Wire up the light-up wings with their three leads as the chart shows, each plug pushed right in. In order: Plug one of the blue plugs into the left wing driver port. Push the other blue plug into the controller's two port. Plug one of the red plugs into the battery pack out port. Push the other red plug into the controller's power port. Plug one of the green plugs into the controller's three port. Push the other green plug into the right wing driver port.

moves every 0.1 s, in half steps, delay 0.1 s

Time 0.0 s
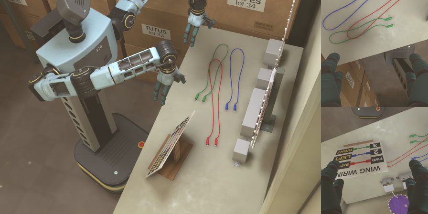C557 R488813476500600500564500577112t519434631i519566631m481566631r481434631e415772458 L520822557500600500436500423112t519566631i519434631m481434631r481566631e478782619

R496500500 L496498500
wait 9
B503501498
B511505494
R498500498 B522509488
B532513483
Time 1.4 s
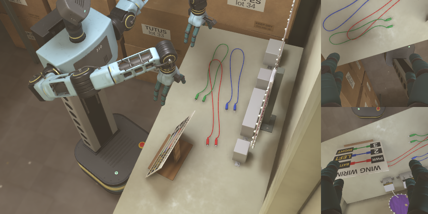C557 R489813475500600500564500577112t519434631i519566631m481566631r481434631e416772457 L521821556500600500436500423112t519566631i519434631m481434631r481566631e481782618

B541517479
B547519475
B550520473
B551520473
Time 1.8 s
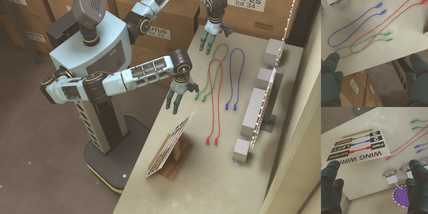C557 R503813462500600500569500572112t519434631i519566631m481566631r481434631e429772450 L541822541500600500431500427112t519566631i519434631m481434631r481566631e503782606

B549519474
B544517476
B537515480
B529512485
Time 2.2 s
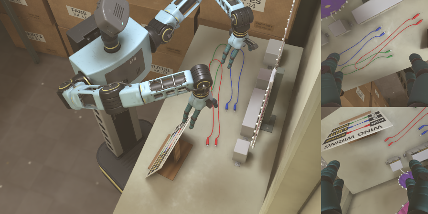C557 R519813445499600500574500567112t519434631i519566631m481566631r481434631e442772438 L562822521500600500426500433112t519566631i519434631m481434631r481566631e530782589

B518508490
B507503496
hold
hold
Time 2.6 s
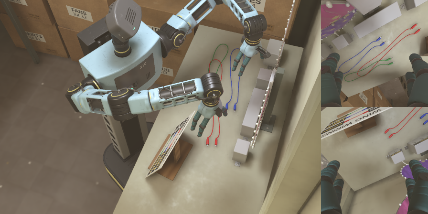C557 R525813438499600500577500564112t519434631i519566631m481566631r481434631e448771434 L571822512500600500423500436112t519566631i519434631m481434631r481566631e540782582

hold
hold
hold
hold
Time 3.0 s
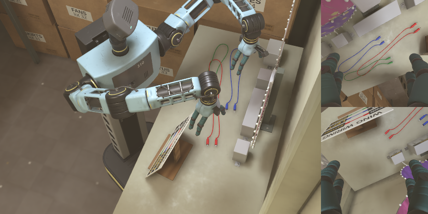C557 R523813439500600500577500564112t519434631i519566631m481566631r481434631e448772434 L569821513500600500424500436112t519566631i519434631m481434631r481566631e540782582

hold
hold
R489490486498500498500 L491514504500486500500t500488500i500512500m500512500r500488500
R486482468497500496500 L487536504500470500500
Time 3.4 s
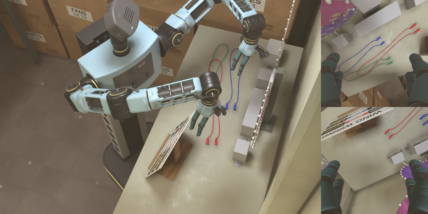C557 R524813439500600500577500564112t519434631i519566631m481566631r481434631e448772434 L570822513500600500424500436112t519566631i519434631m481434631r481566631e540782582

R477468441495500495500 L481566507500446500500t500489500i500511500m500511500r500489500
R468454422493500493500 L473588509500426500500t500489499i500510499m500510499r500490499e494530523
R461444405488500492500 L470604512500410500500t500489499i500511500m500511500r500489500
R455438396488500490500 L468612512502400500500t500489494i500511496m500511496r500489496
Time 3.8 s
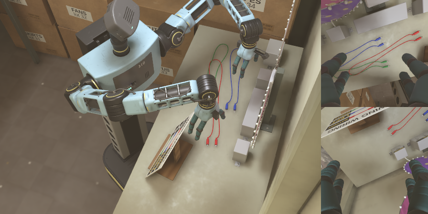C557 R522809431502600498576500564112t519434631i519566631m481566631r481434631e445770431 L568831514500600500442500419089t519552631i519447631m481447631r481553631e540787585

R452436393488500490500 L470616514500396500500t500486486i500512489m500512489r500488489
R452434391488500490500e462480482 L474618513500394500500t500484482i500515484m500515484r500485484
R450434391486500490500 L478618512500394498500t500487486i500515484m500515484r500485484
R448434393486502490500 L482616511500394498500t500490490i500512487m500512487r500488487
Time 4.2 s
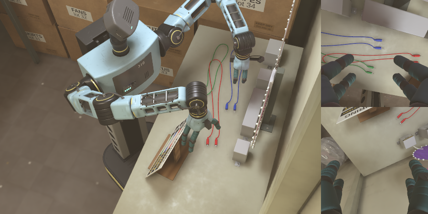C557 R515799414508599492576499565112t519434631i519566631m481566631r481434631e438767426 L564849516500600500494500400057t519534619i519462623m481462623r481538623e537785587

R441434399486500488500 L486614511500394498500t500491495i500509491m500509491r500491491
R432434404486500488500 L487612508500394500500t500491497i500508495m500508495r500492495
R415436420484500489500e424476473 L491612508500394500500t500497499i500509497m500509497r500491497
R400440443486502488500e400472473 L493612507500394500500t500498499i500502499m500502499r500498499
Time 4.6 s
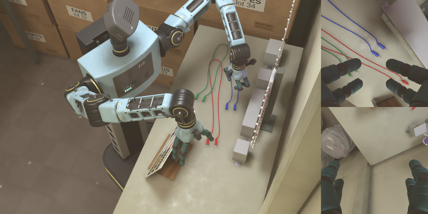C557 R508790399513598486576499565112t519434631i519566631m481566631r481434631e430764423 L562866517500600500545500410033t519523610i519474611m481474611r481526611e539786585

R387454480486502490500 L495610507500394498500t500492496i500508495m500508495r500492495
R377466516488500492500 L499608506500396498500t500497499i500504498m500503498r500496498
R376480547491500494500 L501598506500404498500t500495497i500510495m500510495r500490495
R377488565495500495500e368498489 L503586504500416498500t500501501i500501501m500501501r500499501
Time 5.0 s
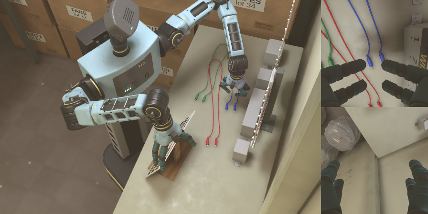C557 R491780391520595477577500564112t519434631i519566631m481566631r481434631e412760418 L562887518499600500590501457018t519516607i519482607m481482607r481518607e544796583

R381494574495500497500e378504497 L503566504502434498500t500502502i500499502m500499502r500501502
R386498577497500496500e389510504 L502548502502450498500r500504503
R397500573498500498500e405516505 L500528502500470498500
R410500565498500498500e424516506 Lm500499501
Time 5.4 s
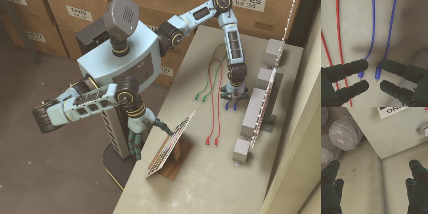C557 R472779401523593472577500564112t519434631i519566631m481566631r481434631e390761417 L562899519499600501600501496018t519517609i519483608m481483608r481517608e545806583

R430500551e444514506 Li500499501
R448500538
R468500524
hold
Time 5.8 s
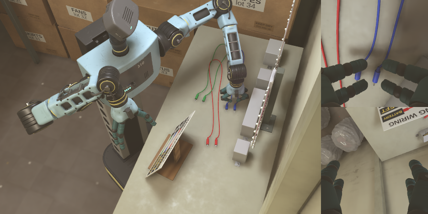C557 R460779410525592471576500564112t519434631i519566631m481566631r481434631e379763417 L562901519500600500600500503019t519518609i519482609m481482609r481518609e545807583

hold
R496500503
L498498500
hold
hold
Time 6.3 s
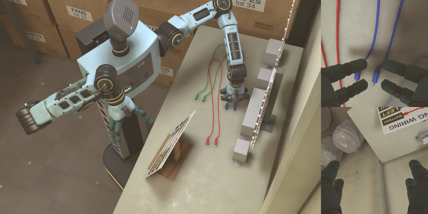C557 R458779411524593472577500564112t519434631i519566631m481566631r481434631e378764418 L562901519500600500600500503019t519518609i519482609m481482609r481518609e545807583

hold
R496500501
R494500501 L496498501
hold
hold
R496498503
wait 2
L490498502500512500500
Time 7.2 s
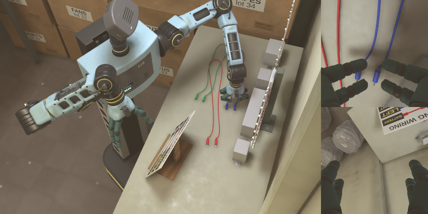C557 R458779411524593472577500564112t519434631i519566631m481566631r481434631e378764418 L562901519500600500600500503019t519518609i519482609m481482609r481518609e545807583

L480496504500528500500
L470496505500544500500
L465496506500554500500
L466498504500550500500
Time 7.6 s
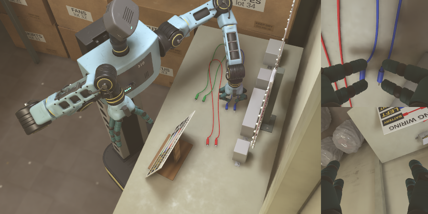C557 R458779411524593472577500564112t519434631i519566631m481566631r481434631e378764418 L560900519500600500600500491019t519518609i519482609m481482609r481518609e545806583

L472498505500542500500
hold
L490498502
hold
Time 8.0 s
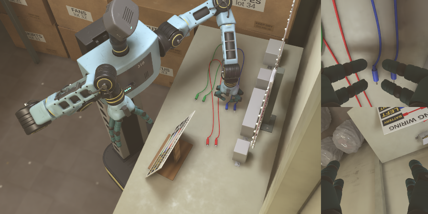C557 R458779411524593472577500564112t519434631i519566631m481566631r481434631e378764418 L556900520500600500594500467019t519518609i519482609m481482609r481518609e545804583

L496498501500502500500
hold
hold
L500506498506502499500
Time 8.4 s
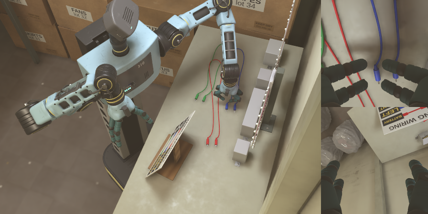C557 R458779411524593472577500564112t519434631i519566631m481566631r481434631e378764418 L555900520500600500594500465019t519518609i519482609m481482609r481518609e545803583

L501514494511504496500
L501528492513504494500
L501536492513504494500
L499540496
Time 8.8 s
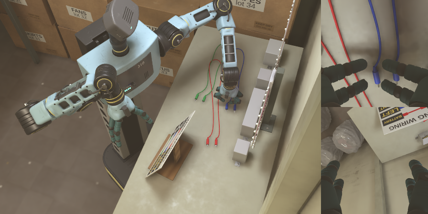C557 R458779411524593472577500564112t519434631i519566631m481566631r481434631e378764418 L555902519501600505593501463019t519518609i519482609m481482609r481518609e545810582

L498536498506502497500
L498530500
L496522501
L498518500
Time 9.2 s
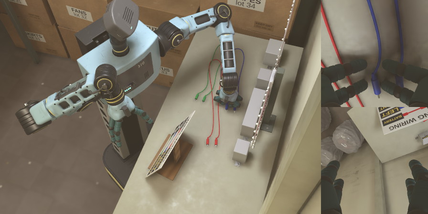C557 R458779411524593472577500564112t519434631i519566631m481566631r481434631e378764418 L556909518503600509593501462019t519518609i519482609m481482609r481518609e545819581

L498514500
hold
Lm500499502r500501502
L498510502502500500500r500501503
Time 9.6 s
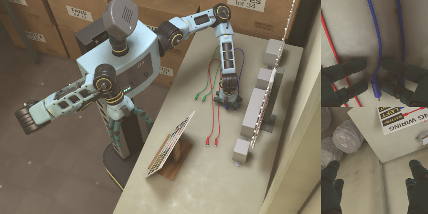C557 R457779412524593472577500564112t519434631i519566631m481566631r481434631e378764418 L556910518503600508593500462019t519518609i519482609m481483607r481518607e545820581

Lm500498503
Lm500498504r500501504
hold
Lr500501505
Lm500498505r500502505
Lt500495500i500505500m500503503r500497503
L498512502m500503502r500497502
Lt500495500i500505500m500504501r500496501
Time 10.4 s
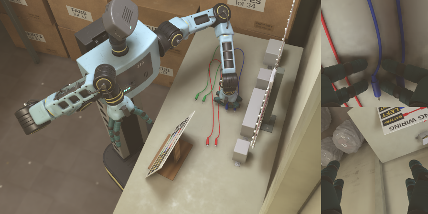C557 R457779411524593472577500564112t519434631i519566631m481566631r481434631e378764418 L556910518503600508593500462018t519517609i519483609m481483608r481517608e545820581

Lt500495500i500505500m500504501r500496501
Lt500495500i500505500r500497502
Lt500495500i500505500m500498502r500502502
Lt500495500i500505500
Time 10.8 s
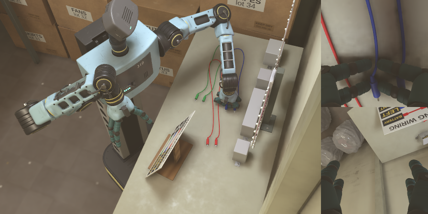C557 R457779411524593472577500564112t519434631i519566631m481566631r481434631e378764418 L556910518503600508593500462004t519510609i519490609m481487607r481512607e545820581

Lt500495500i500505500
Lt500495500i500505500
Lt500495500i500505500
Lt500500499i500503500
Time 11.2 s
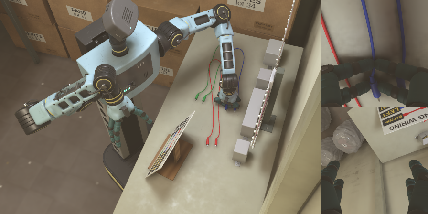C557 R457779411524593472577500564112t519434631i519566631m481566631r481434631e378764418 L556910518503600508593500462000t519506610i519493610m481487606r481513606e545820581

Lt500494495i500509493m500506498r500494498
Lt500489491i500516486m500513492r500487492
Lt500485486i500520479m500518486r500482486
L498506502t500486487i500519480m500517487r500484487
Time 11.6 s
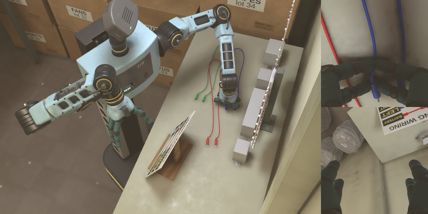C557 R457779411524593472577500564112t519434631i519566631m481566631r481434631e378764418 L556910518503600509593500462000t519505609i519494609m481488606r481511606e545821581

L498496502t500487488i500519481m500516488r500485488
L498484502
L498472502
L498464502
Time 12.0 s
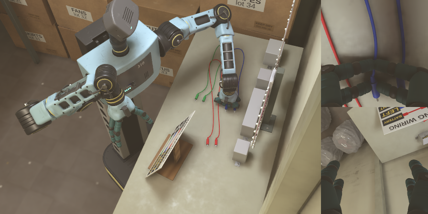C557 R458779411524593472577500564112t519434631i519566631m481566631r481434631e378764418 L556909518503600509593500462000t519505609i519494609m481489606r481510606e545820581

L498462500t500488489i500518483m500514489r500487490
L498462500
L498472500t500487489i500519482m500515488r500487489
Lt500487488i500519481m500515487r500486488
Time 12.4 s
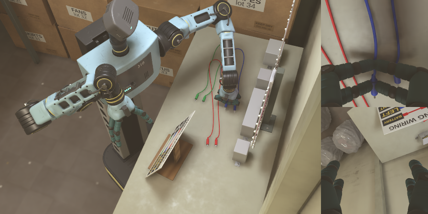C557 R458779412524593472577500564112t519434631i519566631m481566631r481434631e378764418 L556903518503600509593500462000t519505609i519494609m481490606r481509606e545816582

R498500500
hold
hold
hold
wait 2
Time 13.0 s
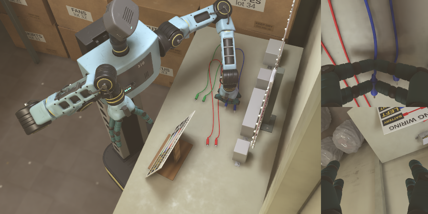C557 R458779411524593472577500564112t519434631i519566631m481566631r481434631e378764418 L556902518503600509593500462000t519505609i519494609m481490606r481509606e545814582

hold
hold
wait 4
L498508500496500501500
L498518502492500503500
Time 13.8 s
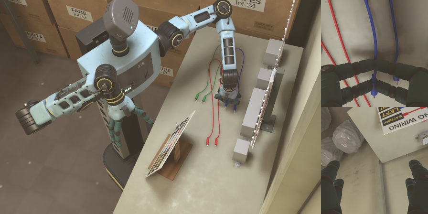C557 R458779411524593472577500564112t519434631i519566631m481566631r481434631e378764418 L556902518503600509593500462000t519505609i519494609m481490606r481509606e545814582

L498528502489500504500
L500530502489500504500
L500526502489500504500
L498522502
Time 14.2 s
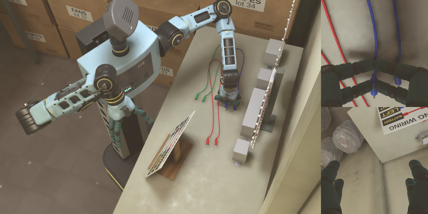C557 R458779411524593472577500564112t519434631i519566631m481566631r481434631e378764418 L556905518502600505593501462000t519505608i519494609m481490606r481509606e545814582

L498512502494500501500t500493492i500513487m500511491r500490492
L498506500t500504498i500500496m500501499r500500499
Lt500512501i500489500m500493503r500508503
Lt500513501i500487501m500491503r500510503
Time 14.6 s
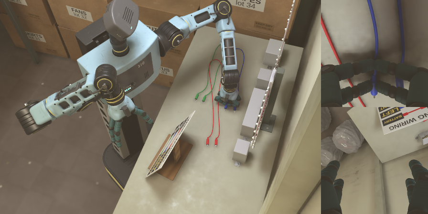C557 R458779411524593472577500564112t519434631i519566631m481566631r481434631e378764418 L556909518500600501593500462000t519506608i519494608m481490606r481509606e545813582

Lt500511502i500487502m500491503r500510503
Lt500504500i500494501m500495501r500505501
Lm500499500
Lt500499500
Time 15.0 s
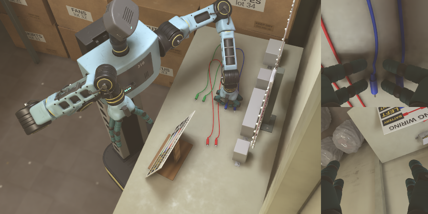C557 R458779411524593472577500564112t519434631i519566631m481566631r481434631e378764418 L556909518500600500593500462021t519519609i519482609m481482609r481518609e545814582

Lr500499500
L498498502
L498492502
L499482504
L501472508
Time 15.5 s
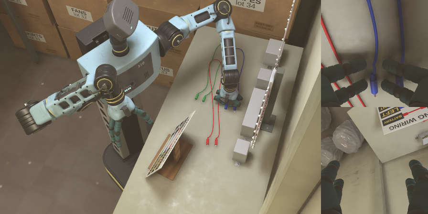C557 R458779411524593472577500564112t519434631i519566631m481566631r481434631e378764418 L556908518500600500593500462020t519518609i519481609m481482609r481518609e545813582

L502464514
L502460514
L502460514
L501470508
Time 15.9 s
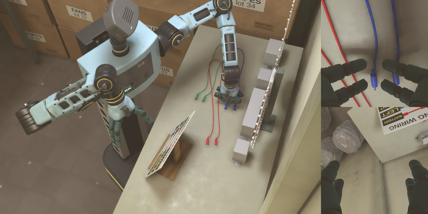C557 R458779411524593472577500564112t519434631i519566631m481566631r481434631e378764418 L556903520500600500593500462020t519518609i519481609m481482609r481518609e545806583

hold
hold
hold
hold
L495506495506498499500
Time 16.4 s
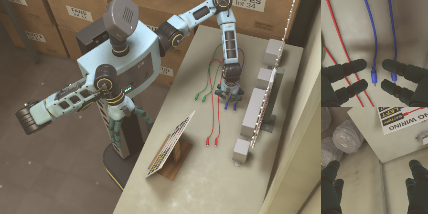C557 R458779411524593472577500564112t519434631i519566631m481566631r481434631e378764418 L557900521500600500593500462020t519518609i519481609m481482609r481518609e545802583

L492514489511498496500
L490526488513496496500
L490536488513496494500
L492540491
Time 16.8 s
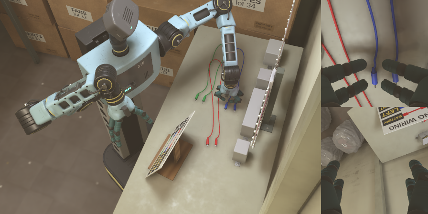C557 R458779411524593472577500564112t519434631i519566631m481566631r481434631e378764418 L556902520501600505593501463020t519518609i519481609m481482609r481518609e545809582

L493538495506498497500
L496530499
L496522501
L498516500
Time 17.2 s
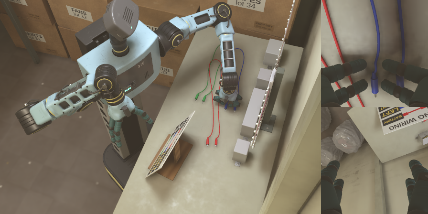C557 R458779411524593472577500564112t519434631i519566631m481566631r481434631e378764418 L555908519502600509593501464020t519518609i519481609m481482609r481518609e545819581

L498514500
Lr500501501
Lt500495500i500505500m500503502r500497502
Lm500503502
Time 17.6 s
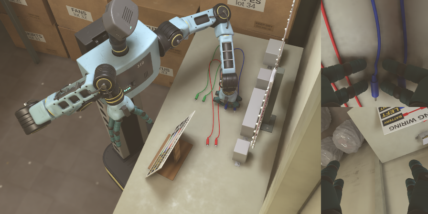C557 R457779412524593472577500564112t519434631i519566631m481566631r481434631e378764418 L555910518503600509594500465020t519518609i519481609m481483607r481517607e545820581

Lt500495500i500505500
Lt500495500i500505500m500503502r500497502
Lt500495500i500505500r500498503
Lt500495500i500505500m500498503r500502503
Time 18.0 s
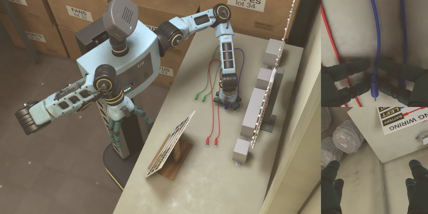C557 R457779411524593472577500564112t519434631i519566631m481566631r481434631e378764418 L555910518503600508594500465009t519512609i519487609m481487606r481513606e545820581

Lt500495500i500505500r500503503
Lt500495500i500505500
Lt500495500i500505500
Li500505500
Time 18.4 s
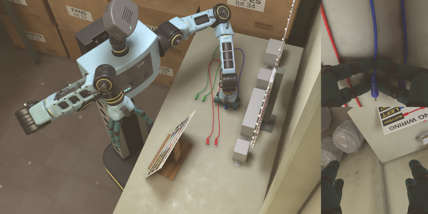C557 R457779411524593472577500564112t519434631i519566631m481566631r481434631e378764418 L555910518503600508594500465000t519507610i519491609m481487606r481512606e545820581

Lt500495496i500508494m500505498r500495498
Lt500490491i500516487m500513492r500487492
Lt500486486i500520479m500518485r500482485
Li500519481m500517487r500483487
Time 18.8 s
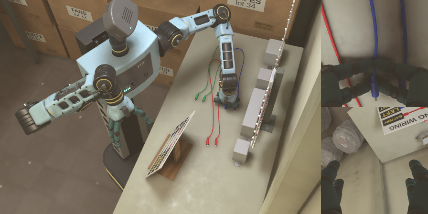C557 R457779411524593472577500564112t519434631i519566631m481566631r481434631e378764418 L555910518503600509594500465000t519505609i519493609m481488606r481511606e545821581

L499500504t500488488i500518482m500516488r500484488
L499488504t500488489
L499478504
L498468502
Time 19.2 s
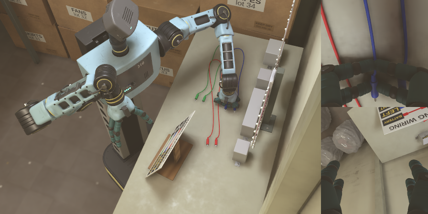C557 R458779411524593472577500564112t519434631i519566631m481566631r481434631e378764418 L555910518503600509594501465000t519505608i519494608m481489606r481510605e545820581

L498462500m500516487
L498460500
L498466500
hold
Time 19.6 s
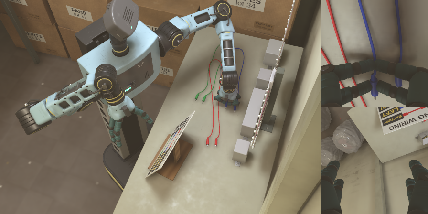C557 R458779411524593472577500564112t519434631i519566631m481566631r481434631e378764418 L555905519503600509594500465000t519505608i519494608m481489606r481510606e545816582

hold
hold
hold
hold
hold
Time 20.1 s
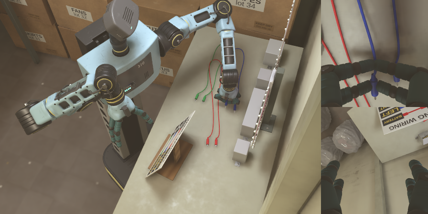C557 R458779411524593472577500564112t519434631i519566631m481566631r481434631e378764418 L555902519503600509594501465000t519505608i519494608m481489606r481510606e545814582

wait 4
L497482509500492502500
L499470518501482508500
L504464536501462516500
L510468553502444524500
L516478564499428531500r500484486
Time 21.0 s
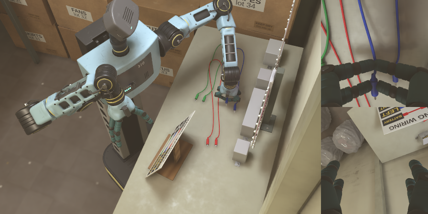C557 R458779411524593472577500564112t519434631i519566631m481566631r481434631e378764418 L555899521498600510596504473000t519505608i519494608m481489606r481510606e545808582

L523484569496420533500
L531490570492416534500
L535492571488414533500
L537496571483412529500
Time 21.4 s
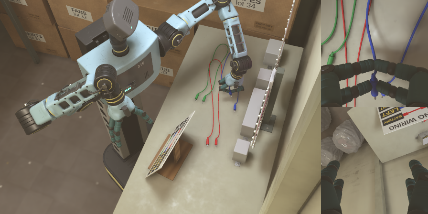C557 R458779411524593472577500564112t519434631i519566631m481566631r481434631e378764418 L558896531478597503597522513000t519505608i519494608m481489606r481510606e544794583

L537498573481412528500
L535500573478414524500
L531504574476416523500
L533508569473420519500
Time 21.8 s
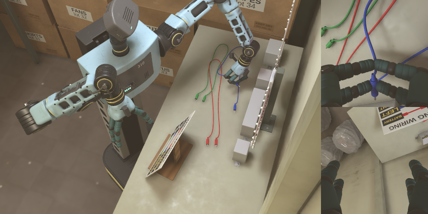C557 R458779411524593472577500564112t519434631i519566631m481566631r481434631e378764418 L563896542466592479575540552000t519505609i519494608m481489606r481510606e540789585

L535512561472426515500
L546516541477442510500t500487488
L556518520485458505500
L555514500490474502500
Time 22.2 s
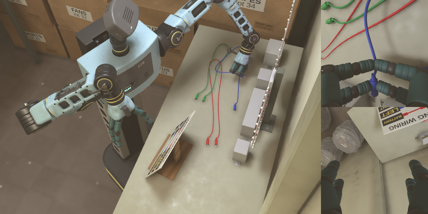C557 R458779412524593472576500564112t519434631i519566631m481566631r481434631e378764418 L569898552471583453544555571000t519505609i519494608m481489606r481510607e539792588

L545510492
L527504491
hold
hold
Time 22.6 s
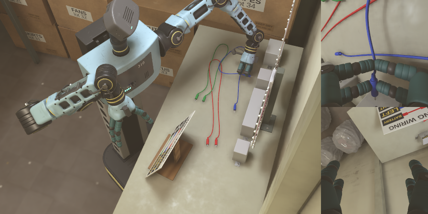C557 R458779411524593472577500564112t519434631i519566631m481566631r481434631e378764418 L577900551475581447536559573000t519505609i519494608m481489606r481510607e540798588

hold
hold
hold
L509498494502502500500
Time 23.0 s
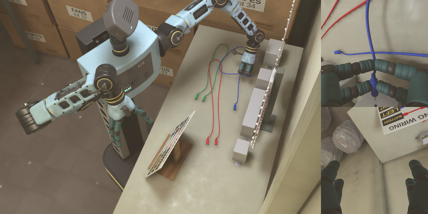C557 R458779412524593472577500564112t519434631i519566631m481566631r481434631e378764418 L578900551476581447536559573000t519505609i519494608m481489606r481510607e541798588

L517496491502502502500
L521496490
L517498493
L513498494
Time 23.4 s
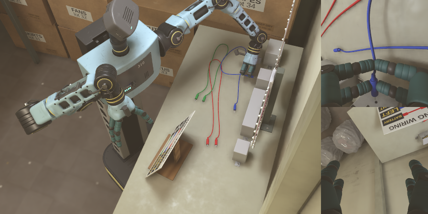C557 R458779411524593472577500564112t519434631i519566631m481566631r481434631e378764418 L580900550475581448536558573000t519505609i519494608m481489606r481510607e541800587

L511498494
L515498495
L515498493
L517498493
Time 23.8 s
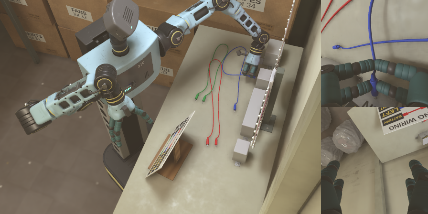C557 R458779412524593472577500564112t519434631i519566631m481566631r481434631e378764418 L583900549474581448536558573000t519505609i519494608m481489606r481510607e542802586

L521498492
L519498493
L519498491
L517498491
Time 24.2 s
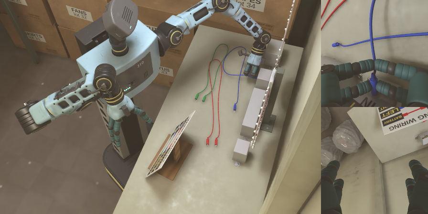C557 R457778412524593472576500564112t519434631i519566631m481566631r481434631e378764418 L585900549475581448536558573000t519505609i519494608m481489606r481510607e543804586

L513500494
hold
hold
hold
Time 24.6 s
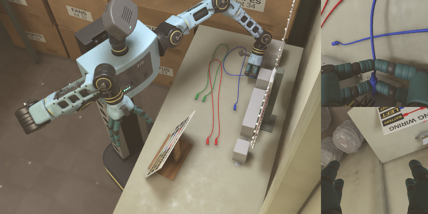C557 R457778412524593471576500564112t519434631i519566631m481566631r481434631e378764418 L586900548475581448536558573000t519505609i519494608m481489606r481510607e543805586

hold
L504498497t500489489i500516485m500515488r500486488
L500500498t500498495i500506493m500507495r500494495
Lt500509499i500493500m500496501r500504501
Lt500512500i500488501m500492503r500508502
Lt500512501i500486502m500492503r500509502
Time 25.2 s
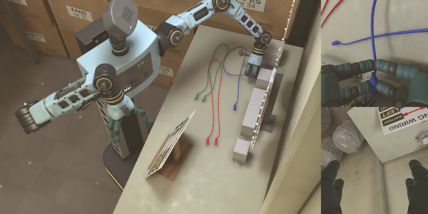C557 R457778412524593471577500564112t519434631i519566631m481566631r481434631e378764418 L586900548475581447536558573000t519507608i519494607m481490606r481510607e543804586

Lt500507501i500491502m500493503r500508502
Lt500502501i500496501m500497501r500503501
L494496501
Lm500501499r500499500
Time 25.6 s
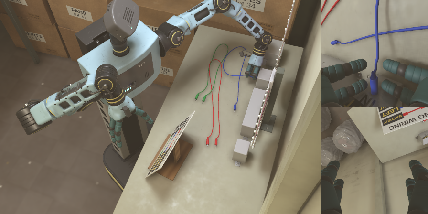C557 R458779411524593472577500564112t519434631i519566631m481566631r481434631e378764418 L586900548475581448536558573021t519519609i519482609m481481609r481519609e543805586

Lm500501500
L498496502
L497482509
L493466516502500500500
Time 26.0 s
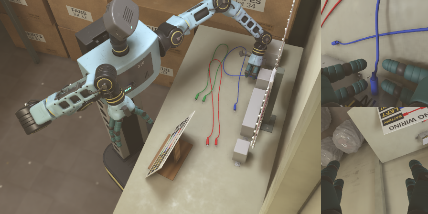C557 R458779411524593472577500564112t519434631i519566631m481566631r481434631e378764418 L586900548475581448536558573020t519518609i519482609m481482609r481519609e543804586

L469448510508496497500
L446440493515492493500
L429452454527486489500
L424470414538482487500
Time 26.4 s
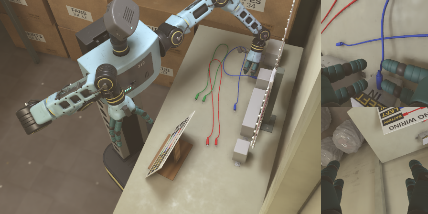C557 R458779412524593471577500564112t519434631i519566631m481566631r481434631e378764418 L583894549477584450536555576020t519518609i519482609m481482609r481518609e540795588

L427486387546480486500e505414448
L432492372548478485500e530418405
L436496367546478486500
L435500365544478486500
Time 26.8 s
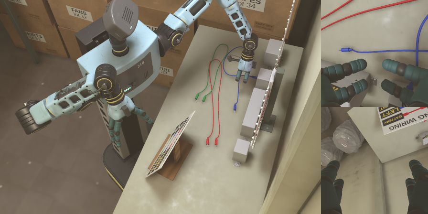C557 R458779412524593471577500564112t519434631i519566631m481566631r481434631e378764418 L572890535488595471530532590020t519518609i519482609m481482609r481518609e539779581

L435512374541482491500e539446286
L438524391533484494500e527478308
L454532423524488498500e519510369
L473534454e518524428
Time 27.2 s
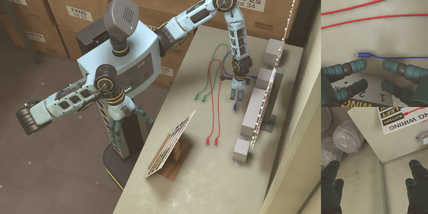C557 R458779411524593471577500564112t519434631i519566631m481566631r481434631e378764418 L565891518497600492521509597020t519518609i519482609m481482609r481518609e546769549

L490524479506496499500e513524471
Le509516492
hold
L500500500
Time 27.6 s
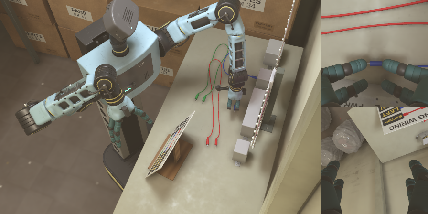C557 R458779411524593472577500564112t519434631i519566631m481566631r481434631e377764418 L561896510498600500518500598020t519518609i519482609m481482609r481518609e548772540

hold
hold
hold
hold
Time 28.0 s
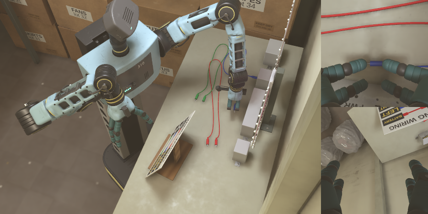C557 R458779411524593472577500564112t519434631i519566631m481566631r481434631e378764418 L561896510498600500517500598020t519518609i519482609m481482609r481518609e548772540

L500498502
L501498504
hold
hold
hold
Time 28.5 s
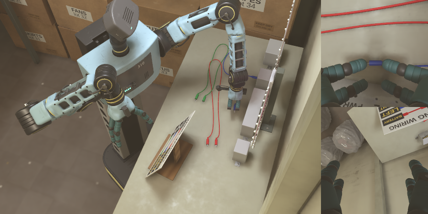C557 R458779411524593472577500564112t519434631i519566631m481566631r481434631e378764418 L561896510498600500517500598020t519518609i519482609m481482609r481518609e548772540

hold
L502510500500500502500
L506522501501502506500
L509536503501502508500
L511546504502504510500
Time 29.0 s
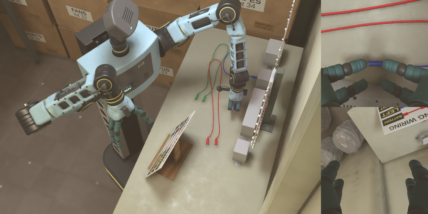C557 R457779411524593472577500564112t519434631i519566631m481566631r481434631e378764418 L562898510496600501518500598020t519518609i519482609m481482609r481518609e549774541

L509548504
L507544503499502506500
L503534504
L498524502
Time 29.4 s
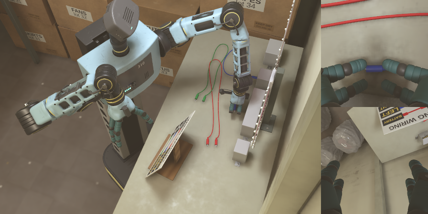C557 R458779411524593472577500564112t519434631i519566631m481566631r481434631e378764418 L563906511491600502519500598020t519518609i519482609m481482609r481518609e553782542

L492514503
L485506507
L473502511500502500500
L466500514
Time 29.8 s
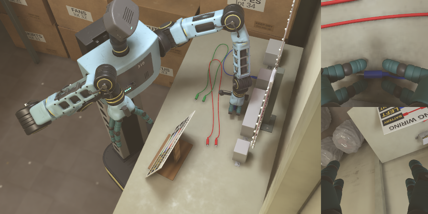C557 R458779411524593472577500564112t519434631i519566631m481566631r481434631e378764418 L562908511491600501519501598020t519518609i519482609m481482609r481518609e554784541

L462498515500504500500
L462498515
L468498512
L477498510
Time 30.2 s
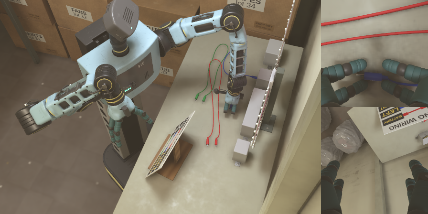C557 R458779411524593472577500564112t519434631i519566631m481566631r481434631e378764418 L557908513491600501521501598020t519518609i519482609m481482609r481518609e553782538

L489492506
L496484503500502500500
L500474502500504500500
L502466502500512498500
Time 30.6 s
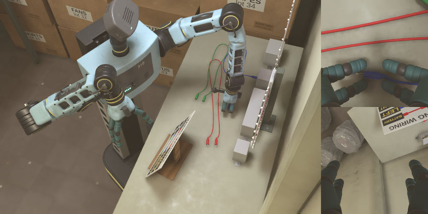C557 R458779411524593472577500564112t519434631i519566631m481566631r481434631e378764418 L555907514491600501522501598020t519518609i519482609m481482609r481518609e552780537

L503462506500536498500e494484546
L504462509499560496500e496490556
L504470513499582496500e499500571
L505480517499594496500e500506557
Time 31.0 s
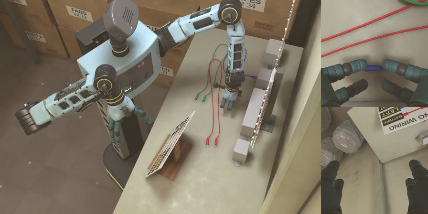C557 R458779411524593472577500564112t519434631i519566631m481566631r481434631e378764418 L556901515493600502542501591020t519518609i519482609m481482609r481518609e551777543

L505490517497600496500
L507496517497602496500
L505498517495602497500
L505498517495604497500
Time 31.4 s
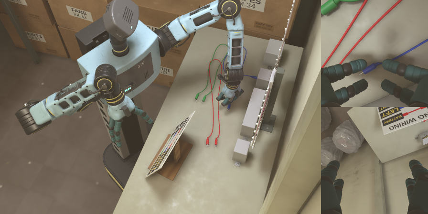C557 R458779411524593472577500564112t519434631i519566631m481566631r481434631e378764418 L557899518497600504583501555020t519518609i519482609m481482609r481518609e551778552

L503500518496602499500
L505500517496600499500
L503502518496592499500e497500515
L504500513496580499500
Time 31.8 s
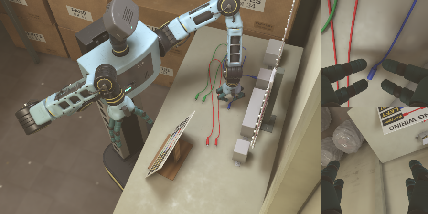C557 R458779411524593472577500564112t519434631i519566631m481566631r481434631e378764418 L558900520499600502600501502020t519518609i519482609m481482609r481518609e550778556

L502500512496564501500
L501498508498546500500
L501500506500528500500
hold
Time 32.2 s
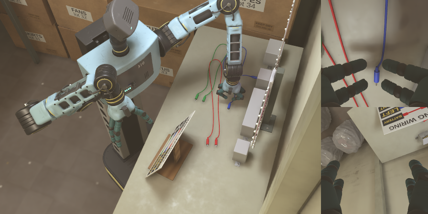C557 R458779411524593472577500564112t519434631i519566631m481566631r481434631e378764418 L558900522500600500595501467020t519518609i519482609m481482609r481518609e550778558

hold
L498498500
hold
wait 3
L496500499
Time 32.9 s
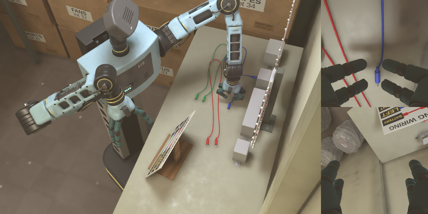C557 R458779411524593472577500564112t519434631i519566631m481566631r481434631e378764418 L559900522500600501593501464020t519518609i519482609m481482609r481518609e550778558

hold
hold
hold
hold
L501504496504508497500
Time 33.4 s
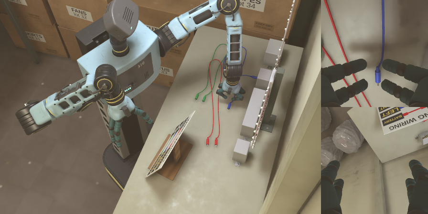C557 R458779411524593472577500564112t519434631i519566631m481566631r481434631e378764418 L558900522500600501593501464020t519518609i519482609m481482609r481518609e550778558

L502512489508516497500
L505524483511524494500
L505536481513526494500
L503540485509520494500
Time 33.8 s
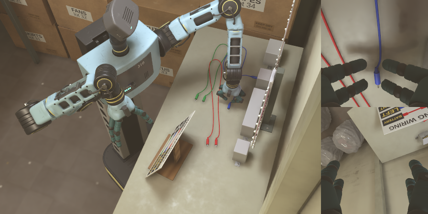C557 R458779411524593472577500564112t519434631i519566631m481566631r481434631e378764418 L559902520502600505590501456020t519518609i519482609m481482609r481518609e551780555

L500540490506512497500
L499532496502506498500
L498526500
L498518500
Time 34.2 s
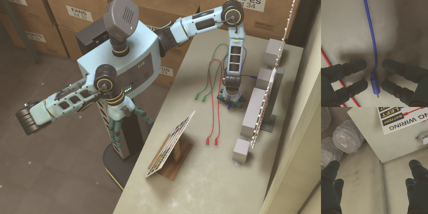C557 R458779411524593472577500564112t519434631i519566631m481566631r481434631e378764418 L560909519504600509586501450020t519518609i519482609m481482609r481518609e554785548

L498514500
Lt500495500i500505500m500504501r500496501
hold
Lt500495500i500505500
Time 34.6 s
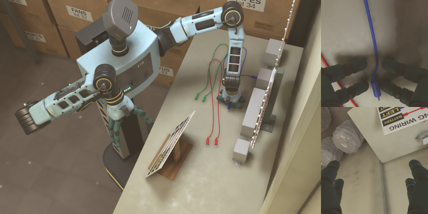C557 R457779411524593472577500564112t519434631i519566631m481566631r481434631e378764418 L559910518504600508586500449016t519516609i519483609m481485607r481516607e555786547

Lt500495500i500505500m500503503r500497503
Lt500495500i500505500m500500503r500502503
Lt500495500i500505500m500497503
Lt500495500i500505500
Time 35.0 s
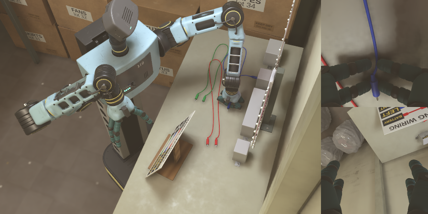C557 R457779411524593472577500564112t519434631i519566631m481566631r481434631e378764418 L559910518504600507586500449004t519510609i519489609m481488607r481513607e555786547

Lt500495500i500505500
Lt500495500i500505500
Lt500495500i500505500
Lt500495500i500505500
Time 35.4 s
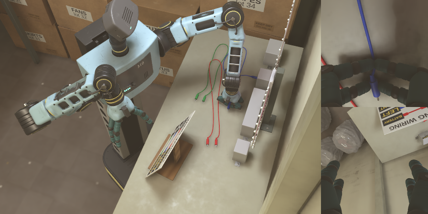C557 R457779411524593472577500564112t519434631i519566631m481566631r481434631e378764418 L560910518504600508586500449000t519506610i519493610m481487606r481513606e555787547

Lt500495499i500506499
Lt500499499i500504499
Lt500494494i500509492m500506497r500494497
Lt500489489i500516485m500513491r500487491
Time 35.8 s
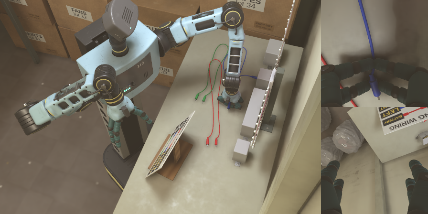C557 R457779411524593472577500564112t519434631i519566631m481566631r481434631e378764418 L560910518505600508586500449000t519505611i519493611m481487607r481514607e555786547

Lt500485485i500521478m500518485r500482485
L501502504t500486487i500520480m500516487r500484487
L499490504r500485488e497492496
L499478504t500486487
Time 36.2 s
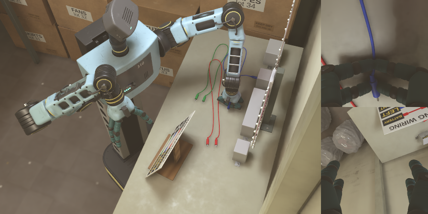C557 R457779411524593472577500564112t519434631i519566631m481566631r481434631e378764418 L560910518505600508586500449000t519505609i519494609m481489605r481510605e555787547

L498468502
L498462502
L498462502
L498468500
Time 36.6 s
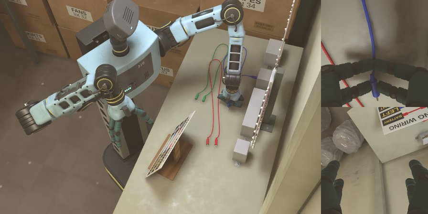C557 R458779411524593472577500564112t519434631i519566631m481566631r481434631e378764418 L560905519505600508586500449000t519505609i519494609m481489606r481510605e554783548

L498478500
hold
hold
hold
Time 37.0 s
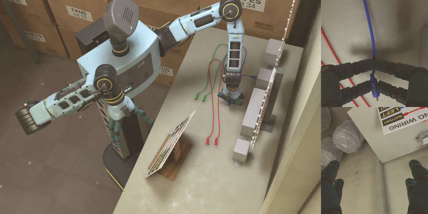C557 R458779411524593472577500564112t519434631i519566631m481566631r481434631e378764418 L560902518505600508586500449000t519505609i519494609m481489606r481510605e552780550

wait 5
L498484500500490500500
L496470501500476500500
L494464501500452500500
L492470499498430500500e490482512
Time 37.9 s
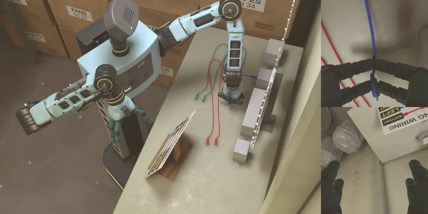C557 R458779411524593472577500564112t519434631i519566631m481566631r481434631e378764418 L560901518504600509587500452000t519505609i519494609m481489606r481510605e552779551

L492478499498412500500
L492486499498400500500
L490494500498396500500
L490498500498394500500
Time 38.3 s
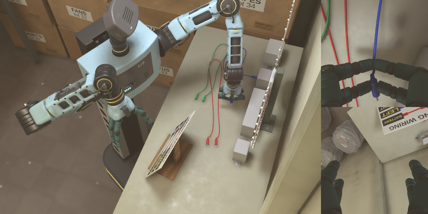C557 R458779411524593472577500564112t519434631i519566631m481566631r481434631e378764418 L559896518500600508600500495000t519504609i519494609m481489606r481510605e550776553

L490500500498394500500
L489504498498394500500
L493508497498400500500
L501514496498408500500
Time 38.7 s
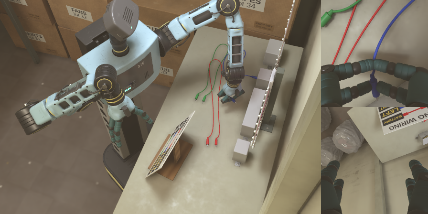C557 R458779411524593472577500564112t519434631i519566631m481566631r481434631e378764418 L557896518496600506585501552000t519504609i519494609m481489606r481510605e550776553

L523520490498426498500
L540522483498446498500
L547518481500468500500
L542512482
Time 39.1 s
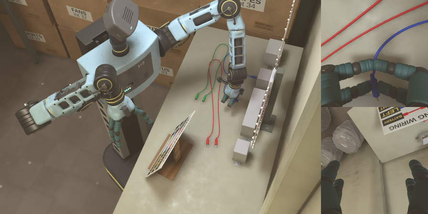C557 R458779411524593472577500564112t519434631i519566631m481566631r481434631e378764418 L560899516494600503554501584000t519504609i519494609m481489606r481510605e551778552

L527504489
hold
hold
L500498500
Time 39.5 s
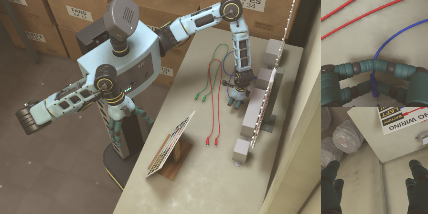C557 R458779411524593472577500564112t519434631i519566631m481566631r481434631e377764418 L565901514493600503549501587000t519504609i519494609m481489606r481510605e553782552

L500500500500500498500
hold
hold
hold
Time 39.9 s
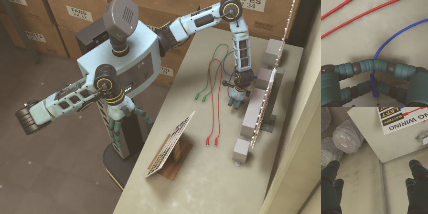C557 R458779411524593472577500564112t519434631i519566631m481566631r481434631e377764418 L566901514494600502549501587000t519504609i519494609m481489606r481510605e553782551

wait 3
L498498500
hold
hold
L500498500
L504496497
L508496497500498498500
L508498497
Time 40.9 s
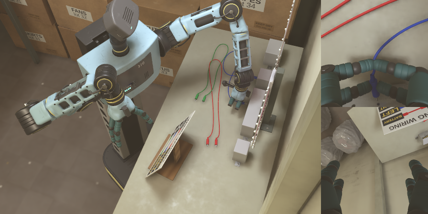C557 R458779411524593472577500564112t519434631i519566631m481566631r481434631e378764418 L566901514494600502549501587000t519504609i519494609m481489606r481510605e553782551

L510498498
L512498498
L514496498
L516496497
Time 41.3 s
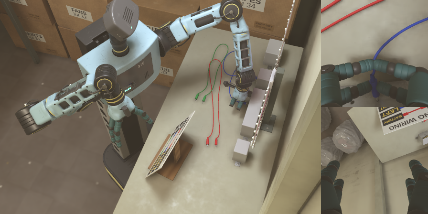C557 R458779411524593472577500564112t519434631i519566631m481566631r481434631e378764418 L568900513495600502548501588000t519504609i519494609m481489606r481510605e553782551

L519498495
L521498492
L521498492
L519498493
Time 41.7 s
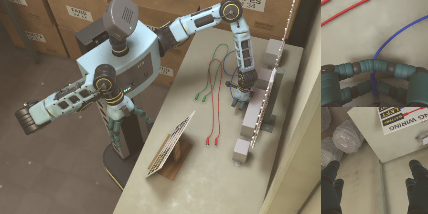C557 R457779411524593472577500564112t519434631i519566631m481566631r481434631e378764418 L570900513495600502548501588000t519504609i519494609m481489606r481510606e553783551

L517498493498500500500
hold
hold
Lm500515488
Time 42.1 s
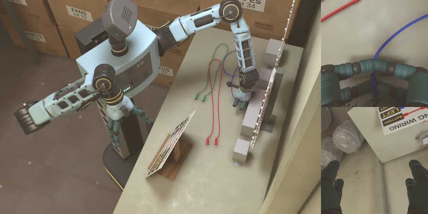C557 R457779411524593472577500564112t519434631i519566631m481566631r481434631e378764418 L571900512495600502548501588000t519504609i519494609m481489606r481510606e554784551

hold
hold
L504500499i500519481
L500500500t500492492i500513487m500510492r500490492
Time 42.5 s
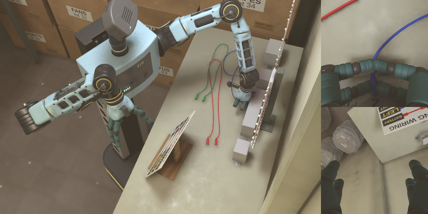C557 R457779411524593472577500564112t519434631i519566631m481566631r481434631e378764418 L571900512495600502548501588000t519504609i519494609m481490606r481510606e554784551

Lt500504497i500500495m500501499r500500499
L500498500t500511500i500490500m500493503r500507503
L500498500t500513500i500487500m500492503r500508503
Lt500510502i500489502m500492504r500508503
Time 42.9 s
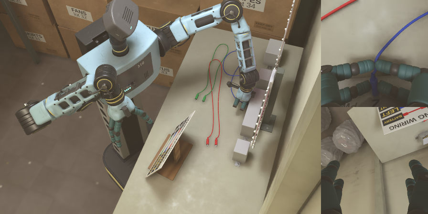C557 R458779411524593472577500564112t519434631i519566631m481566631r481434631e378764418 L571900512495600502548501588000t519508607i519493607m481488606r481512606e554784552

Li500494501m500496502r500507503
Lm500499501
Lr500504501
hold
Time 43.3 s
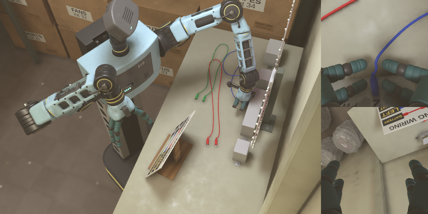C557 R458779411524593472577500564112t519434631i519566631m481566631r481434631e378764418 L571900512495600502548501588019t519518609i519482609m481482609r481520610e554784552

L498494500
L494480503500502500500r500501500
L487462506500504500500r500500499
L466438516500510498500r500499499
L443420524500518498500r500498499
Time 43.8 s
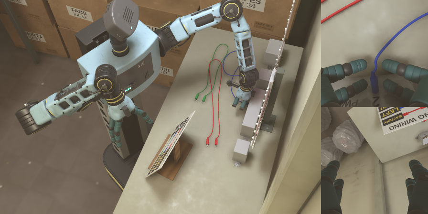C557 R458779411524593472577500564112t519434631i519566631m481566631r481434631e378764418 L571898512495600502548501588020t519518609i519482609m481482609r481521610e553782553

L422408532499528496500r500497500
L411406536499536496500
L411414536499538496500e429428557
L418426531499538496500e432448563
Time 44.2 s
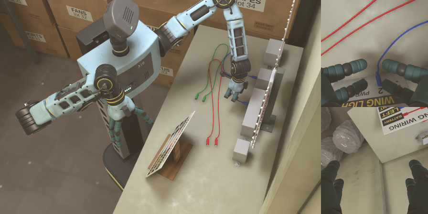C557 R458779411524593472577500564112t519434631i519566631m481566631r481434631e377764418 L561884516497600501559501581020t519518609i519482609m481482609r481519609e544769560

L435442524500532498500e446472562
L453458519500524498500e461490556
L472476511500516500500
hold
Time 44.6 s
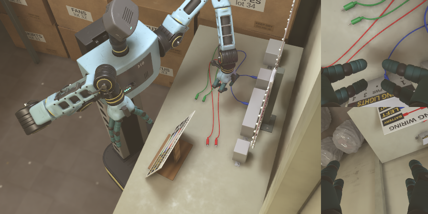C557 R457779411524593472577500564112t519434631i519566631m481566631r481434631e378764418 L550874520500600500573500568020t519518609i519482609m481482609r481518609e534762570

L492496503
hold
hold
hold
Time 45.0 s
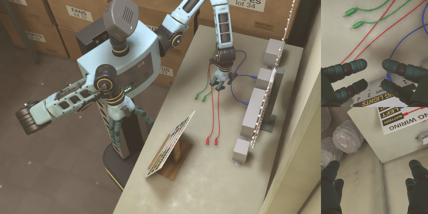C557 R458779411524593472577500564112t519434631i519566631m481566631r481434631e378764418 L548873521500600500575500566020t519518609i519482609m481482609r481518609e533763572

hold
L502500500498500500500e504512511
L508504499496502501500e507526525
L514510498492504503500e512548543
L517520495489506506500e518572558
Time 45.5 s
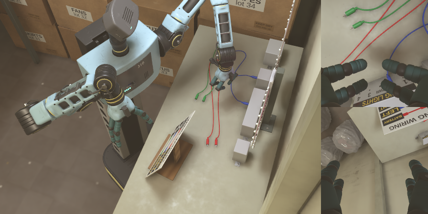C557 R458779411524593472577500564112t519434631i519566631m481566631r481434631e378764418 L549873521499600499576501565020t519518609i519482609m481482609r481518609e534764574

L516530489487512508500e526600564
L512542477485518509500e531626559
L503556461486526511500e537650546
L491564441488536510500e544664519
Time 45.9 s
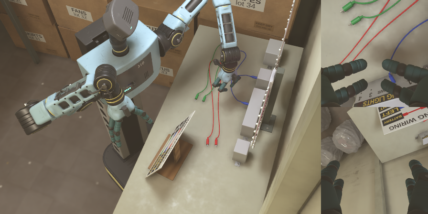C557 R458779411524593472576500564112t519434631i519566631m481566631r481434631e378764418 L551876520496600494578507562020t519518609i519482609m481482609r481518609e537778583

L477570417490548510500e550672487
L465568396493558505500e554672450
L454560380496566501500e551658420
L448546369499572494500e549634388
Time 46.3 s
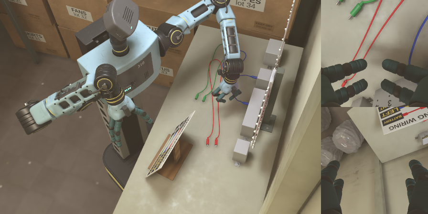C557 R458779412524593472577500564112t519434631i519566631m481566631r481434631e378764418 L549888508486598489590517540020t519518609i519482609m481482609r481518609e544805584

L448530367502576487500e544604368
L451516373503574481500e536574361
L458504388504568477500e526548363
L467496404504558475500e517530381
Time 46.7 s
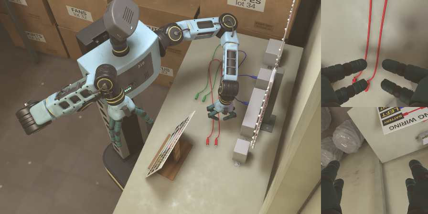C557 R458779411524593472577500564112t519434631i519566631m481566631r481434631e378764418 L542895487486599495599514501020t519518609i519482609m481482609r481518609e552825565

L475490427504546477500e509518405
L483490450503530481500e504510432
L489494473502518489500e503502461
hold
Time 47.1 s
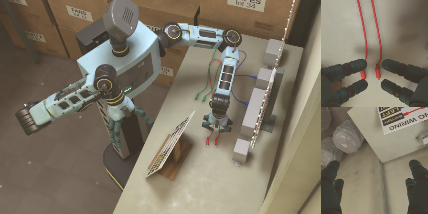C557 R457779411524593472577500564112t519434631i519566631m481566631r481434631e378764418 L538894474498600500596502474020t519518609i519482609m481482609r481518609e554829548

L498498498
hold
hold
L501508496504500497500
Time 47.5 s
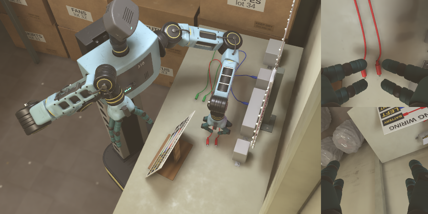C557 R458779411524593472577500564112t519434631i519566631m481566631r481434631e378764418 L537894472500600501595500470020t519518609i519482609m481482609r481518609e554828546

L504518491508502497500
L508534486511504496500
L508546486511504496500
L506554489509502496500
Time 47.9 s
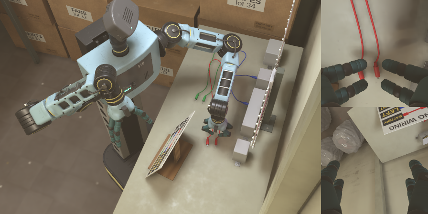C557 R457779411524593472577500564112t519434631i519566631m481566631r481434631e378764418 L538896471501600504595500469020t519518609i519482609m481482609r481518609e554830543

L505556493506502497500
L502550498
L500544500
L498534500500500498500
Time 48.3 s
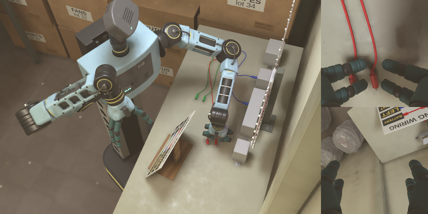C557 R458779411524593472577500564112t519434631i519566631m481566631r481434631e378764418 L539906469502600509595500468020t519518609i519482609m481482609r481518609e552833538

L498526500
L500518500
L498514502
L498514502
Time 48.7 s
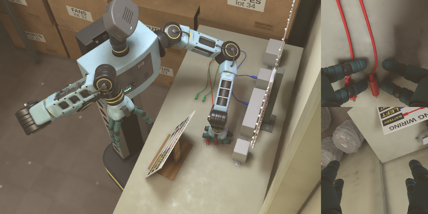C557 R457779411524593472577500564112t519434631i519566631m481566631r481434631e378764418 L539909469503600508595500468020t519518609i519482609m481482608r481517608e552835537

Lt500495500i500505500m500504501r500496501
hold
Lt500495500
L501510504t500495500i500505500m500503502r500497502
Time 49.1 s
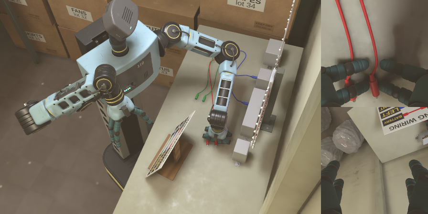C557 R457779411524593472577500564112t519434631i519566631m481566631r481434631e378764418 L539910469503600507595499468012t519514609i519486609m481486607r481514607e551835537

Lt500495500i500505500m500500502r500500502
Lt500495500i500505500m500498502r500502502
Lt500495500i500505500
Lt500495500i500505500
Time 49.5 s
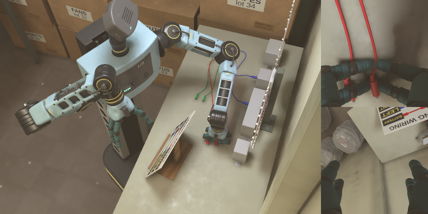C557 R457779411524593472577500564112t519434631i519566631m481566631r481434631e378764418 L539910469503600507595499468001t519508609i519491609m481487606r481513606e551835537

Lt500495500i500505500
Lt500495500i500505500
Lt500495500i500505500
Lm500498503
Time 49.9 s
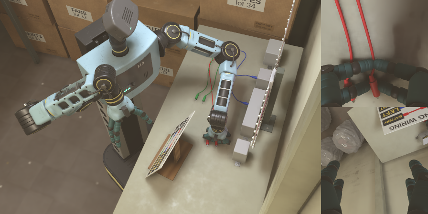C557 R457779411524593472577500564112t519434631i519566631m481566631r481434631e378764418 L539910469503600508595499468000t519505610i519493610m481486607r481513607e551835537

Li500506499
Lt500498499
Li500507498
Lt500496497i500505496m500502500r500498500
Lt500491492i500513489m500509494r500490494
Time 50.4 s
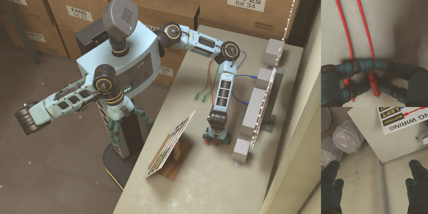C557 R457779411524593472577500564112t519434631i519566631m481566631r481434631e378764418 L539910469503600508595499468000t519505611i519493611m481486607r481514607e551835537

Lt500486487i500519481m500516488r500484488
L499504504t500485486i500520479m500517486r500483486
L499492504m500516487
L499480504r500485488
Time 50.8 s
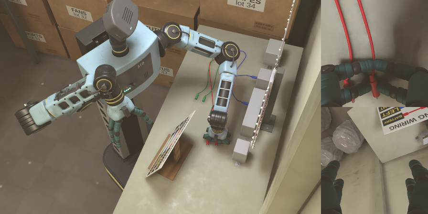C557 R457779411524593472577500564112t519434631i519566631m481566631r481434631e378764418 L539910469503600508595500468000t519504610i519494609m481489606r481510606e551835537

L499470504m500515488
L498462502
L498460502
L500466500
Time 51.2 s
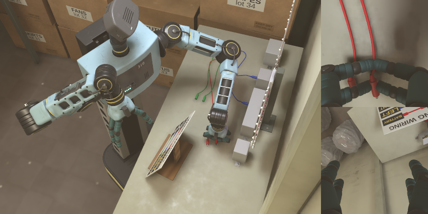C557 R458779411524593472577500564112t519434631i519566631m481566631r481434631e378764418 L539906469503600508595500468000t519504610i519494609m481489606r481510606e552834538

L498478500
hold
hold
hold
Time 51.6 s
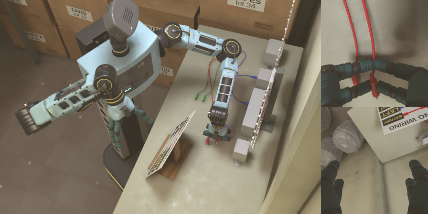C557 R458779411524593472577500564112t519434631i519566631m481566631r481434631e378764418 L539902469503600508595500468000t519504610i519494609m481489606r481510606e553833538

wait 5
L503488516500496500500
L508476533500492500500
L516470566498484500500
L524472597498476500500
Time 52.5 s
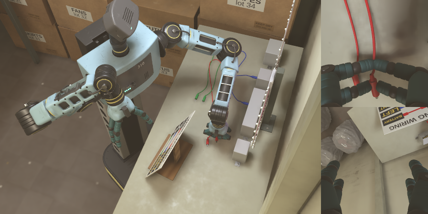C557 R458779411524593472577500564112t519434631i519566631m481566631r481434631e378764418 L540901471503600509595500470000t519504610i519494609m481489606r481510606e553832540

L530476623500470500500
L537482638500464500500
L542486643500462502500
L544488646500460502500
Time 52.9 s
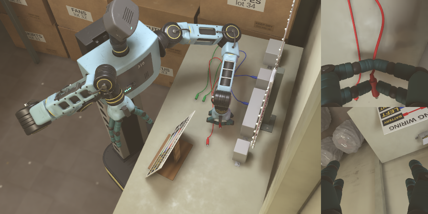C557 R458779411524593472577500564112t519434631i519566631m481566631r481434631e378764418 L544897488502600508599499484000t519504610i519494609m481489606r481510606e554825558

L549488648500458502500
L552490645500456500500i500520480
L556490644500454500500
L560490642502452500500
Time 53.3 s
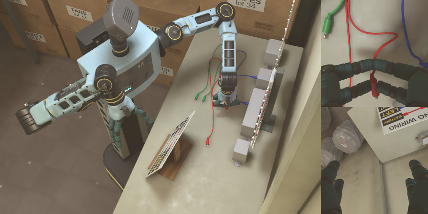C557 R458779411524593472577500564112t519434631i519566631m481566631r481434631e378764418 L552895511499600507600500507000t519504610i519494609m481489606r481510606e547813579

L562490641502452500500
L562492641500452500500m500516487e439438558
L560494642500452500500e440448551
L558496642500452498500
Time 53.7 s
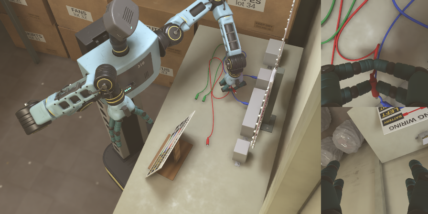C557 R458779411524593472577500564112t519434631i519566631m481566631r481434631e378764418 L562894534497600507594501533000t519504610i519494609m481489606r481510606e538800591

L556500642500452498500
L556502642500454498500
L556504642500454498500
L556506644500454498500
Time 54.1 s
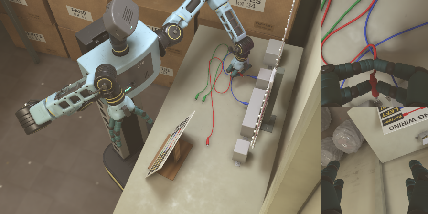C557 R458779412524593472577500564112t519434631i519566631m481566631r481434631e378764418 L571894557496600505582501557000t519504609i519494609m481489606r481510606e530794597

L556510642500456498500e489504508
L558512640502456498500e499516504
L560516630502460498500
L563518613502464498500
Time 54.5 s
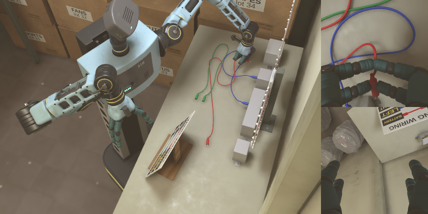C557 R458779411524593472577500564112t519434631i519566631m481566631r481434631e378764418 L581896579495600503566501576000t519504609i519494609m481489607r481510606e527793599

L567520579502472498500
L567518547502480498500
L558514518502488498500
L545508500
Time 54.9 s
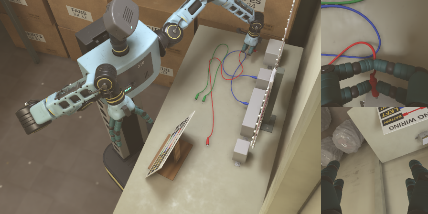C557 R458779412524593472577500564112t519434631i519566631m481566631r481434631e378764418 L591899594494600502551501586000t519504609i519494609m481489607r481510606e532799596

L527504493
hold
hold
hold
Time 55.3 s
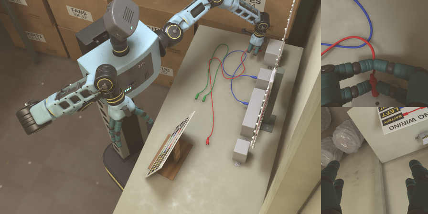C557 R458779411524593472577500564112t519434631i519566631m481566631r481434631e378764418 L597900595495600502549501587000t519504609i519494609m481489607r481510606e536803593

L498498500500500500500
hold
hold
L498498498
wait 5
L502498500500498500500
L506498497500496500500
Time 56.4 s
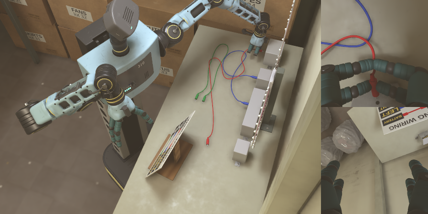C557 R458779411524593472577500564112t519434631i519566631m481566631r481434631e378764418 L598900594495600502549501587000t519504609i519494609m481489607r481510606e537803593

L509498494
L509498494
L509498496
L511496496
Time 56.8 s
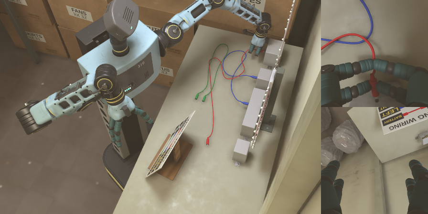C557 R458779411524593472577500564112t519434631i519566631m481566631r481434631e378764418 L599900594494600502548501588000t519504609i519494609m481489607r481510606e538804592

L511496496
L511496496
L511498496
L513498494
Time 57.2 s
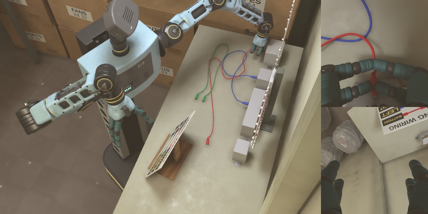C557 R458779412524593472577500564112t519434631i519566631m481566631r481434631e378764418 L601900593494600502547501588000t519504609i519494609m481490606r481509606e539805590

L515498491
L517500491
L515500491
hold
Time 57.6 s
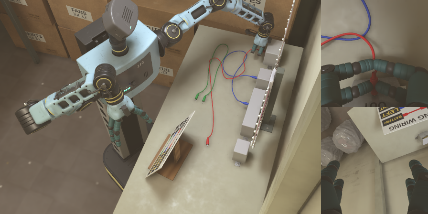C557 R457778412524593471576500564112t519434631i519566631m481566631r481434631e378764418 L602900593494600502547501588000t519504609i519494609m481490606r481509606e540806589

hold
hold
L503500491500488500500
L495498493500478500500
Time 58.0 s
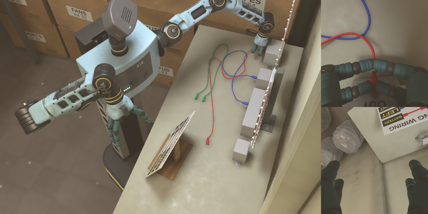C557 R457778412524593471576500564112t519434631i519566631m481566631r481434631e378764418 L602900593495600502547500588000t519504609i519494609m481490606r481509606e540806589

L495498493500478500500
hold
L503498493
L509498492
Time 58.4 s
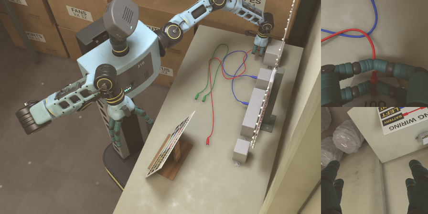C557 R458779412524593472577500564112t519434631i519566631m481566631r481434631e378764418 L602900592495600502538500592000t519504609i519494609m481490606r481509606e539805590

L513500492
L515500491
L515500491
hold
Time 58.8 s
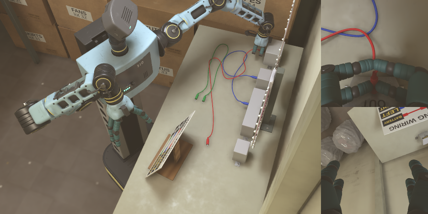C557 R457778412524593471576500564112t519434631i519566631m481566631r481434631e378764418 L602899592495600502538500593000t519504609i519494609m481490606r481509606e540806589

hold
hold
hold
L509502494
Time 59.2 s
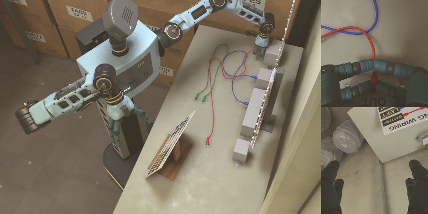C557 R457779412524593471577500564112t519434631i519566631m481566631r481434631e378764418 L603900592495600502538500593000t519504609i519494609m481490606r481509606e540806589

hold
L511502494
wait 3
L504502497m500514488
L500502498t500492491i500514486m500510492r500490492
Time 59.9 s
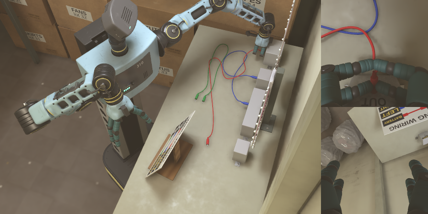C557 R457778412524593471577500564112t519434631i519566631m481566631r481434631e378764418 L603900592495600502538500593000t519504609i519494609m481490606r481509606e540806589

L498502498t500504497i500500495m500500499r500500499
Lt500513500i500490500m500493503r500508503
L500500498t500513500i500487500m500491503r500509503
Li500489502m500490504r500510504
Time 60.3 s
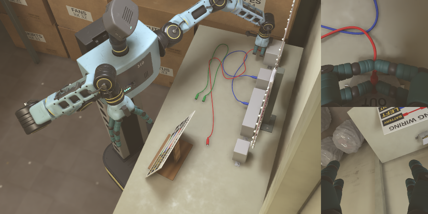C557 R457779412524593472577500564112t519434631i519566631m481566631r481434631e378764418 L603900592496600502538500593000t519506608i519494607m481490606r481510606e540806589

Lm500495502
Lr500502501
Lm500501500
Lm500501500r500499499
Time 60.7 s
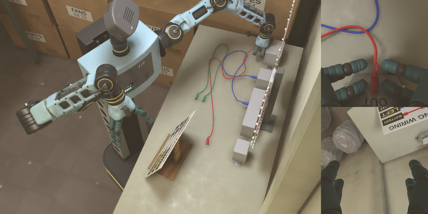C557 R458779411524593472577500564112t519434631i519566631m481566631r481434631e378764418 L603900591495600502538500593019t519518609i519482609m481481609r481519610e540806589

L496496501
L494480501
L486460499500502500500
L461446485500508500500
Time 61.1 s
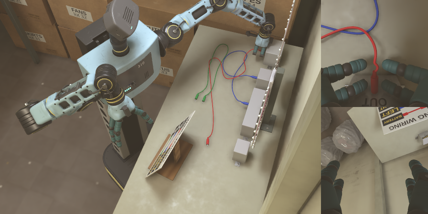C557 R458779411524593472577500564112t519434631i519566631m481566631r481434631e378764418 L603900592495600502538500593020t519518609i519482609m481482609r481519609e540806590

L435440467500516500500e440452549
L417454436500528500500
L412470404498538500500
L414488383496544501500
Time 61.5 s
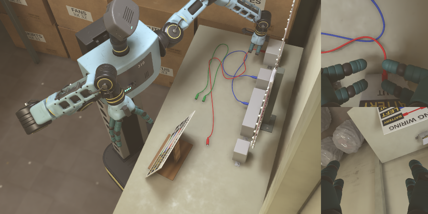C557 R458779412524593472577500564112t519434631i519566631m481566631r481434631e378764418 L595891587495600503545500590020t519518609i519482609m481482609r481518609e532798596

L418498372496546501500
L420504368496546501500
L419504364496546501500e506506497
L419504366496546503500e513512494
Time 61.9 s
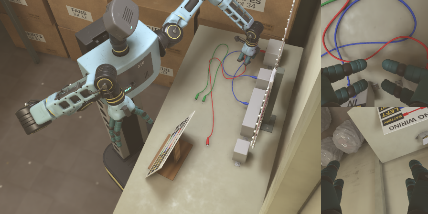C557 R458779411524593472577500564112t519434631i519566631m481566631r481434631e378764418 L583890568497600503565500576020t519518609i519482609m481482609r481518609e528794598

L421504366496546501500
L421504366496548501500
L421504366496548501500
L422504368496546503500
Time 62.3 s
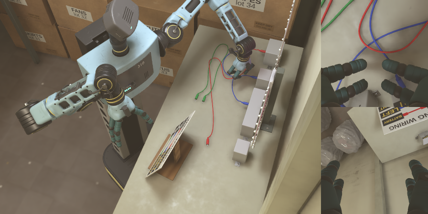C557 R458779411524593472577500564112t519434631i519566631m481566631r481434631e378764418 L570891546497600503582501557020t519518609i519482609m481482609r481518609e531796596

L422504368496546503500
L422502368496546503500
L421502368496546501500
L423502367496546501500
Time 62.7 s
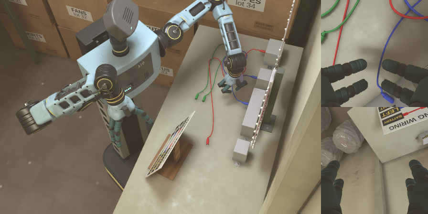C557 R458779411524593472577500564112t519434631i519566631m481566631r481434631e378764418 L558892525497600502594502534020t519518609i519482609m481482609r481518609e540803589

L421502368496546501500
L423502367496546501500e552570395
L422504368496546503500
L424508369496546503500
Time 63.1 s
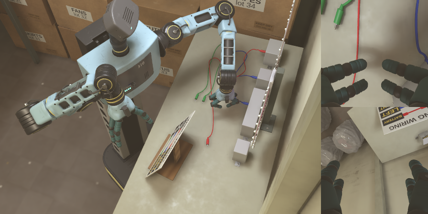C557 R458779411524593472577500564112t519434631i519566631m481566631r481434631e378764418 L546892503497600502600503508020t519518609i519482609m481482609r481518609e549815575

L425514373496544503500
L433520386496540501500
L442526405496534501500
L457530432496524501500
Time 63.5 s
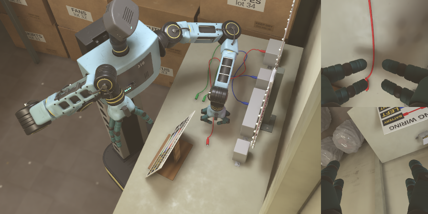C557 R458779411524593472577500564112t519434631i519566631m481566631r481434631e378763418 L536894485495600502599505486020t519518609i519482609m481482609r481518609e554825555

L472532456498516500500
L484524478
L493514493498504500500
hold
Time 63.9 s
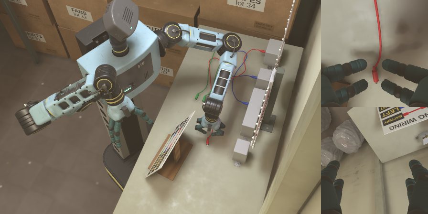C557 R457779411524593472577500564112t519434631i519566631m481566631r481434631e377763418 L529899473495600502596505473020t519518609i519482609m481482609r481518609e553831545

hold
hold
hold
hold
hold
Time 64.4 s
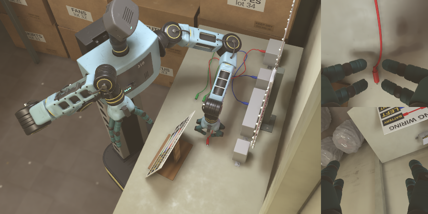C557 R458779411524593472577500564112t519434631i519566631m481566631r481434631e377764418 L529900473495600501596505472020t519518609i519482609m481482609r481518609e553831545

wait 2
L499506496506502497500
L498514490511506496500
L498526486513508496500
L498536486513508496500
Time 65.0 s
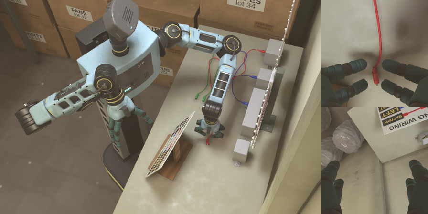C557 R458779411524593472577500564112t519434631i519566631m481566631r481434631e377763418 L529901472496600505595505471020t519518609i519482609m481482609r481518609e553832543

L499540492509506496500
L497538496
L498530500
L498524502
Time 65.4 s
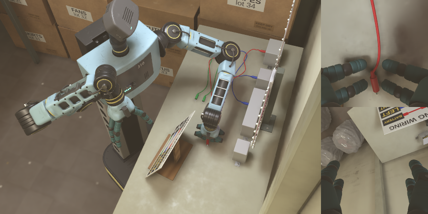C557 R458779411524593472577500564112t519434631i519566631m481566631r481434631e377763418 L529907471498599510595505468020t519518609i519482609m481482609r481518609e552835537

L498518502
L498514502r500500501
L498514502
L498512502t500495500i500505500m500504501r500497502
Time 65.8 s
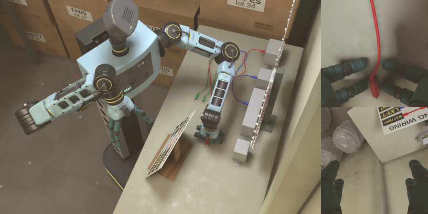C557 R457779412524593472577500564112t519434631i519566631m481566631r481434631e377763418 L529910470499600509595504468020t519518609i519482609m481483608r481517607e551836536

hold
Li500505500
Lt500495501i500505500m500503502r500498503
Li500505500m500503502r500498503
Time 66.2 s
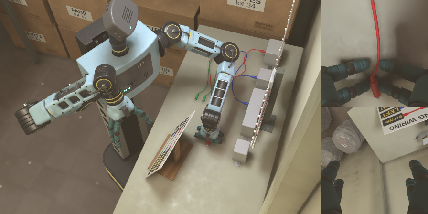C557 R457779411524593472577500564112t519434631i519566631m481566631r481434631e378764418 L529910470498600509594504468010t519513609i519486609m481486607r481514606e551836537

Lt500495500i500505500m500498502r500502503
Lt500495500i500505500
Lt500495500i500505501
Lt500495500i500505500
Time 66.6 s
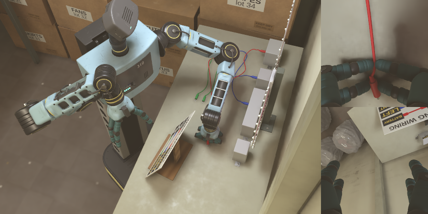C557 R457779411524593472577500564112t519434631i519566631m481566631r481434631e378764418 L529910470498600509594504468000t519508609i519492609m481486607r481513606e551836537

Lt500495500i500505500
Lt500499499i500501499m500499502r500502503
Lt500494495i500509493m500507497r500494498
Lt500490490i500516485m500515490r500487491
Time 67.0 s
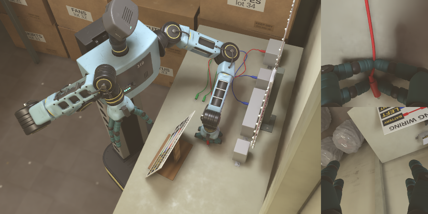C557 R457779411524593472577500564112t519434631i519566631m481566631r481434631e378764418 L529910470499600509594504468000t519506610i519492610m481486607r481513606e551836536

Lt500486487i500521479m500519485r500482486
L499502504t500487488i500520481m500517487r500484488
L499490504
L501478504i500518482e508484497
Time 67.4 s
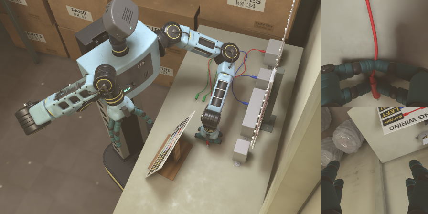C557 R457779411524593472577500564112t519434631i519566631m481566631r481434631e378764418 L529910470498600509595505468000t519505608i519494608m481489606r481510605e551836536

L500468502e508482497
L498462502
L498460500
L498466500
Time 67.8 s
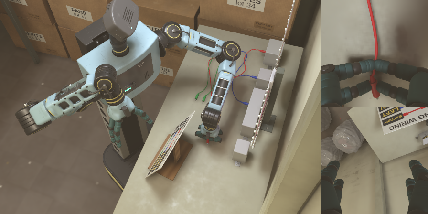C557 R458779411524593472577500564112t519434631i519566631m481566631r481434631e378764418 L529906471499600510595505468000t519505608i519494608m481489606r481510606e552834537

hold
hold
hold
hold
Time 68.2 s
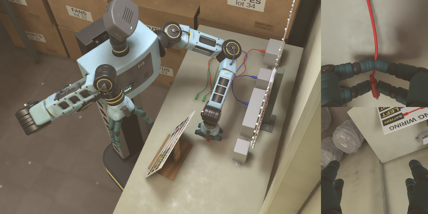C557 R458779411524593472577500564112t519434631i519566631m481566631r481434631e377764418 L529902470498600510595505468000t519505608i519494608m481489607r481510606e553832537

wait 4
L504484509500492500500
L510470521500482500500
L523466539500460498500
L537470558500440498500
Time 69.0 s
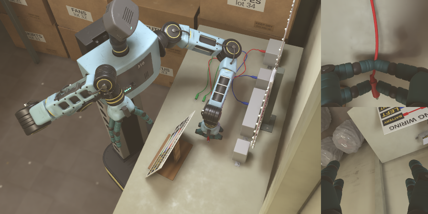C557 R458779411524593472577500564112t519434631i519566631m481566631r481434631e377764418 L530901471498599510595505470000t519505608i519494608m481489607r481510606e553831538

L548480575498422498500
L554486586498412498500
L557492591499406496500
L557496593499404496500
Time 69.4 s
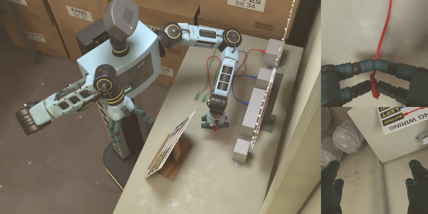C557 R457779411524593472577500564112t519434631i519566631m481566631r481434631e377764418 L537896482496600507600504509000t519505608i519494608m481489607r481510606e554827552

L557500591499402496500
L557504589501404496500
L559510581502410498500
L563516570502420498500
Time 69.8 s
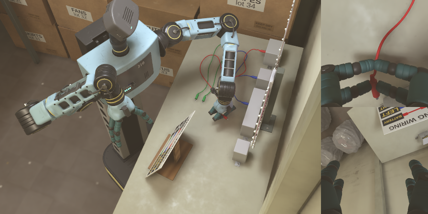C557 R458779411524593472577500564112t519434631i519566631m481566631r481434631e377764418 L546896496495600504581502559000t519505608i519494608m481489607r481510606e552821568

L567518543502442498500
L566518519502462498500
L559514500
L545508492
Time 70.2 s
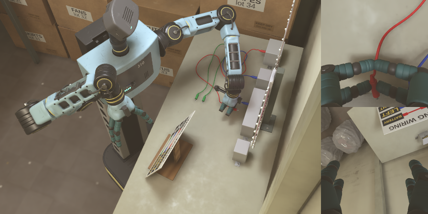C557 R458779412524593472577500564112t519434631i519566631m481566631r481434631e378764418 L556899505494600503554501584000t519505608i519494608m481489607r481510606e550817574

L527502493
hold
hold
hold
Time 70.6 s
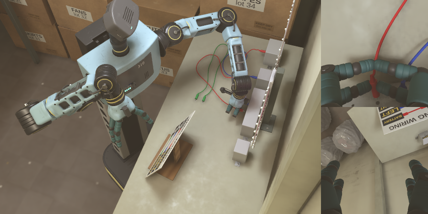C557 R458779411524593472577500564112t519434631i519566631m481566631r481434631e378764418 L562900504494600503551501586000t519505608i519494608m481489607r481510606e550818572

hold
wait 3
L500498498498496500500
L503498495
L505500495
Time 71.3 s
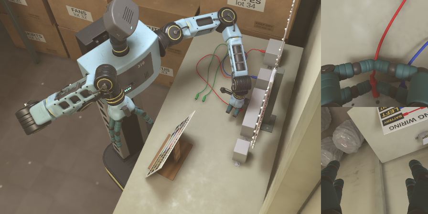C557 R458779411524593472577500564112t519434631i519566631m481566631r481434631e378764418 L563900503495600502551501586000t519505608i519494608m481489607r481510606e550818572

L507500495
L509498496
L512498498
L512498498
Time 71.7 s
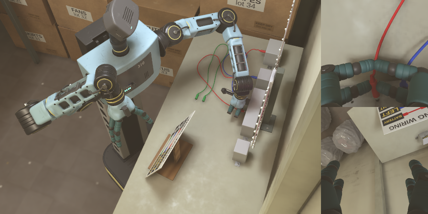C557 R458779411524593472577500564112t519434631i519566631m481566631r481434631e378764418 L564901503494600502549501587000t519505608i519494608m481489607r481510606e551819571

L512498498500498498500
L513498496
L515498495
L517500495500500500500
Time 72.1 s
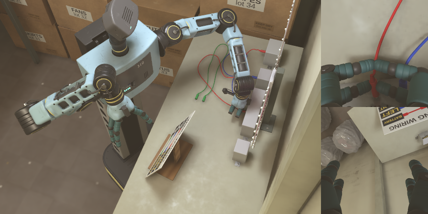C557 R457779411524593472577500564112t519434631i519566631m481566631r481434631e378764418 L565900502494600502549501587000t519505608i519494608m481489607r481510606e551819571

L519500495
hold
L515500495
hold
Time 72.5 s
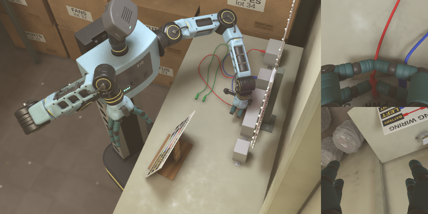C557 R457779412524593472577500564112t519434631i519566631m481566631r481434631e378764418 L567900502495600502549501587000t519505608i519494608m481489607r481510606e551820570

hold
hold
hold
L504500499
L500500500t500493493i500512488m500511491r500490492
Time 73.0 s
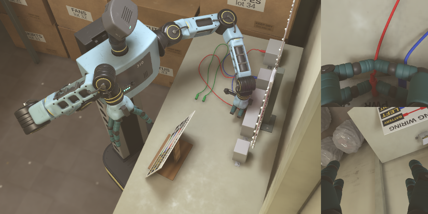C557 R457779412524593472577500564112t519434631i519566631m481566631r481434631e378764418 L567900502495600502549501587000t519505608i519494608m481489607r481510606e551820570

L500500500t500504498i500499496m500502498r500500499
L500500500t500512501i500489501m500494502r500507503
Lt500513502i500487501m500493503r500508503
Lt500511502i500487502m500492503r500508503
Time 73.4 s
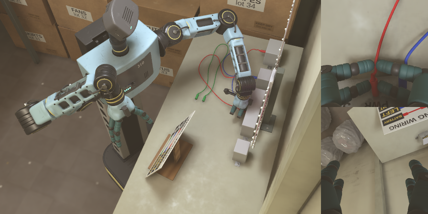C557 R458779411524593472577500564112t519434631i519566631m481566631r481434631e378764418 L567900502495600502549501587006t519512608i519490607m481487607r481513607e551819570

Lt500504501i500494501m500496502r500507502
Lm500499500
Lt500499500r500504501
Li500501500
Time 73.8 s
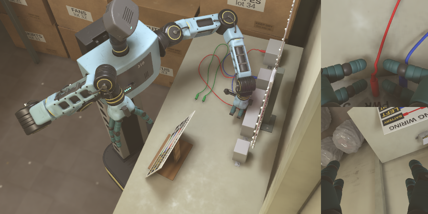C557 R458779411524593472577500564112t519434631i519566631m481566631r481434631e378764418 L567900502495600502549501587021t519519609i519481609m481481609r481520610e551819570

L498496502r500501500
L495480505500504500500
L487460508500510500500
L461446523500530500500r500499500
L436446538500552500500
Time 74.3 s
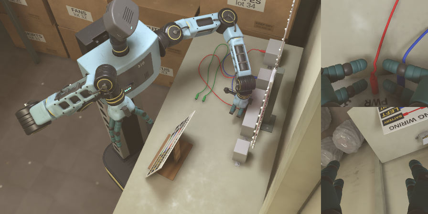C557 R458779411524593472577500564112t519434631i519566631m481566631r481434631e378764418 L567898502495600502550501586020t519518609i519482609m481482609r481521610e551818571

L412462552500576498500r500498499
L399486561498592498500r500498499
L390512568498598498500
L387530571498598498500r500499500
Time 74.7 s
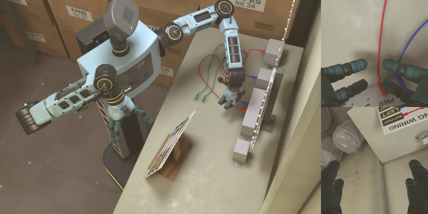C557 R458779411524593472577500564112t519434631i519566631m481566631r481434631e378764418 L555891509497600503577500564020t519518609i519482609m481482609r481519609e547811580

L394546566498584500500
L408554555498570500500
L430550541498550500500
L450540529498536500500
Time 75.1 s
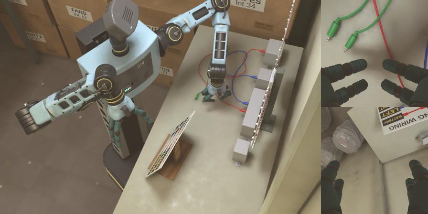C557 R458779411524593472577500564112t519434631i519566631m481566631r481434631e378763418 L539898519500600502598500520020t519518609i519482609m481482609r481518609e543807586

L469526518
hold
hold
hold
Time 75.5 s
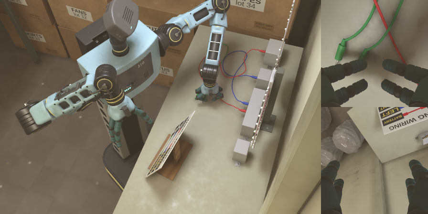C557 R458779411524593472577500564112t519434631i519566631m481566631r481434631e378763418 L532903523500600501600500504020t519518609i519482609m481482609r481518609e543807586

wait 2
R496496501 L500496502
R496484501e500486500 L500484502e498488502
R498468502e500468500 L498468500e498472502
R498450502e500452502 L498450500e498454502
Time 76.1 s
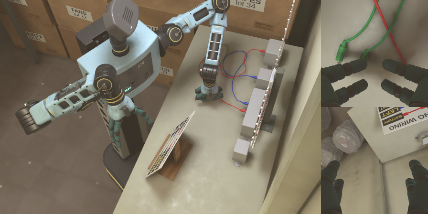C557 R458778411524593472577500564112t519434631i519566631m481566631r481434631e378763418 L532903523500600501600500504020t519518609i519482609m481482609r481518609e543806586

R498436502e503444504 L498436500e497444505
R496436501e502444502 L498436500e497442505
R496438501e502444500 L498436500e498442502
R496442501e500444500 L498440500e500442500
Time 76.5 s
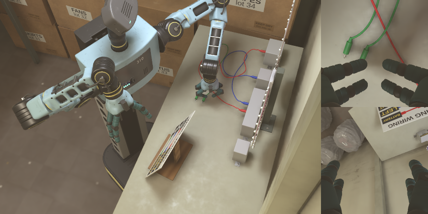C557 R458770411524593472576500564112t519434631i519566631m481566631r481434631e378755418 L532895523500600501600500504020t519518609i519482609m481482609r481518609e542798587

R498444500e500444500 L498444500e500444500
R498444500e500444500 L498444500e500446500
R498444502e500444500 L498444500e500446500
R496448503e498446498 L498448502e502446498
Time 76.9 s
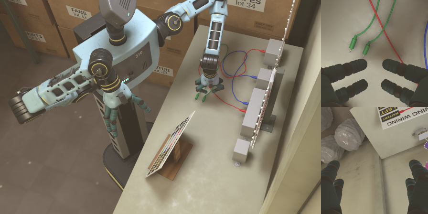C557 R458760411524593472577500564112t519434631i519566631m481566631r481434631e378746418 L532885523500600501600500504020t519518609i519482609m481482609r481518609e542789587

R496458503e495452497 L498458500e505452495
Re495468497
hold
hold
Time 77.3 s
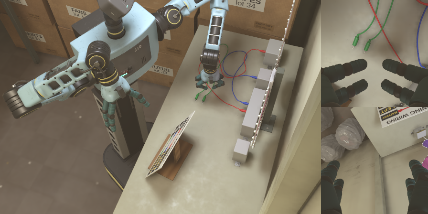C557 R458753412524593472577500564112t519434631i519566631m481566631r481434631e378738418 L532878523500600501600500504020t519518609i519482609m481482609r481518609e543782586

hold
hold
L497514509500514500500
L497534515500528500500
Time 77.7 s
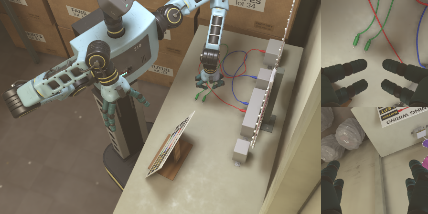C557 R458753411524593472577500564112t519434631i519566631m481566631r481434631e377737418 L532877523500600501600500504020t519518609i519482609m481482609r481518609e543781586

L498560525498550500500
L497580531498564500500
L498588533498570500500
L496586533498568500500
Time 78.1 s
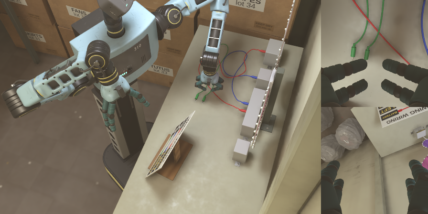C557 R458752411524593472577500564112t519434631i519566631m481566631r481434631e378737418 L532887527500600501597500477020t519518609i519482609m481482609r481518609e543784585

L497570527498558500500
L498552521500544500500
L498530513500526498500
hold
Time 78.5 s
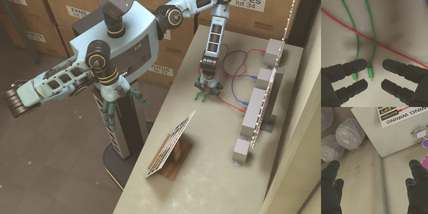C557 R458752412524593472577500564112t519434631i519566631m481566631r481434631e378737418 L532899531499600500585501448020t519518609i519482609m481482609r481518609e544789583

hold
L498500502
L498500502500500500500
hold
hold
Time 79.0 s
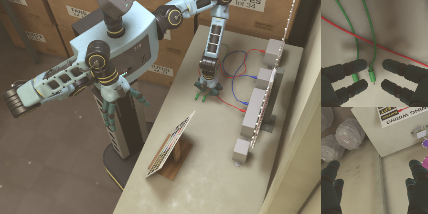C557 R458752411524593472577500564112t519434631i519566631m481566631r481434631e378737418 L532900531500600500584500445020t519518609i519482609m481482609r481518609e545789583

L493506497506502497500
L489514494509502494500
L487528494513504492500
L489536494511502492500
L491540496509502492500
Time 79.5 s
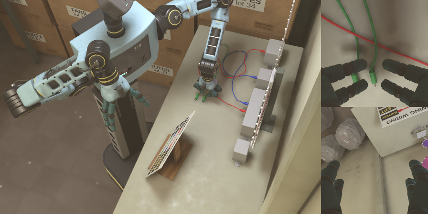C557 R458752412524593472577500564112t519434631i519566631m481566631r481434631e378737418 L531902531502600504583500444020t519518609i519482609m481482609r481518609e545793580

L493538497
L496530501
L498524502
L498516500
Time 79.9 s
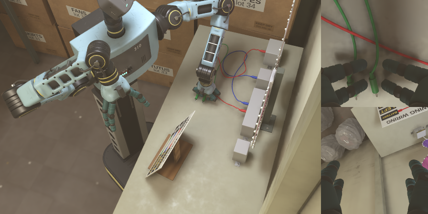C557 R458752411524593472577500564112t519434631i519566631m481566631r481434631e378737418 L530908530505600508583500444020t519518609i519482609m481482609r481518609e546799577

L498514502
R498500500 Lt500495500i500505500m500504501r500496501
hold
L500510502t500495500i500505500r500497502
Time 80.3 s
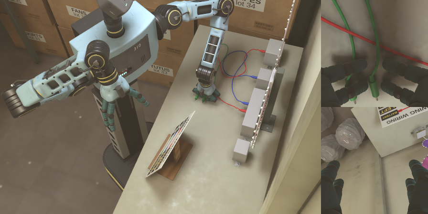C557 R457752411524593472577500564112t519434631i519566631m481566631r481434631e378737418 L530910530505600507583500444019t519518609i519483609m481483607r481517607e546800576

Lt500495500i500505500m500503502r500497502
Lt500495500i500505500m500500503r500497503
Lt500495500i500505500m500497503r500502503
Lt500495500i500505500
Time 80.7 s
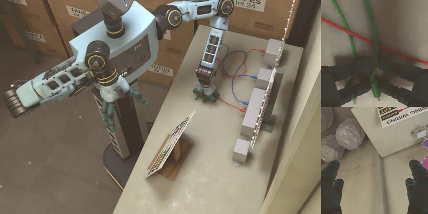C557 R457753411524593472577500564112t519434631i519566631m481566631r481434631e378737418 L530910530505600507583500444006t519511609i519489609m481487606r481513606e546800576

Lt500495499i500505500
Lt500495500i500505500
Lt500497497i500505496m500502500r500498500
Lt500492493i500512490m500510495r500490495
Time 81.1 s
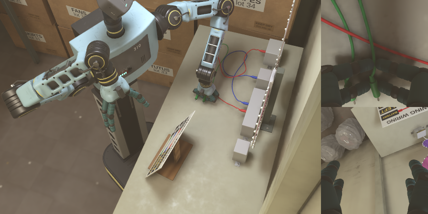C557 R457753411524593472577500564112t519434631i519566631m481566631r481434631e378737418 L530910530505600507583500444000t519508610i519492610m481486606r481513606e546800576

Lt500487488i500518482m500517488r500483488
L499500504t500486487i500519481m500517487r500483487
L499488504t500487488m500516488
L498478502t500488490i500517484r500485488
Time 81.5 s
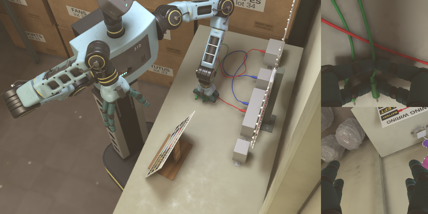C557 R457753411524593472577500564112t519434631i519566631m481566631r481434631e378737418 L530910530505600507583500444000t519506608i519494607m481489605r481510605e546801576

L498468502t500489491i500516485
L498464500m500516487r500485488
L498462500
L498468500
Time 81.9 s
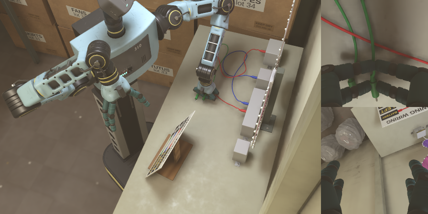C557 R458752411524593472577500564112t519434631i519566631m481566631r481434631e378737418 L530906530505600508583500444000t519506607i519495607m481489606r481510606e546798578

L498478500
Lt500489491
Li500516485
hold
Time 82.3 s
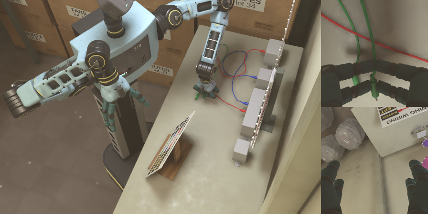C557 R458752411524593472577500564112t519434631i519566631m481566631r481434631e378737418 L530902530505600508583500444000t519505607i519495607m481489606r481510606e546795579

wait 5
L501486494500492500500
L503472485500480500500
L513466471500458500500
L521470458500438500500
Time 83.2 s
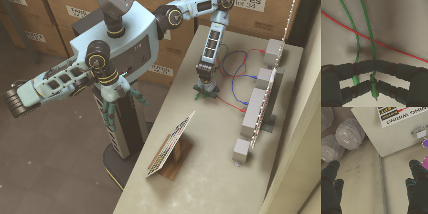C557 R458752411524593472577500564112t519434631i519566631m481566631r481434631e378737418 L531900529505600508585500447000t519505607i519495607m481489606r481510606e546795579

L527478446498420500500
L531484437498408500500e515514469
L533490433498404500500
L533494433498402500500
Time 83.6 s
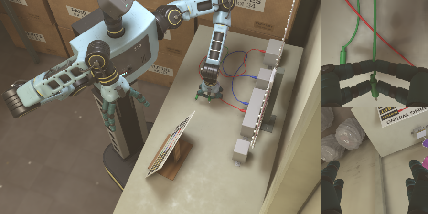C557 R458752411524593472577500564112t519434631i519566631m481566631r481434631e378737418 L535897522501600509599500484000t519505607i519495607m481489606r481510606e547796577

L533498433496402501500
L533500433496402501500
L533502433498402498500
L535504433498402498500
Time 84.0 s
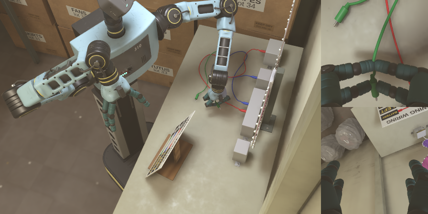C557 R458752411524593472577500564112t519434631i519566631m481566631r481434631e378737418 L540896511496600507593501538000t519505607i519495607m481489606r481510606e549800571

L539510434498408498500
L546514439498418498500
L554518448498438498500
L557516457498460498500
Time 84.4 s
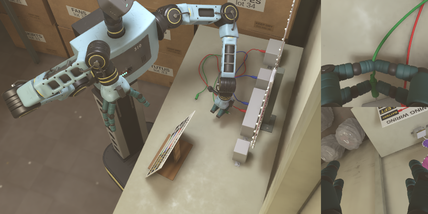C557 R458752411524593472577500564112t519434631i519566631m481566631r481434631e377737418 L547898500494600504562501579000t519505607i519495607m481489606r481510606e550805564

L551512468
L541506478500492498500
L525502490
L513500496500498498500
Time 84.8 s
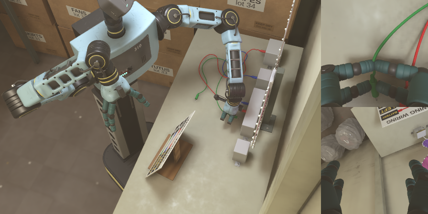C557 R458752411524593472577500564112t519434631i519566631m481566631r481434631e377737418 L555900494494600502547501588000t519505607i519495607m481489606r481509606e550808559

hold
hold
hold
hold
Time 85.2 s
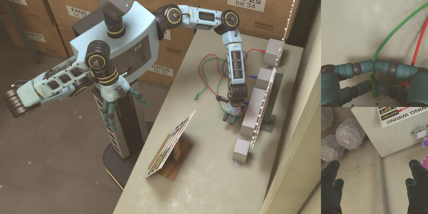C557 R458752411524593472577500564112t519434631i519566631m481566631r481434631e377737418 L557900493494600502546501589000t519505607i519495607m481489606r481509606e550808558

L502498502
L504498501
L508498499
L508498497
L509498496
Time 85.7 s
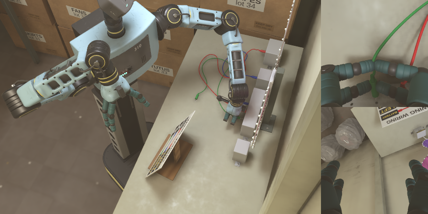C557 R458752411524593472577500564112t519434631i519566631m481566631r481434631e377737418 L558900493494600502546501589000t519505607i519495607m481489606r481509606e550808558

L512498498
L514496498
L516496497
L519496495m500517486r500485487
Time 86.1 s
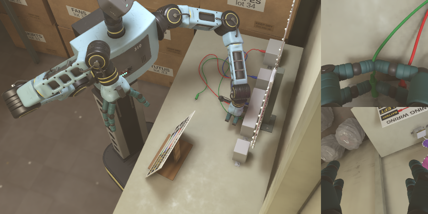C557 R458752411524593472577500564112t519434631i519566631m481566631r481434631e377737418 L560900492494600502546501589000t519505607i519495607m481489607r481509606e550809557

L521498494
L521500494
L519500495
L517498495
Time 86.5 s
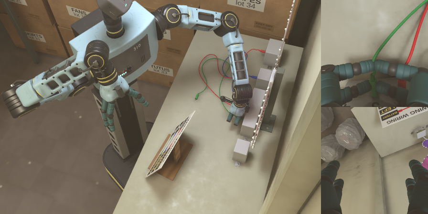C557 R457752411524593472577500564112t519434631i519566631m481566631r481434631e378737418 L562900492494600502547501588000t519505607i519495607m481489607r481509606e550809556

hold
L511500496
hold
hold
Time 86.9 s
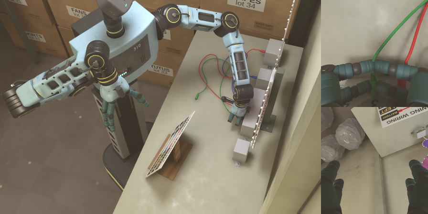C557 R457752411524593472577500564112t519434631i519566631m481566631r481434631e378737418 L563900491494600502546501589000t519505607i519495607m481489607r481509606e550809556

hold
L504500499m500516486
L500500502t500494495i500510491m500512491r500490492
Lt500504499i500498498m500502498r500500499
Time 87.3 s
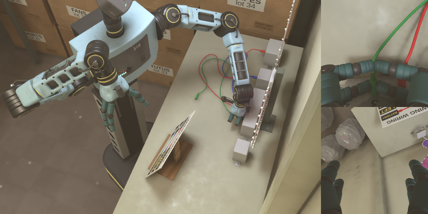C557 R457752411524593472577500564112t519434631i519566631m481566631r481434631e378737418 L563900491495600502546501589000t519505607i519495607m481489607r481509606e550809556

L500500502t500512502i500488502m500494502r500508503
Lt500513502i500486502m500493502r500509503
Lt500511502i500487502m500493502r500509503
Lt500504501i500494501r500505501
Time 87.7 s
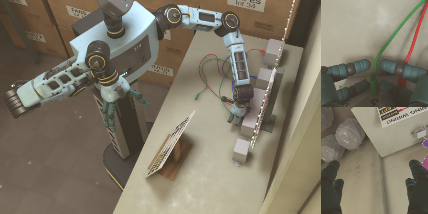C557 R458753411524593472577500564112t519434631i519566631m481566631r481434631e378737418 L563900491495600502546501589016t519517609i519485608m481484608r481516608e550809556

Li500499501m500498501r500503501
Lt500499500i500501500m500500501
L498498500t500499500m500501500
L498496500
L494480503
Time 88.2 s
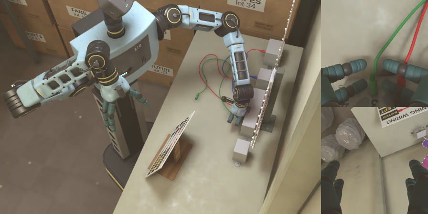C557 R458752411524593472577500564112t519434631i519566631m481566631r481434631e377737418 L563900492494600502546501589021t519519609i519481609m481481610r481519609e550809556

L487462508500502500500r500499500
L466446524500512500500
L445440542500528498500
L430456561500552498500
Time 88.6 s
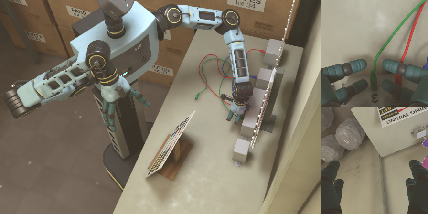C557 R458752411524593472577500564112t519434631i519566631m481566631r481434631e377737418 L561896493495600502548501588021t519518609i519481609m481482609r481519610e551806559

L422476575500574498500
L423494581500590500500
L425504582498596500500
L428506584498598500500
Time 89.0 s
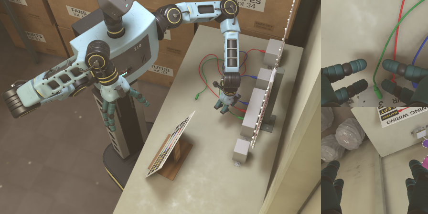C557 R457752411524593472577500564112t519434631i519566631m481566631r481434631e377737418 L550890503498600503575500566020t519518609i519482609m481482609r481519609e550799569

L428506584498598500500
L428506584498600500500
L429504582498600500500
L429506582498598500500
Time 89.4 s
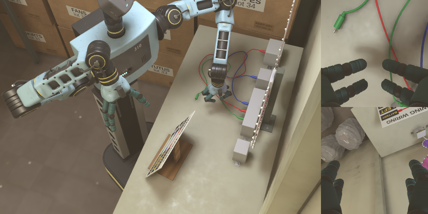C557 R458752411524593472577500564112t519434631i519566631m481566631r481434631e378737418 L539892516500600502599500517020t519518609i519482609m481482609r481519609e547793578

L431510579498594500500
L438522572498586502500
L448530560498572502500
L463538543498552502500
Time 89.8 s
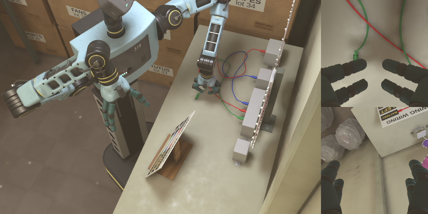C557 R458752411524593472577500564112t519434631i519566631m481566631r481434631e378737418 L528893529501600501594500465020t519518609i519482609m481482609r481519609e544788583

L476536527498530502500
L488526514500514500500
L493514507500506500500
hold
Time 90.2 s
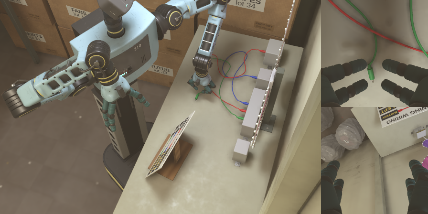C557 R458752411524593472577500564112t519434631i519566631m481566631r481434631e378737418 L524899534500600500583500444020t519518609i519482609m481482609r481519609e544789584

hold
L498500500
hold
L498500500
L494506499506502497500
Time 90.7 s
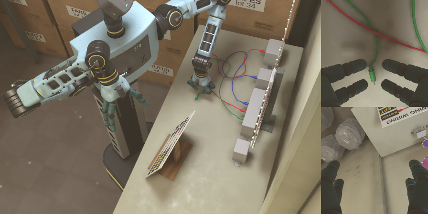C557 R458752411524593472577500564112t519434631i519566631m481566631r481434631e378737418 L523900535500600500582500443020t519518609i519482609m481482609r481519609e544790583

L489516496509502494500
L485528495511502492500
L487538494510502490500e509550468
L489540498509502492500
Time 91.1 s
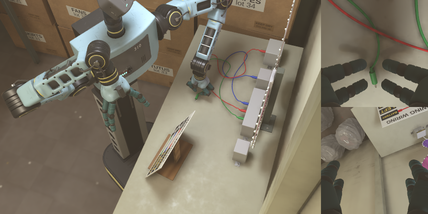C557 R458752411524593472577500564112t519434631i519566631m481566631r481434631e378737418 L522903534503600505582501443020t519518609i519482609m481482609r481519609e544794582

L494538499
L496530501
L498524500
L498518500
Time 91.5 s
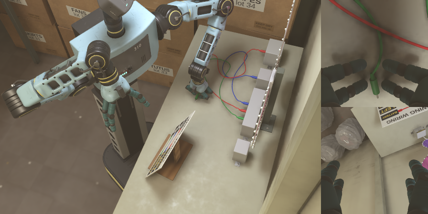C557 R458752411524593472577500564112t519434631i519566631m481566631r481434631e377737418 L521909534505600508581500442020t519518609i519482609m481482609r481519609e545800577

L498514502
L498514502t500495500i500505500m500504501r500496501
L498512502
Lt500495500i500505500r500497502
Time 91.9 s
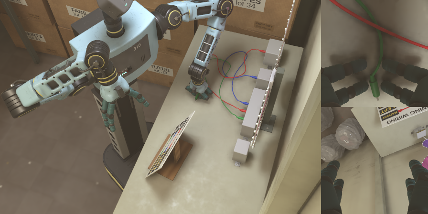C557 R457752411524593472577500564112t519434631i519566631m481566631r481434631e377737418 L521910534505600507581500442017t519516609i519483609m481484607r481516607e545801577

Lt500495500i500505500m500503502r500497502
Lt500495500i500505500m500498503
Lt500495500i500505500r500502503
Lt500495500i500505500r500503503
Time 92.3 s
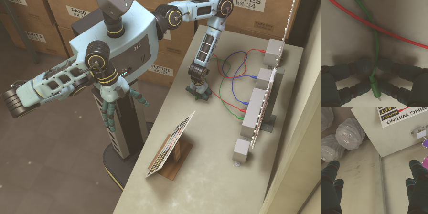C557 R457753411524593472577500564112t519434631i519566631m481566631r481434631e378737418 L521910533505600507581500442005t519510609i519489609m481487606r481513606e545801577

Lt500495500i500505500
Lt500495500i500505500
Lt500499499i500501499r500502502
Lt500494495i500509493m500506498r500494498
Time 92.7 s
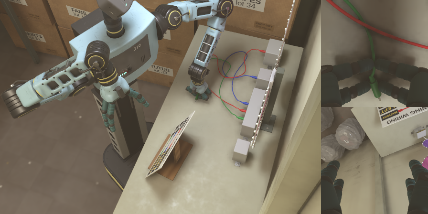C557 R457753411524593472577500564112t519434631i519566631m481566631r481434631e378737418 L521910533505600507581500442000t519507610i519491610m481487606r481513606e545801577

Lt500489491i500516486m500513492r500486492
L499506504t500486487i500520480m500518486r500482486
L499496504t500487488i500519482m500516488r500484488
L498484502t500488489
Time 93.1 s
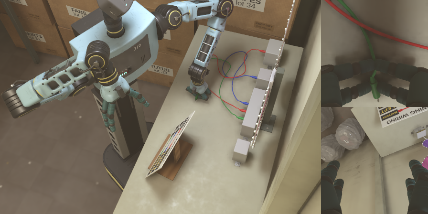C557 R457752411524593472577500564112t519434631i519566631m481566631r481434631e378737418 L521910534505600507581500442000t519505608i519494608m481489605r481510605e545802577

L498472502i500517484
L498466502
L498462502m500516487
L498464500r500485488
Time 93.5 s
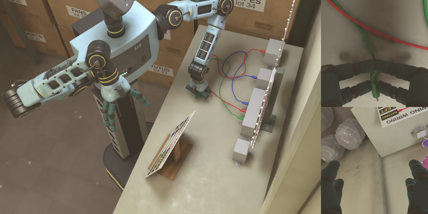C557 R458752411524593472577500564112t519434631i519566631m481566631r481434631e378737418 L521906534505600508581500442000t519505607i519494607m481489606r481510606e545799578

L498472500
hold
hold
L498498500
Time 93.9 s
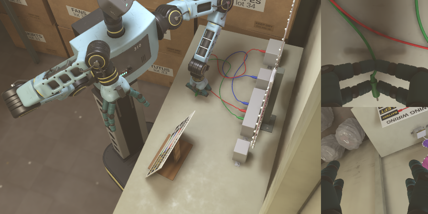C557 R458752411524593472577500564112t519434631i519566631m481566631r481434631e378737418 L521902534506600508581500442000t519505607i519495607m481489606r481510606e545796580

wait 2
L500486488500492500500
L503472469500482500500
L509466435500460500500
L515470402500440500500
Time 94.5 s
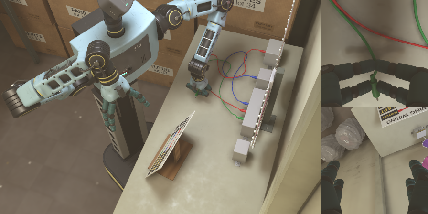C557 R458752411524593472577500564112t519434631i519566631m481566631r481434631e377737418 L522900532505600508583500445000t519505607i519495607m481489606r481510606e545796579

L518478375498422502500
L519486358498412502500
L520490350496406501500e514564406
L521494346496404501500
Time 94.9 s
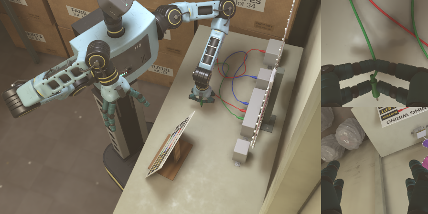C557 R458752411524593472577500564112t519434631i519566631m481566631r481434631e378737418 L525897515501600509598501480000t519505607i519495607m481489606r481510606e548803571

L521496346496404499500
L521496346498404500500i500517484
L521500346498404498500
L522504348496406499500
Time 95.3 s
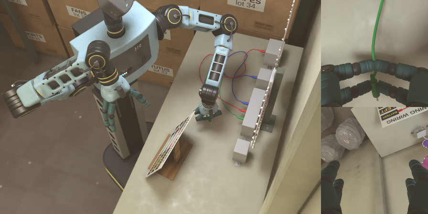C557 R458752411524593472577500564112t519434631i519566631m481566631r481434631e377737418 L528896493497600507596501527000t519505607i519495607m481489606r481510606e548813555

L525510357496412499500
L532514372496422499500
L543516399498442498500
L552516426497462496500
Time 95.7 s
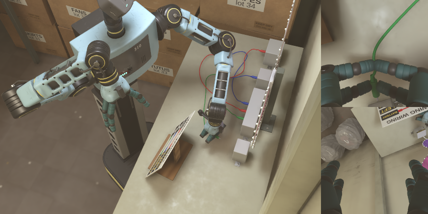C557 R458752411524593472577500564112t519434631i519566631m481566631r481434631e377737418 L533898466494600504567501574000t519505607i519495607m481489606r481510606e544821537

L551514454
L544508474
L530504488498498498500
hold
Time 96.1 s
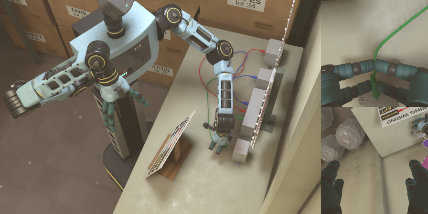C557 R457752411524593472577500564112t519434631i519566631m481566631r481434631e377737418 L540900456494600503554501584000t519505607i519495607m481489606r481510606e541822528

hold
hold
hold
hold
hold
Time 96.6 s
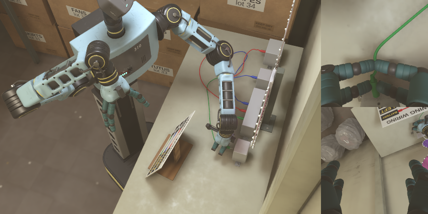C557 R457752411524593472577500564112t519434631i519566631m481566631r481434631e377737418 L543900455494600502554501584000t519505607i519495607m481489606r481510606e541822527

hold
L500500502
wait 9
L502498500
L504496499500498498500
L506496499
L508496499
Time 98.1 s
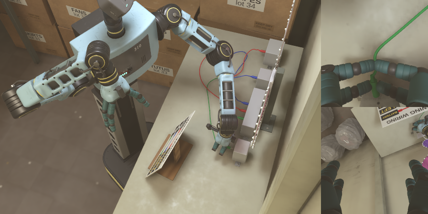C557 R457752411524593472577500564112t519434631i519566631m481566631r481434631e377737418 L543900455494600502553501585000t519505607i519495607m481489606r481510606e541822527

L510498498
L511498496
L513498496
L517498493
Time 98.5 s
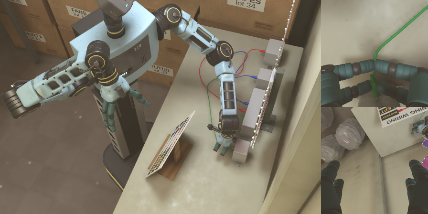C557 R457752411524593472577500564112t519434631i519566631m481566631r481434631e377737418 L545900454495600502553501585000t519505607i519495607m481489606r481510606e541822526

L519496493
L521498492
L521498494
L521498494
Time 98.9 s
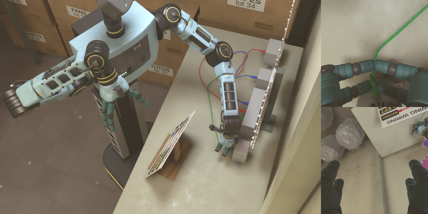C557 R457752411524593472577500564112t519434631i519566631m481566631r481434631e377737418 L547900453495600502553501585000t519505607i519495607m481489607r481510606e541821525

L519498495
hold
hold
hold
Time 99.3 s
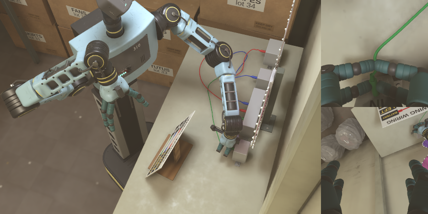C557 R457752411524593472577500564112t519434631i519566631m481566631r481434631e378737418 L548900453495600502553501585000t519505607i519495607m481489606r481510606e541821524

L506500499
L502500500t500494494i500511490m500512491r500489492
L500500502t500504499i500498498m500502499r500499499
L500500502500500502500t500512501i500489501m500494502r500507502
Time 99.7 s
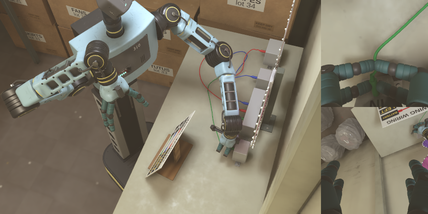C557 R457752411524593472577500564112t519434631i519566631m481566631r481434631e378737418 L548900453495600502553501585000t519506607i519495607m481489607r481510607e541821524

Lt500513502i500486502m500493502r500508502
Lt500512502m500492502r500508502
Lt500507502i500494502m500495502r500505502
L498498502t500501501i500498501m500498501
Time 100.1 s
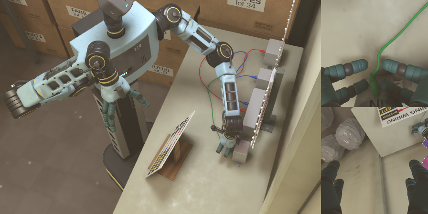C557 R458753411524593472577500564112t519434631i519566631m481566631r481434631e378737418 L548900453495600502553501585018t519518609i519484608m481483608r481517608e541821524

Lt500498500
Lm500501500
L498496502
L496482503r500499500
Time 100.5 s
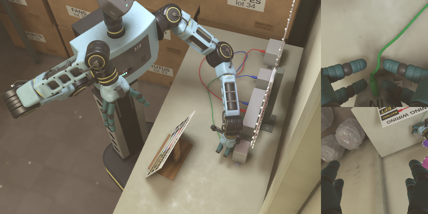C557 R457752411524593472577500564112t519434631i519566631m481566631r481434631e377737418 L548900453495600502553501585021t519519609i519482609m481481609r481519610e541821524

L493464505t500506500i500494500m500494500r500505500
L480440514t500516509i500483509m500483509r500516509
L467420520500500498500t500524519i500471522m500471522r500529522
L458402524499500496500t500535520i500463520m500463520r500537520
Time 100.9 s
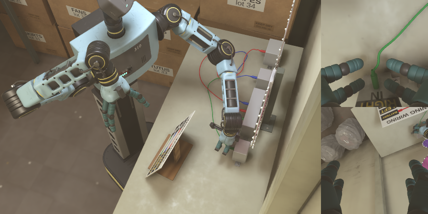C557 R457753411524593472577500564112t519434631i519566631m481566631r481434631e377737418 L546894454495600502553501585038t519528614i519473614m481473614r481527614e543820526

L457392520497500496500t500531514i500469514m500468514r500531514e530466531
L462396515497500494500t500520505
L469406510t500511500i500488500m500488500r500512500
L477426506499500496500
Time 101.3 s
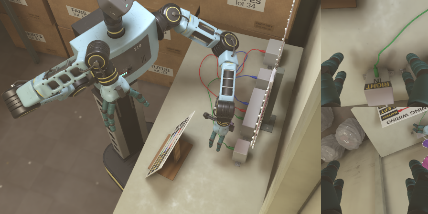C557 R457752411524593472577500564112t519434631i519566631m481566631r481434631e377737418 L540878456498600500553501585107t519562632i519439632m481438632r481561632e547815532

L485446505
L491466504i500498500
Lm500499500
hold
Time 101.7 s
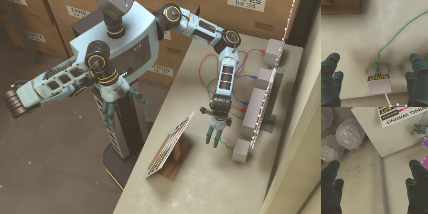C557 R457752411524593472577500564112t519434631i519566631m481566631r481434631e377737418 L538869457499600499553501585112t519566631i519434631m481434631r481566631e549812533

hold
hold
hold
hold
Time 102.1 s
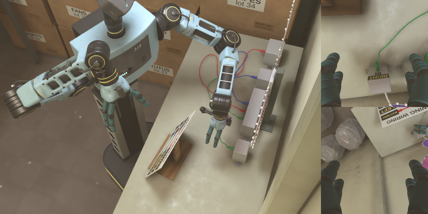C557 R457752411524593472577500564112t519434631i519566631m481566631r481434631e377737418 L538869457499600500553501585112t519566631i519434631m481434631r481566631e549812533

hold
hold
hold
hold
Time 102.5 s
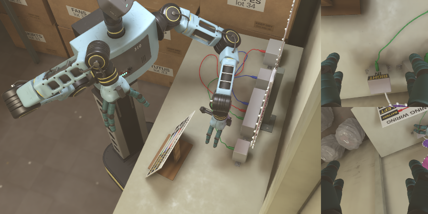C557 R457752411524593472577500564112t519434631i519566631m481566631r481434631e377737418 L538869457499600500553501585112t519566631i519434631m481434631r481566631e549812533

done
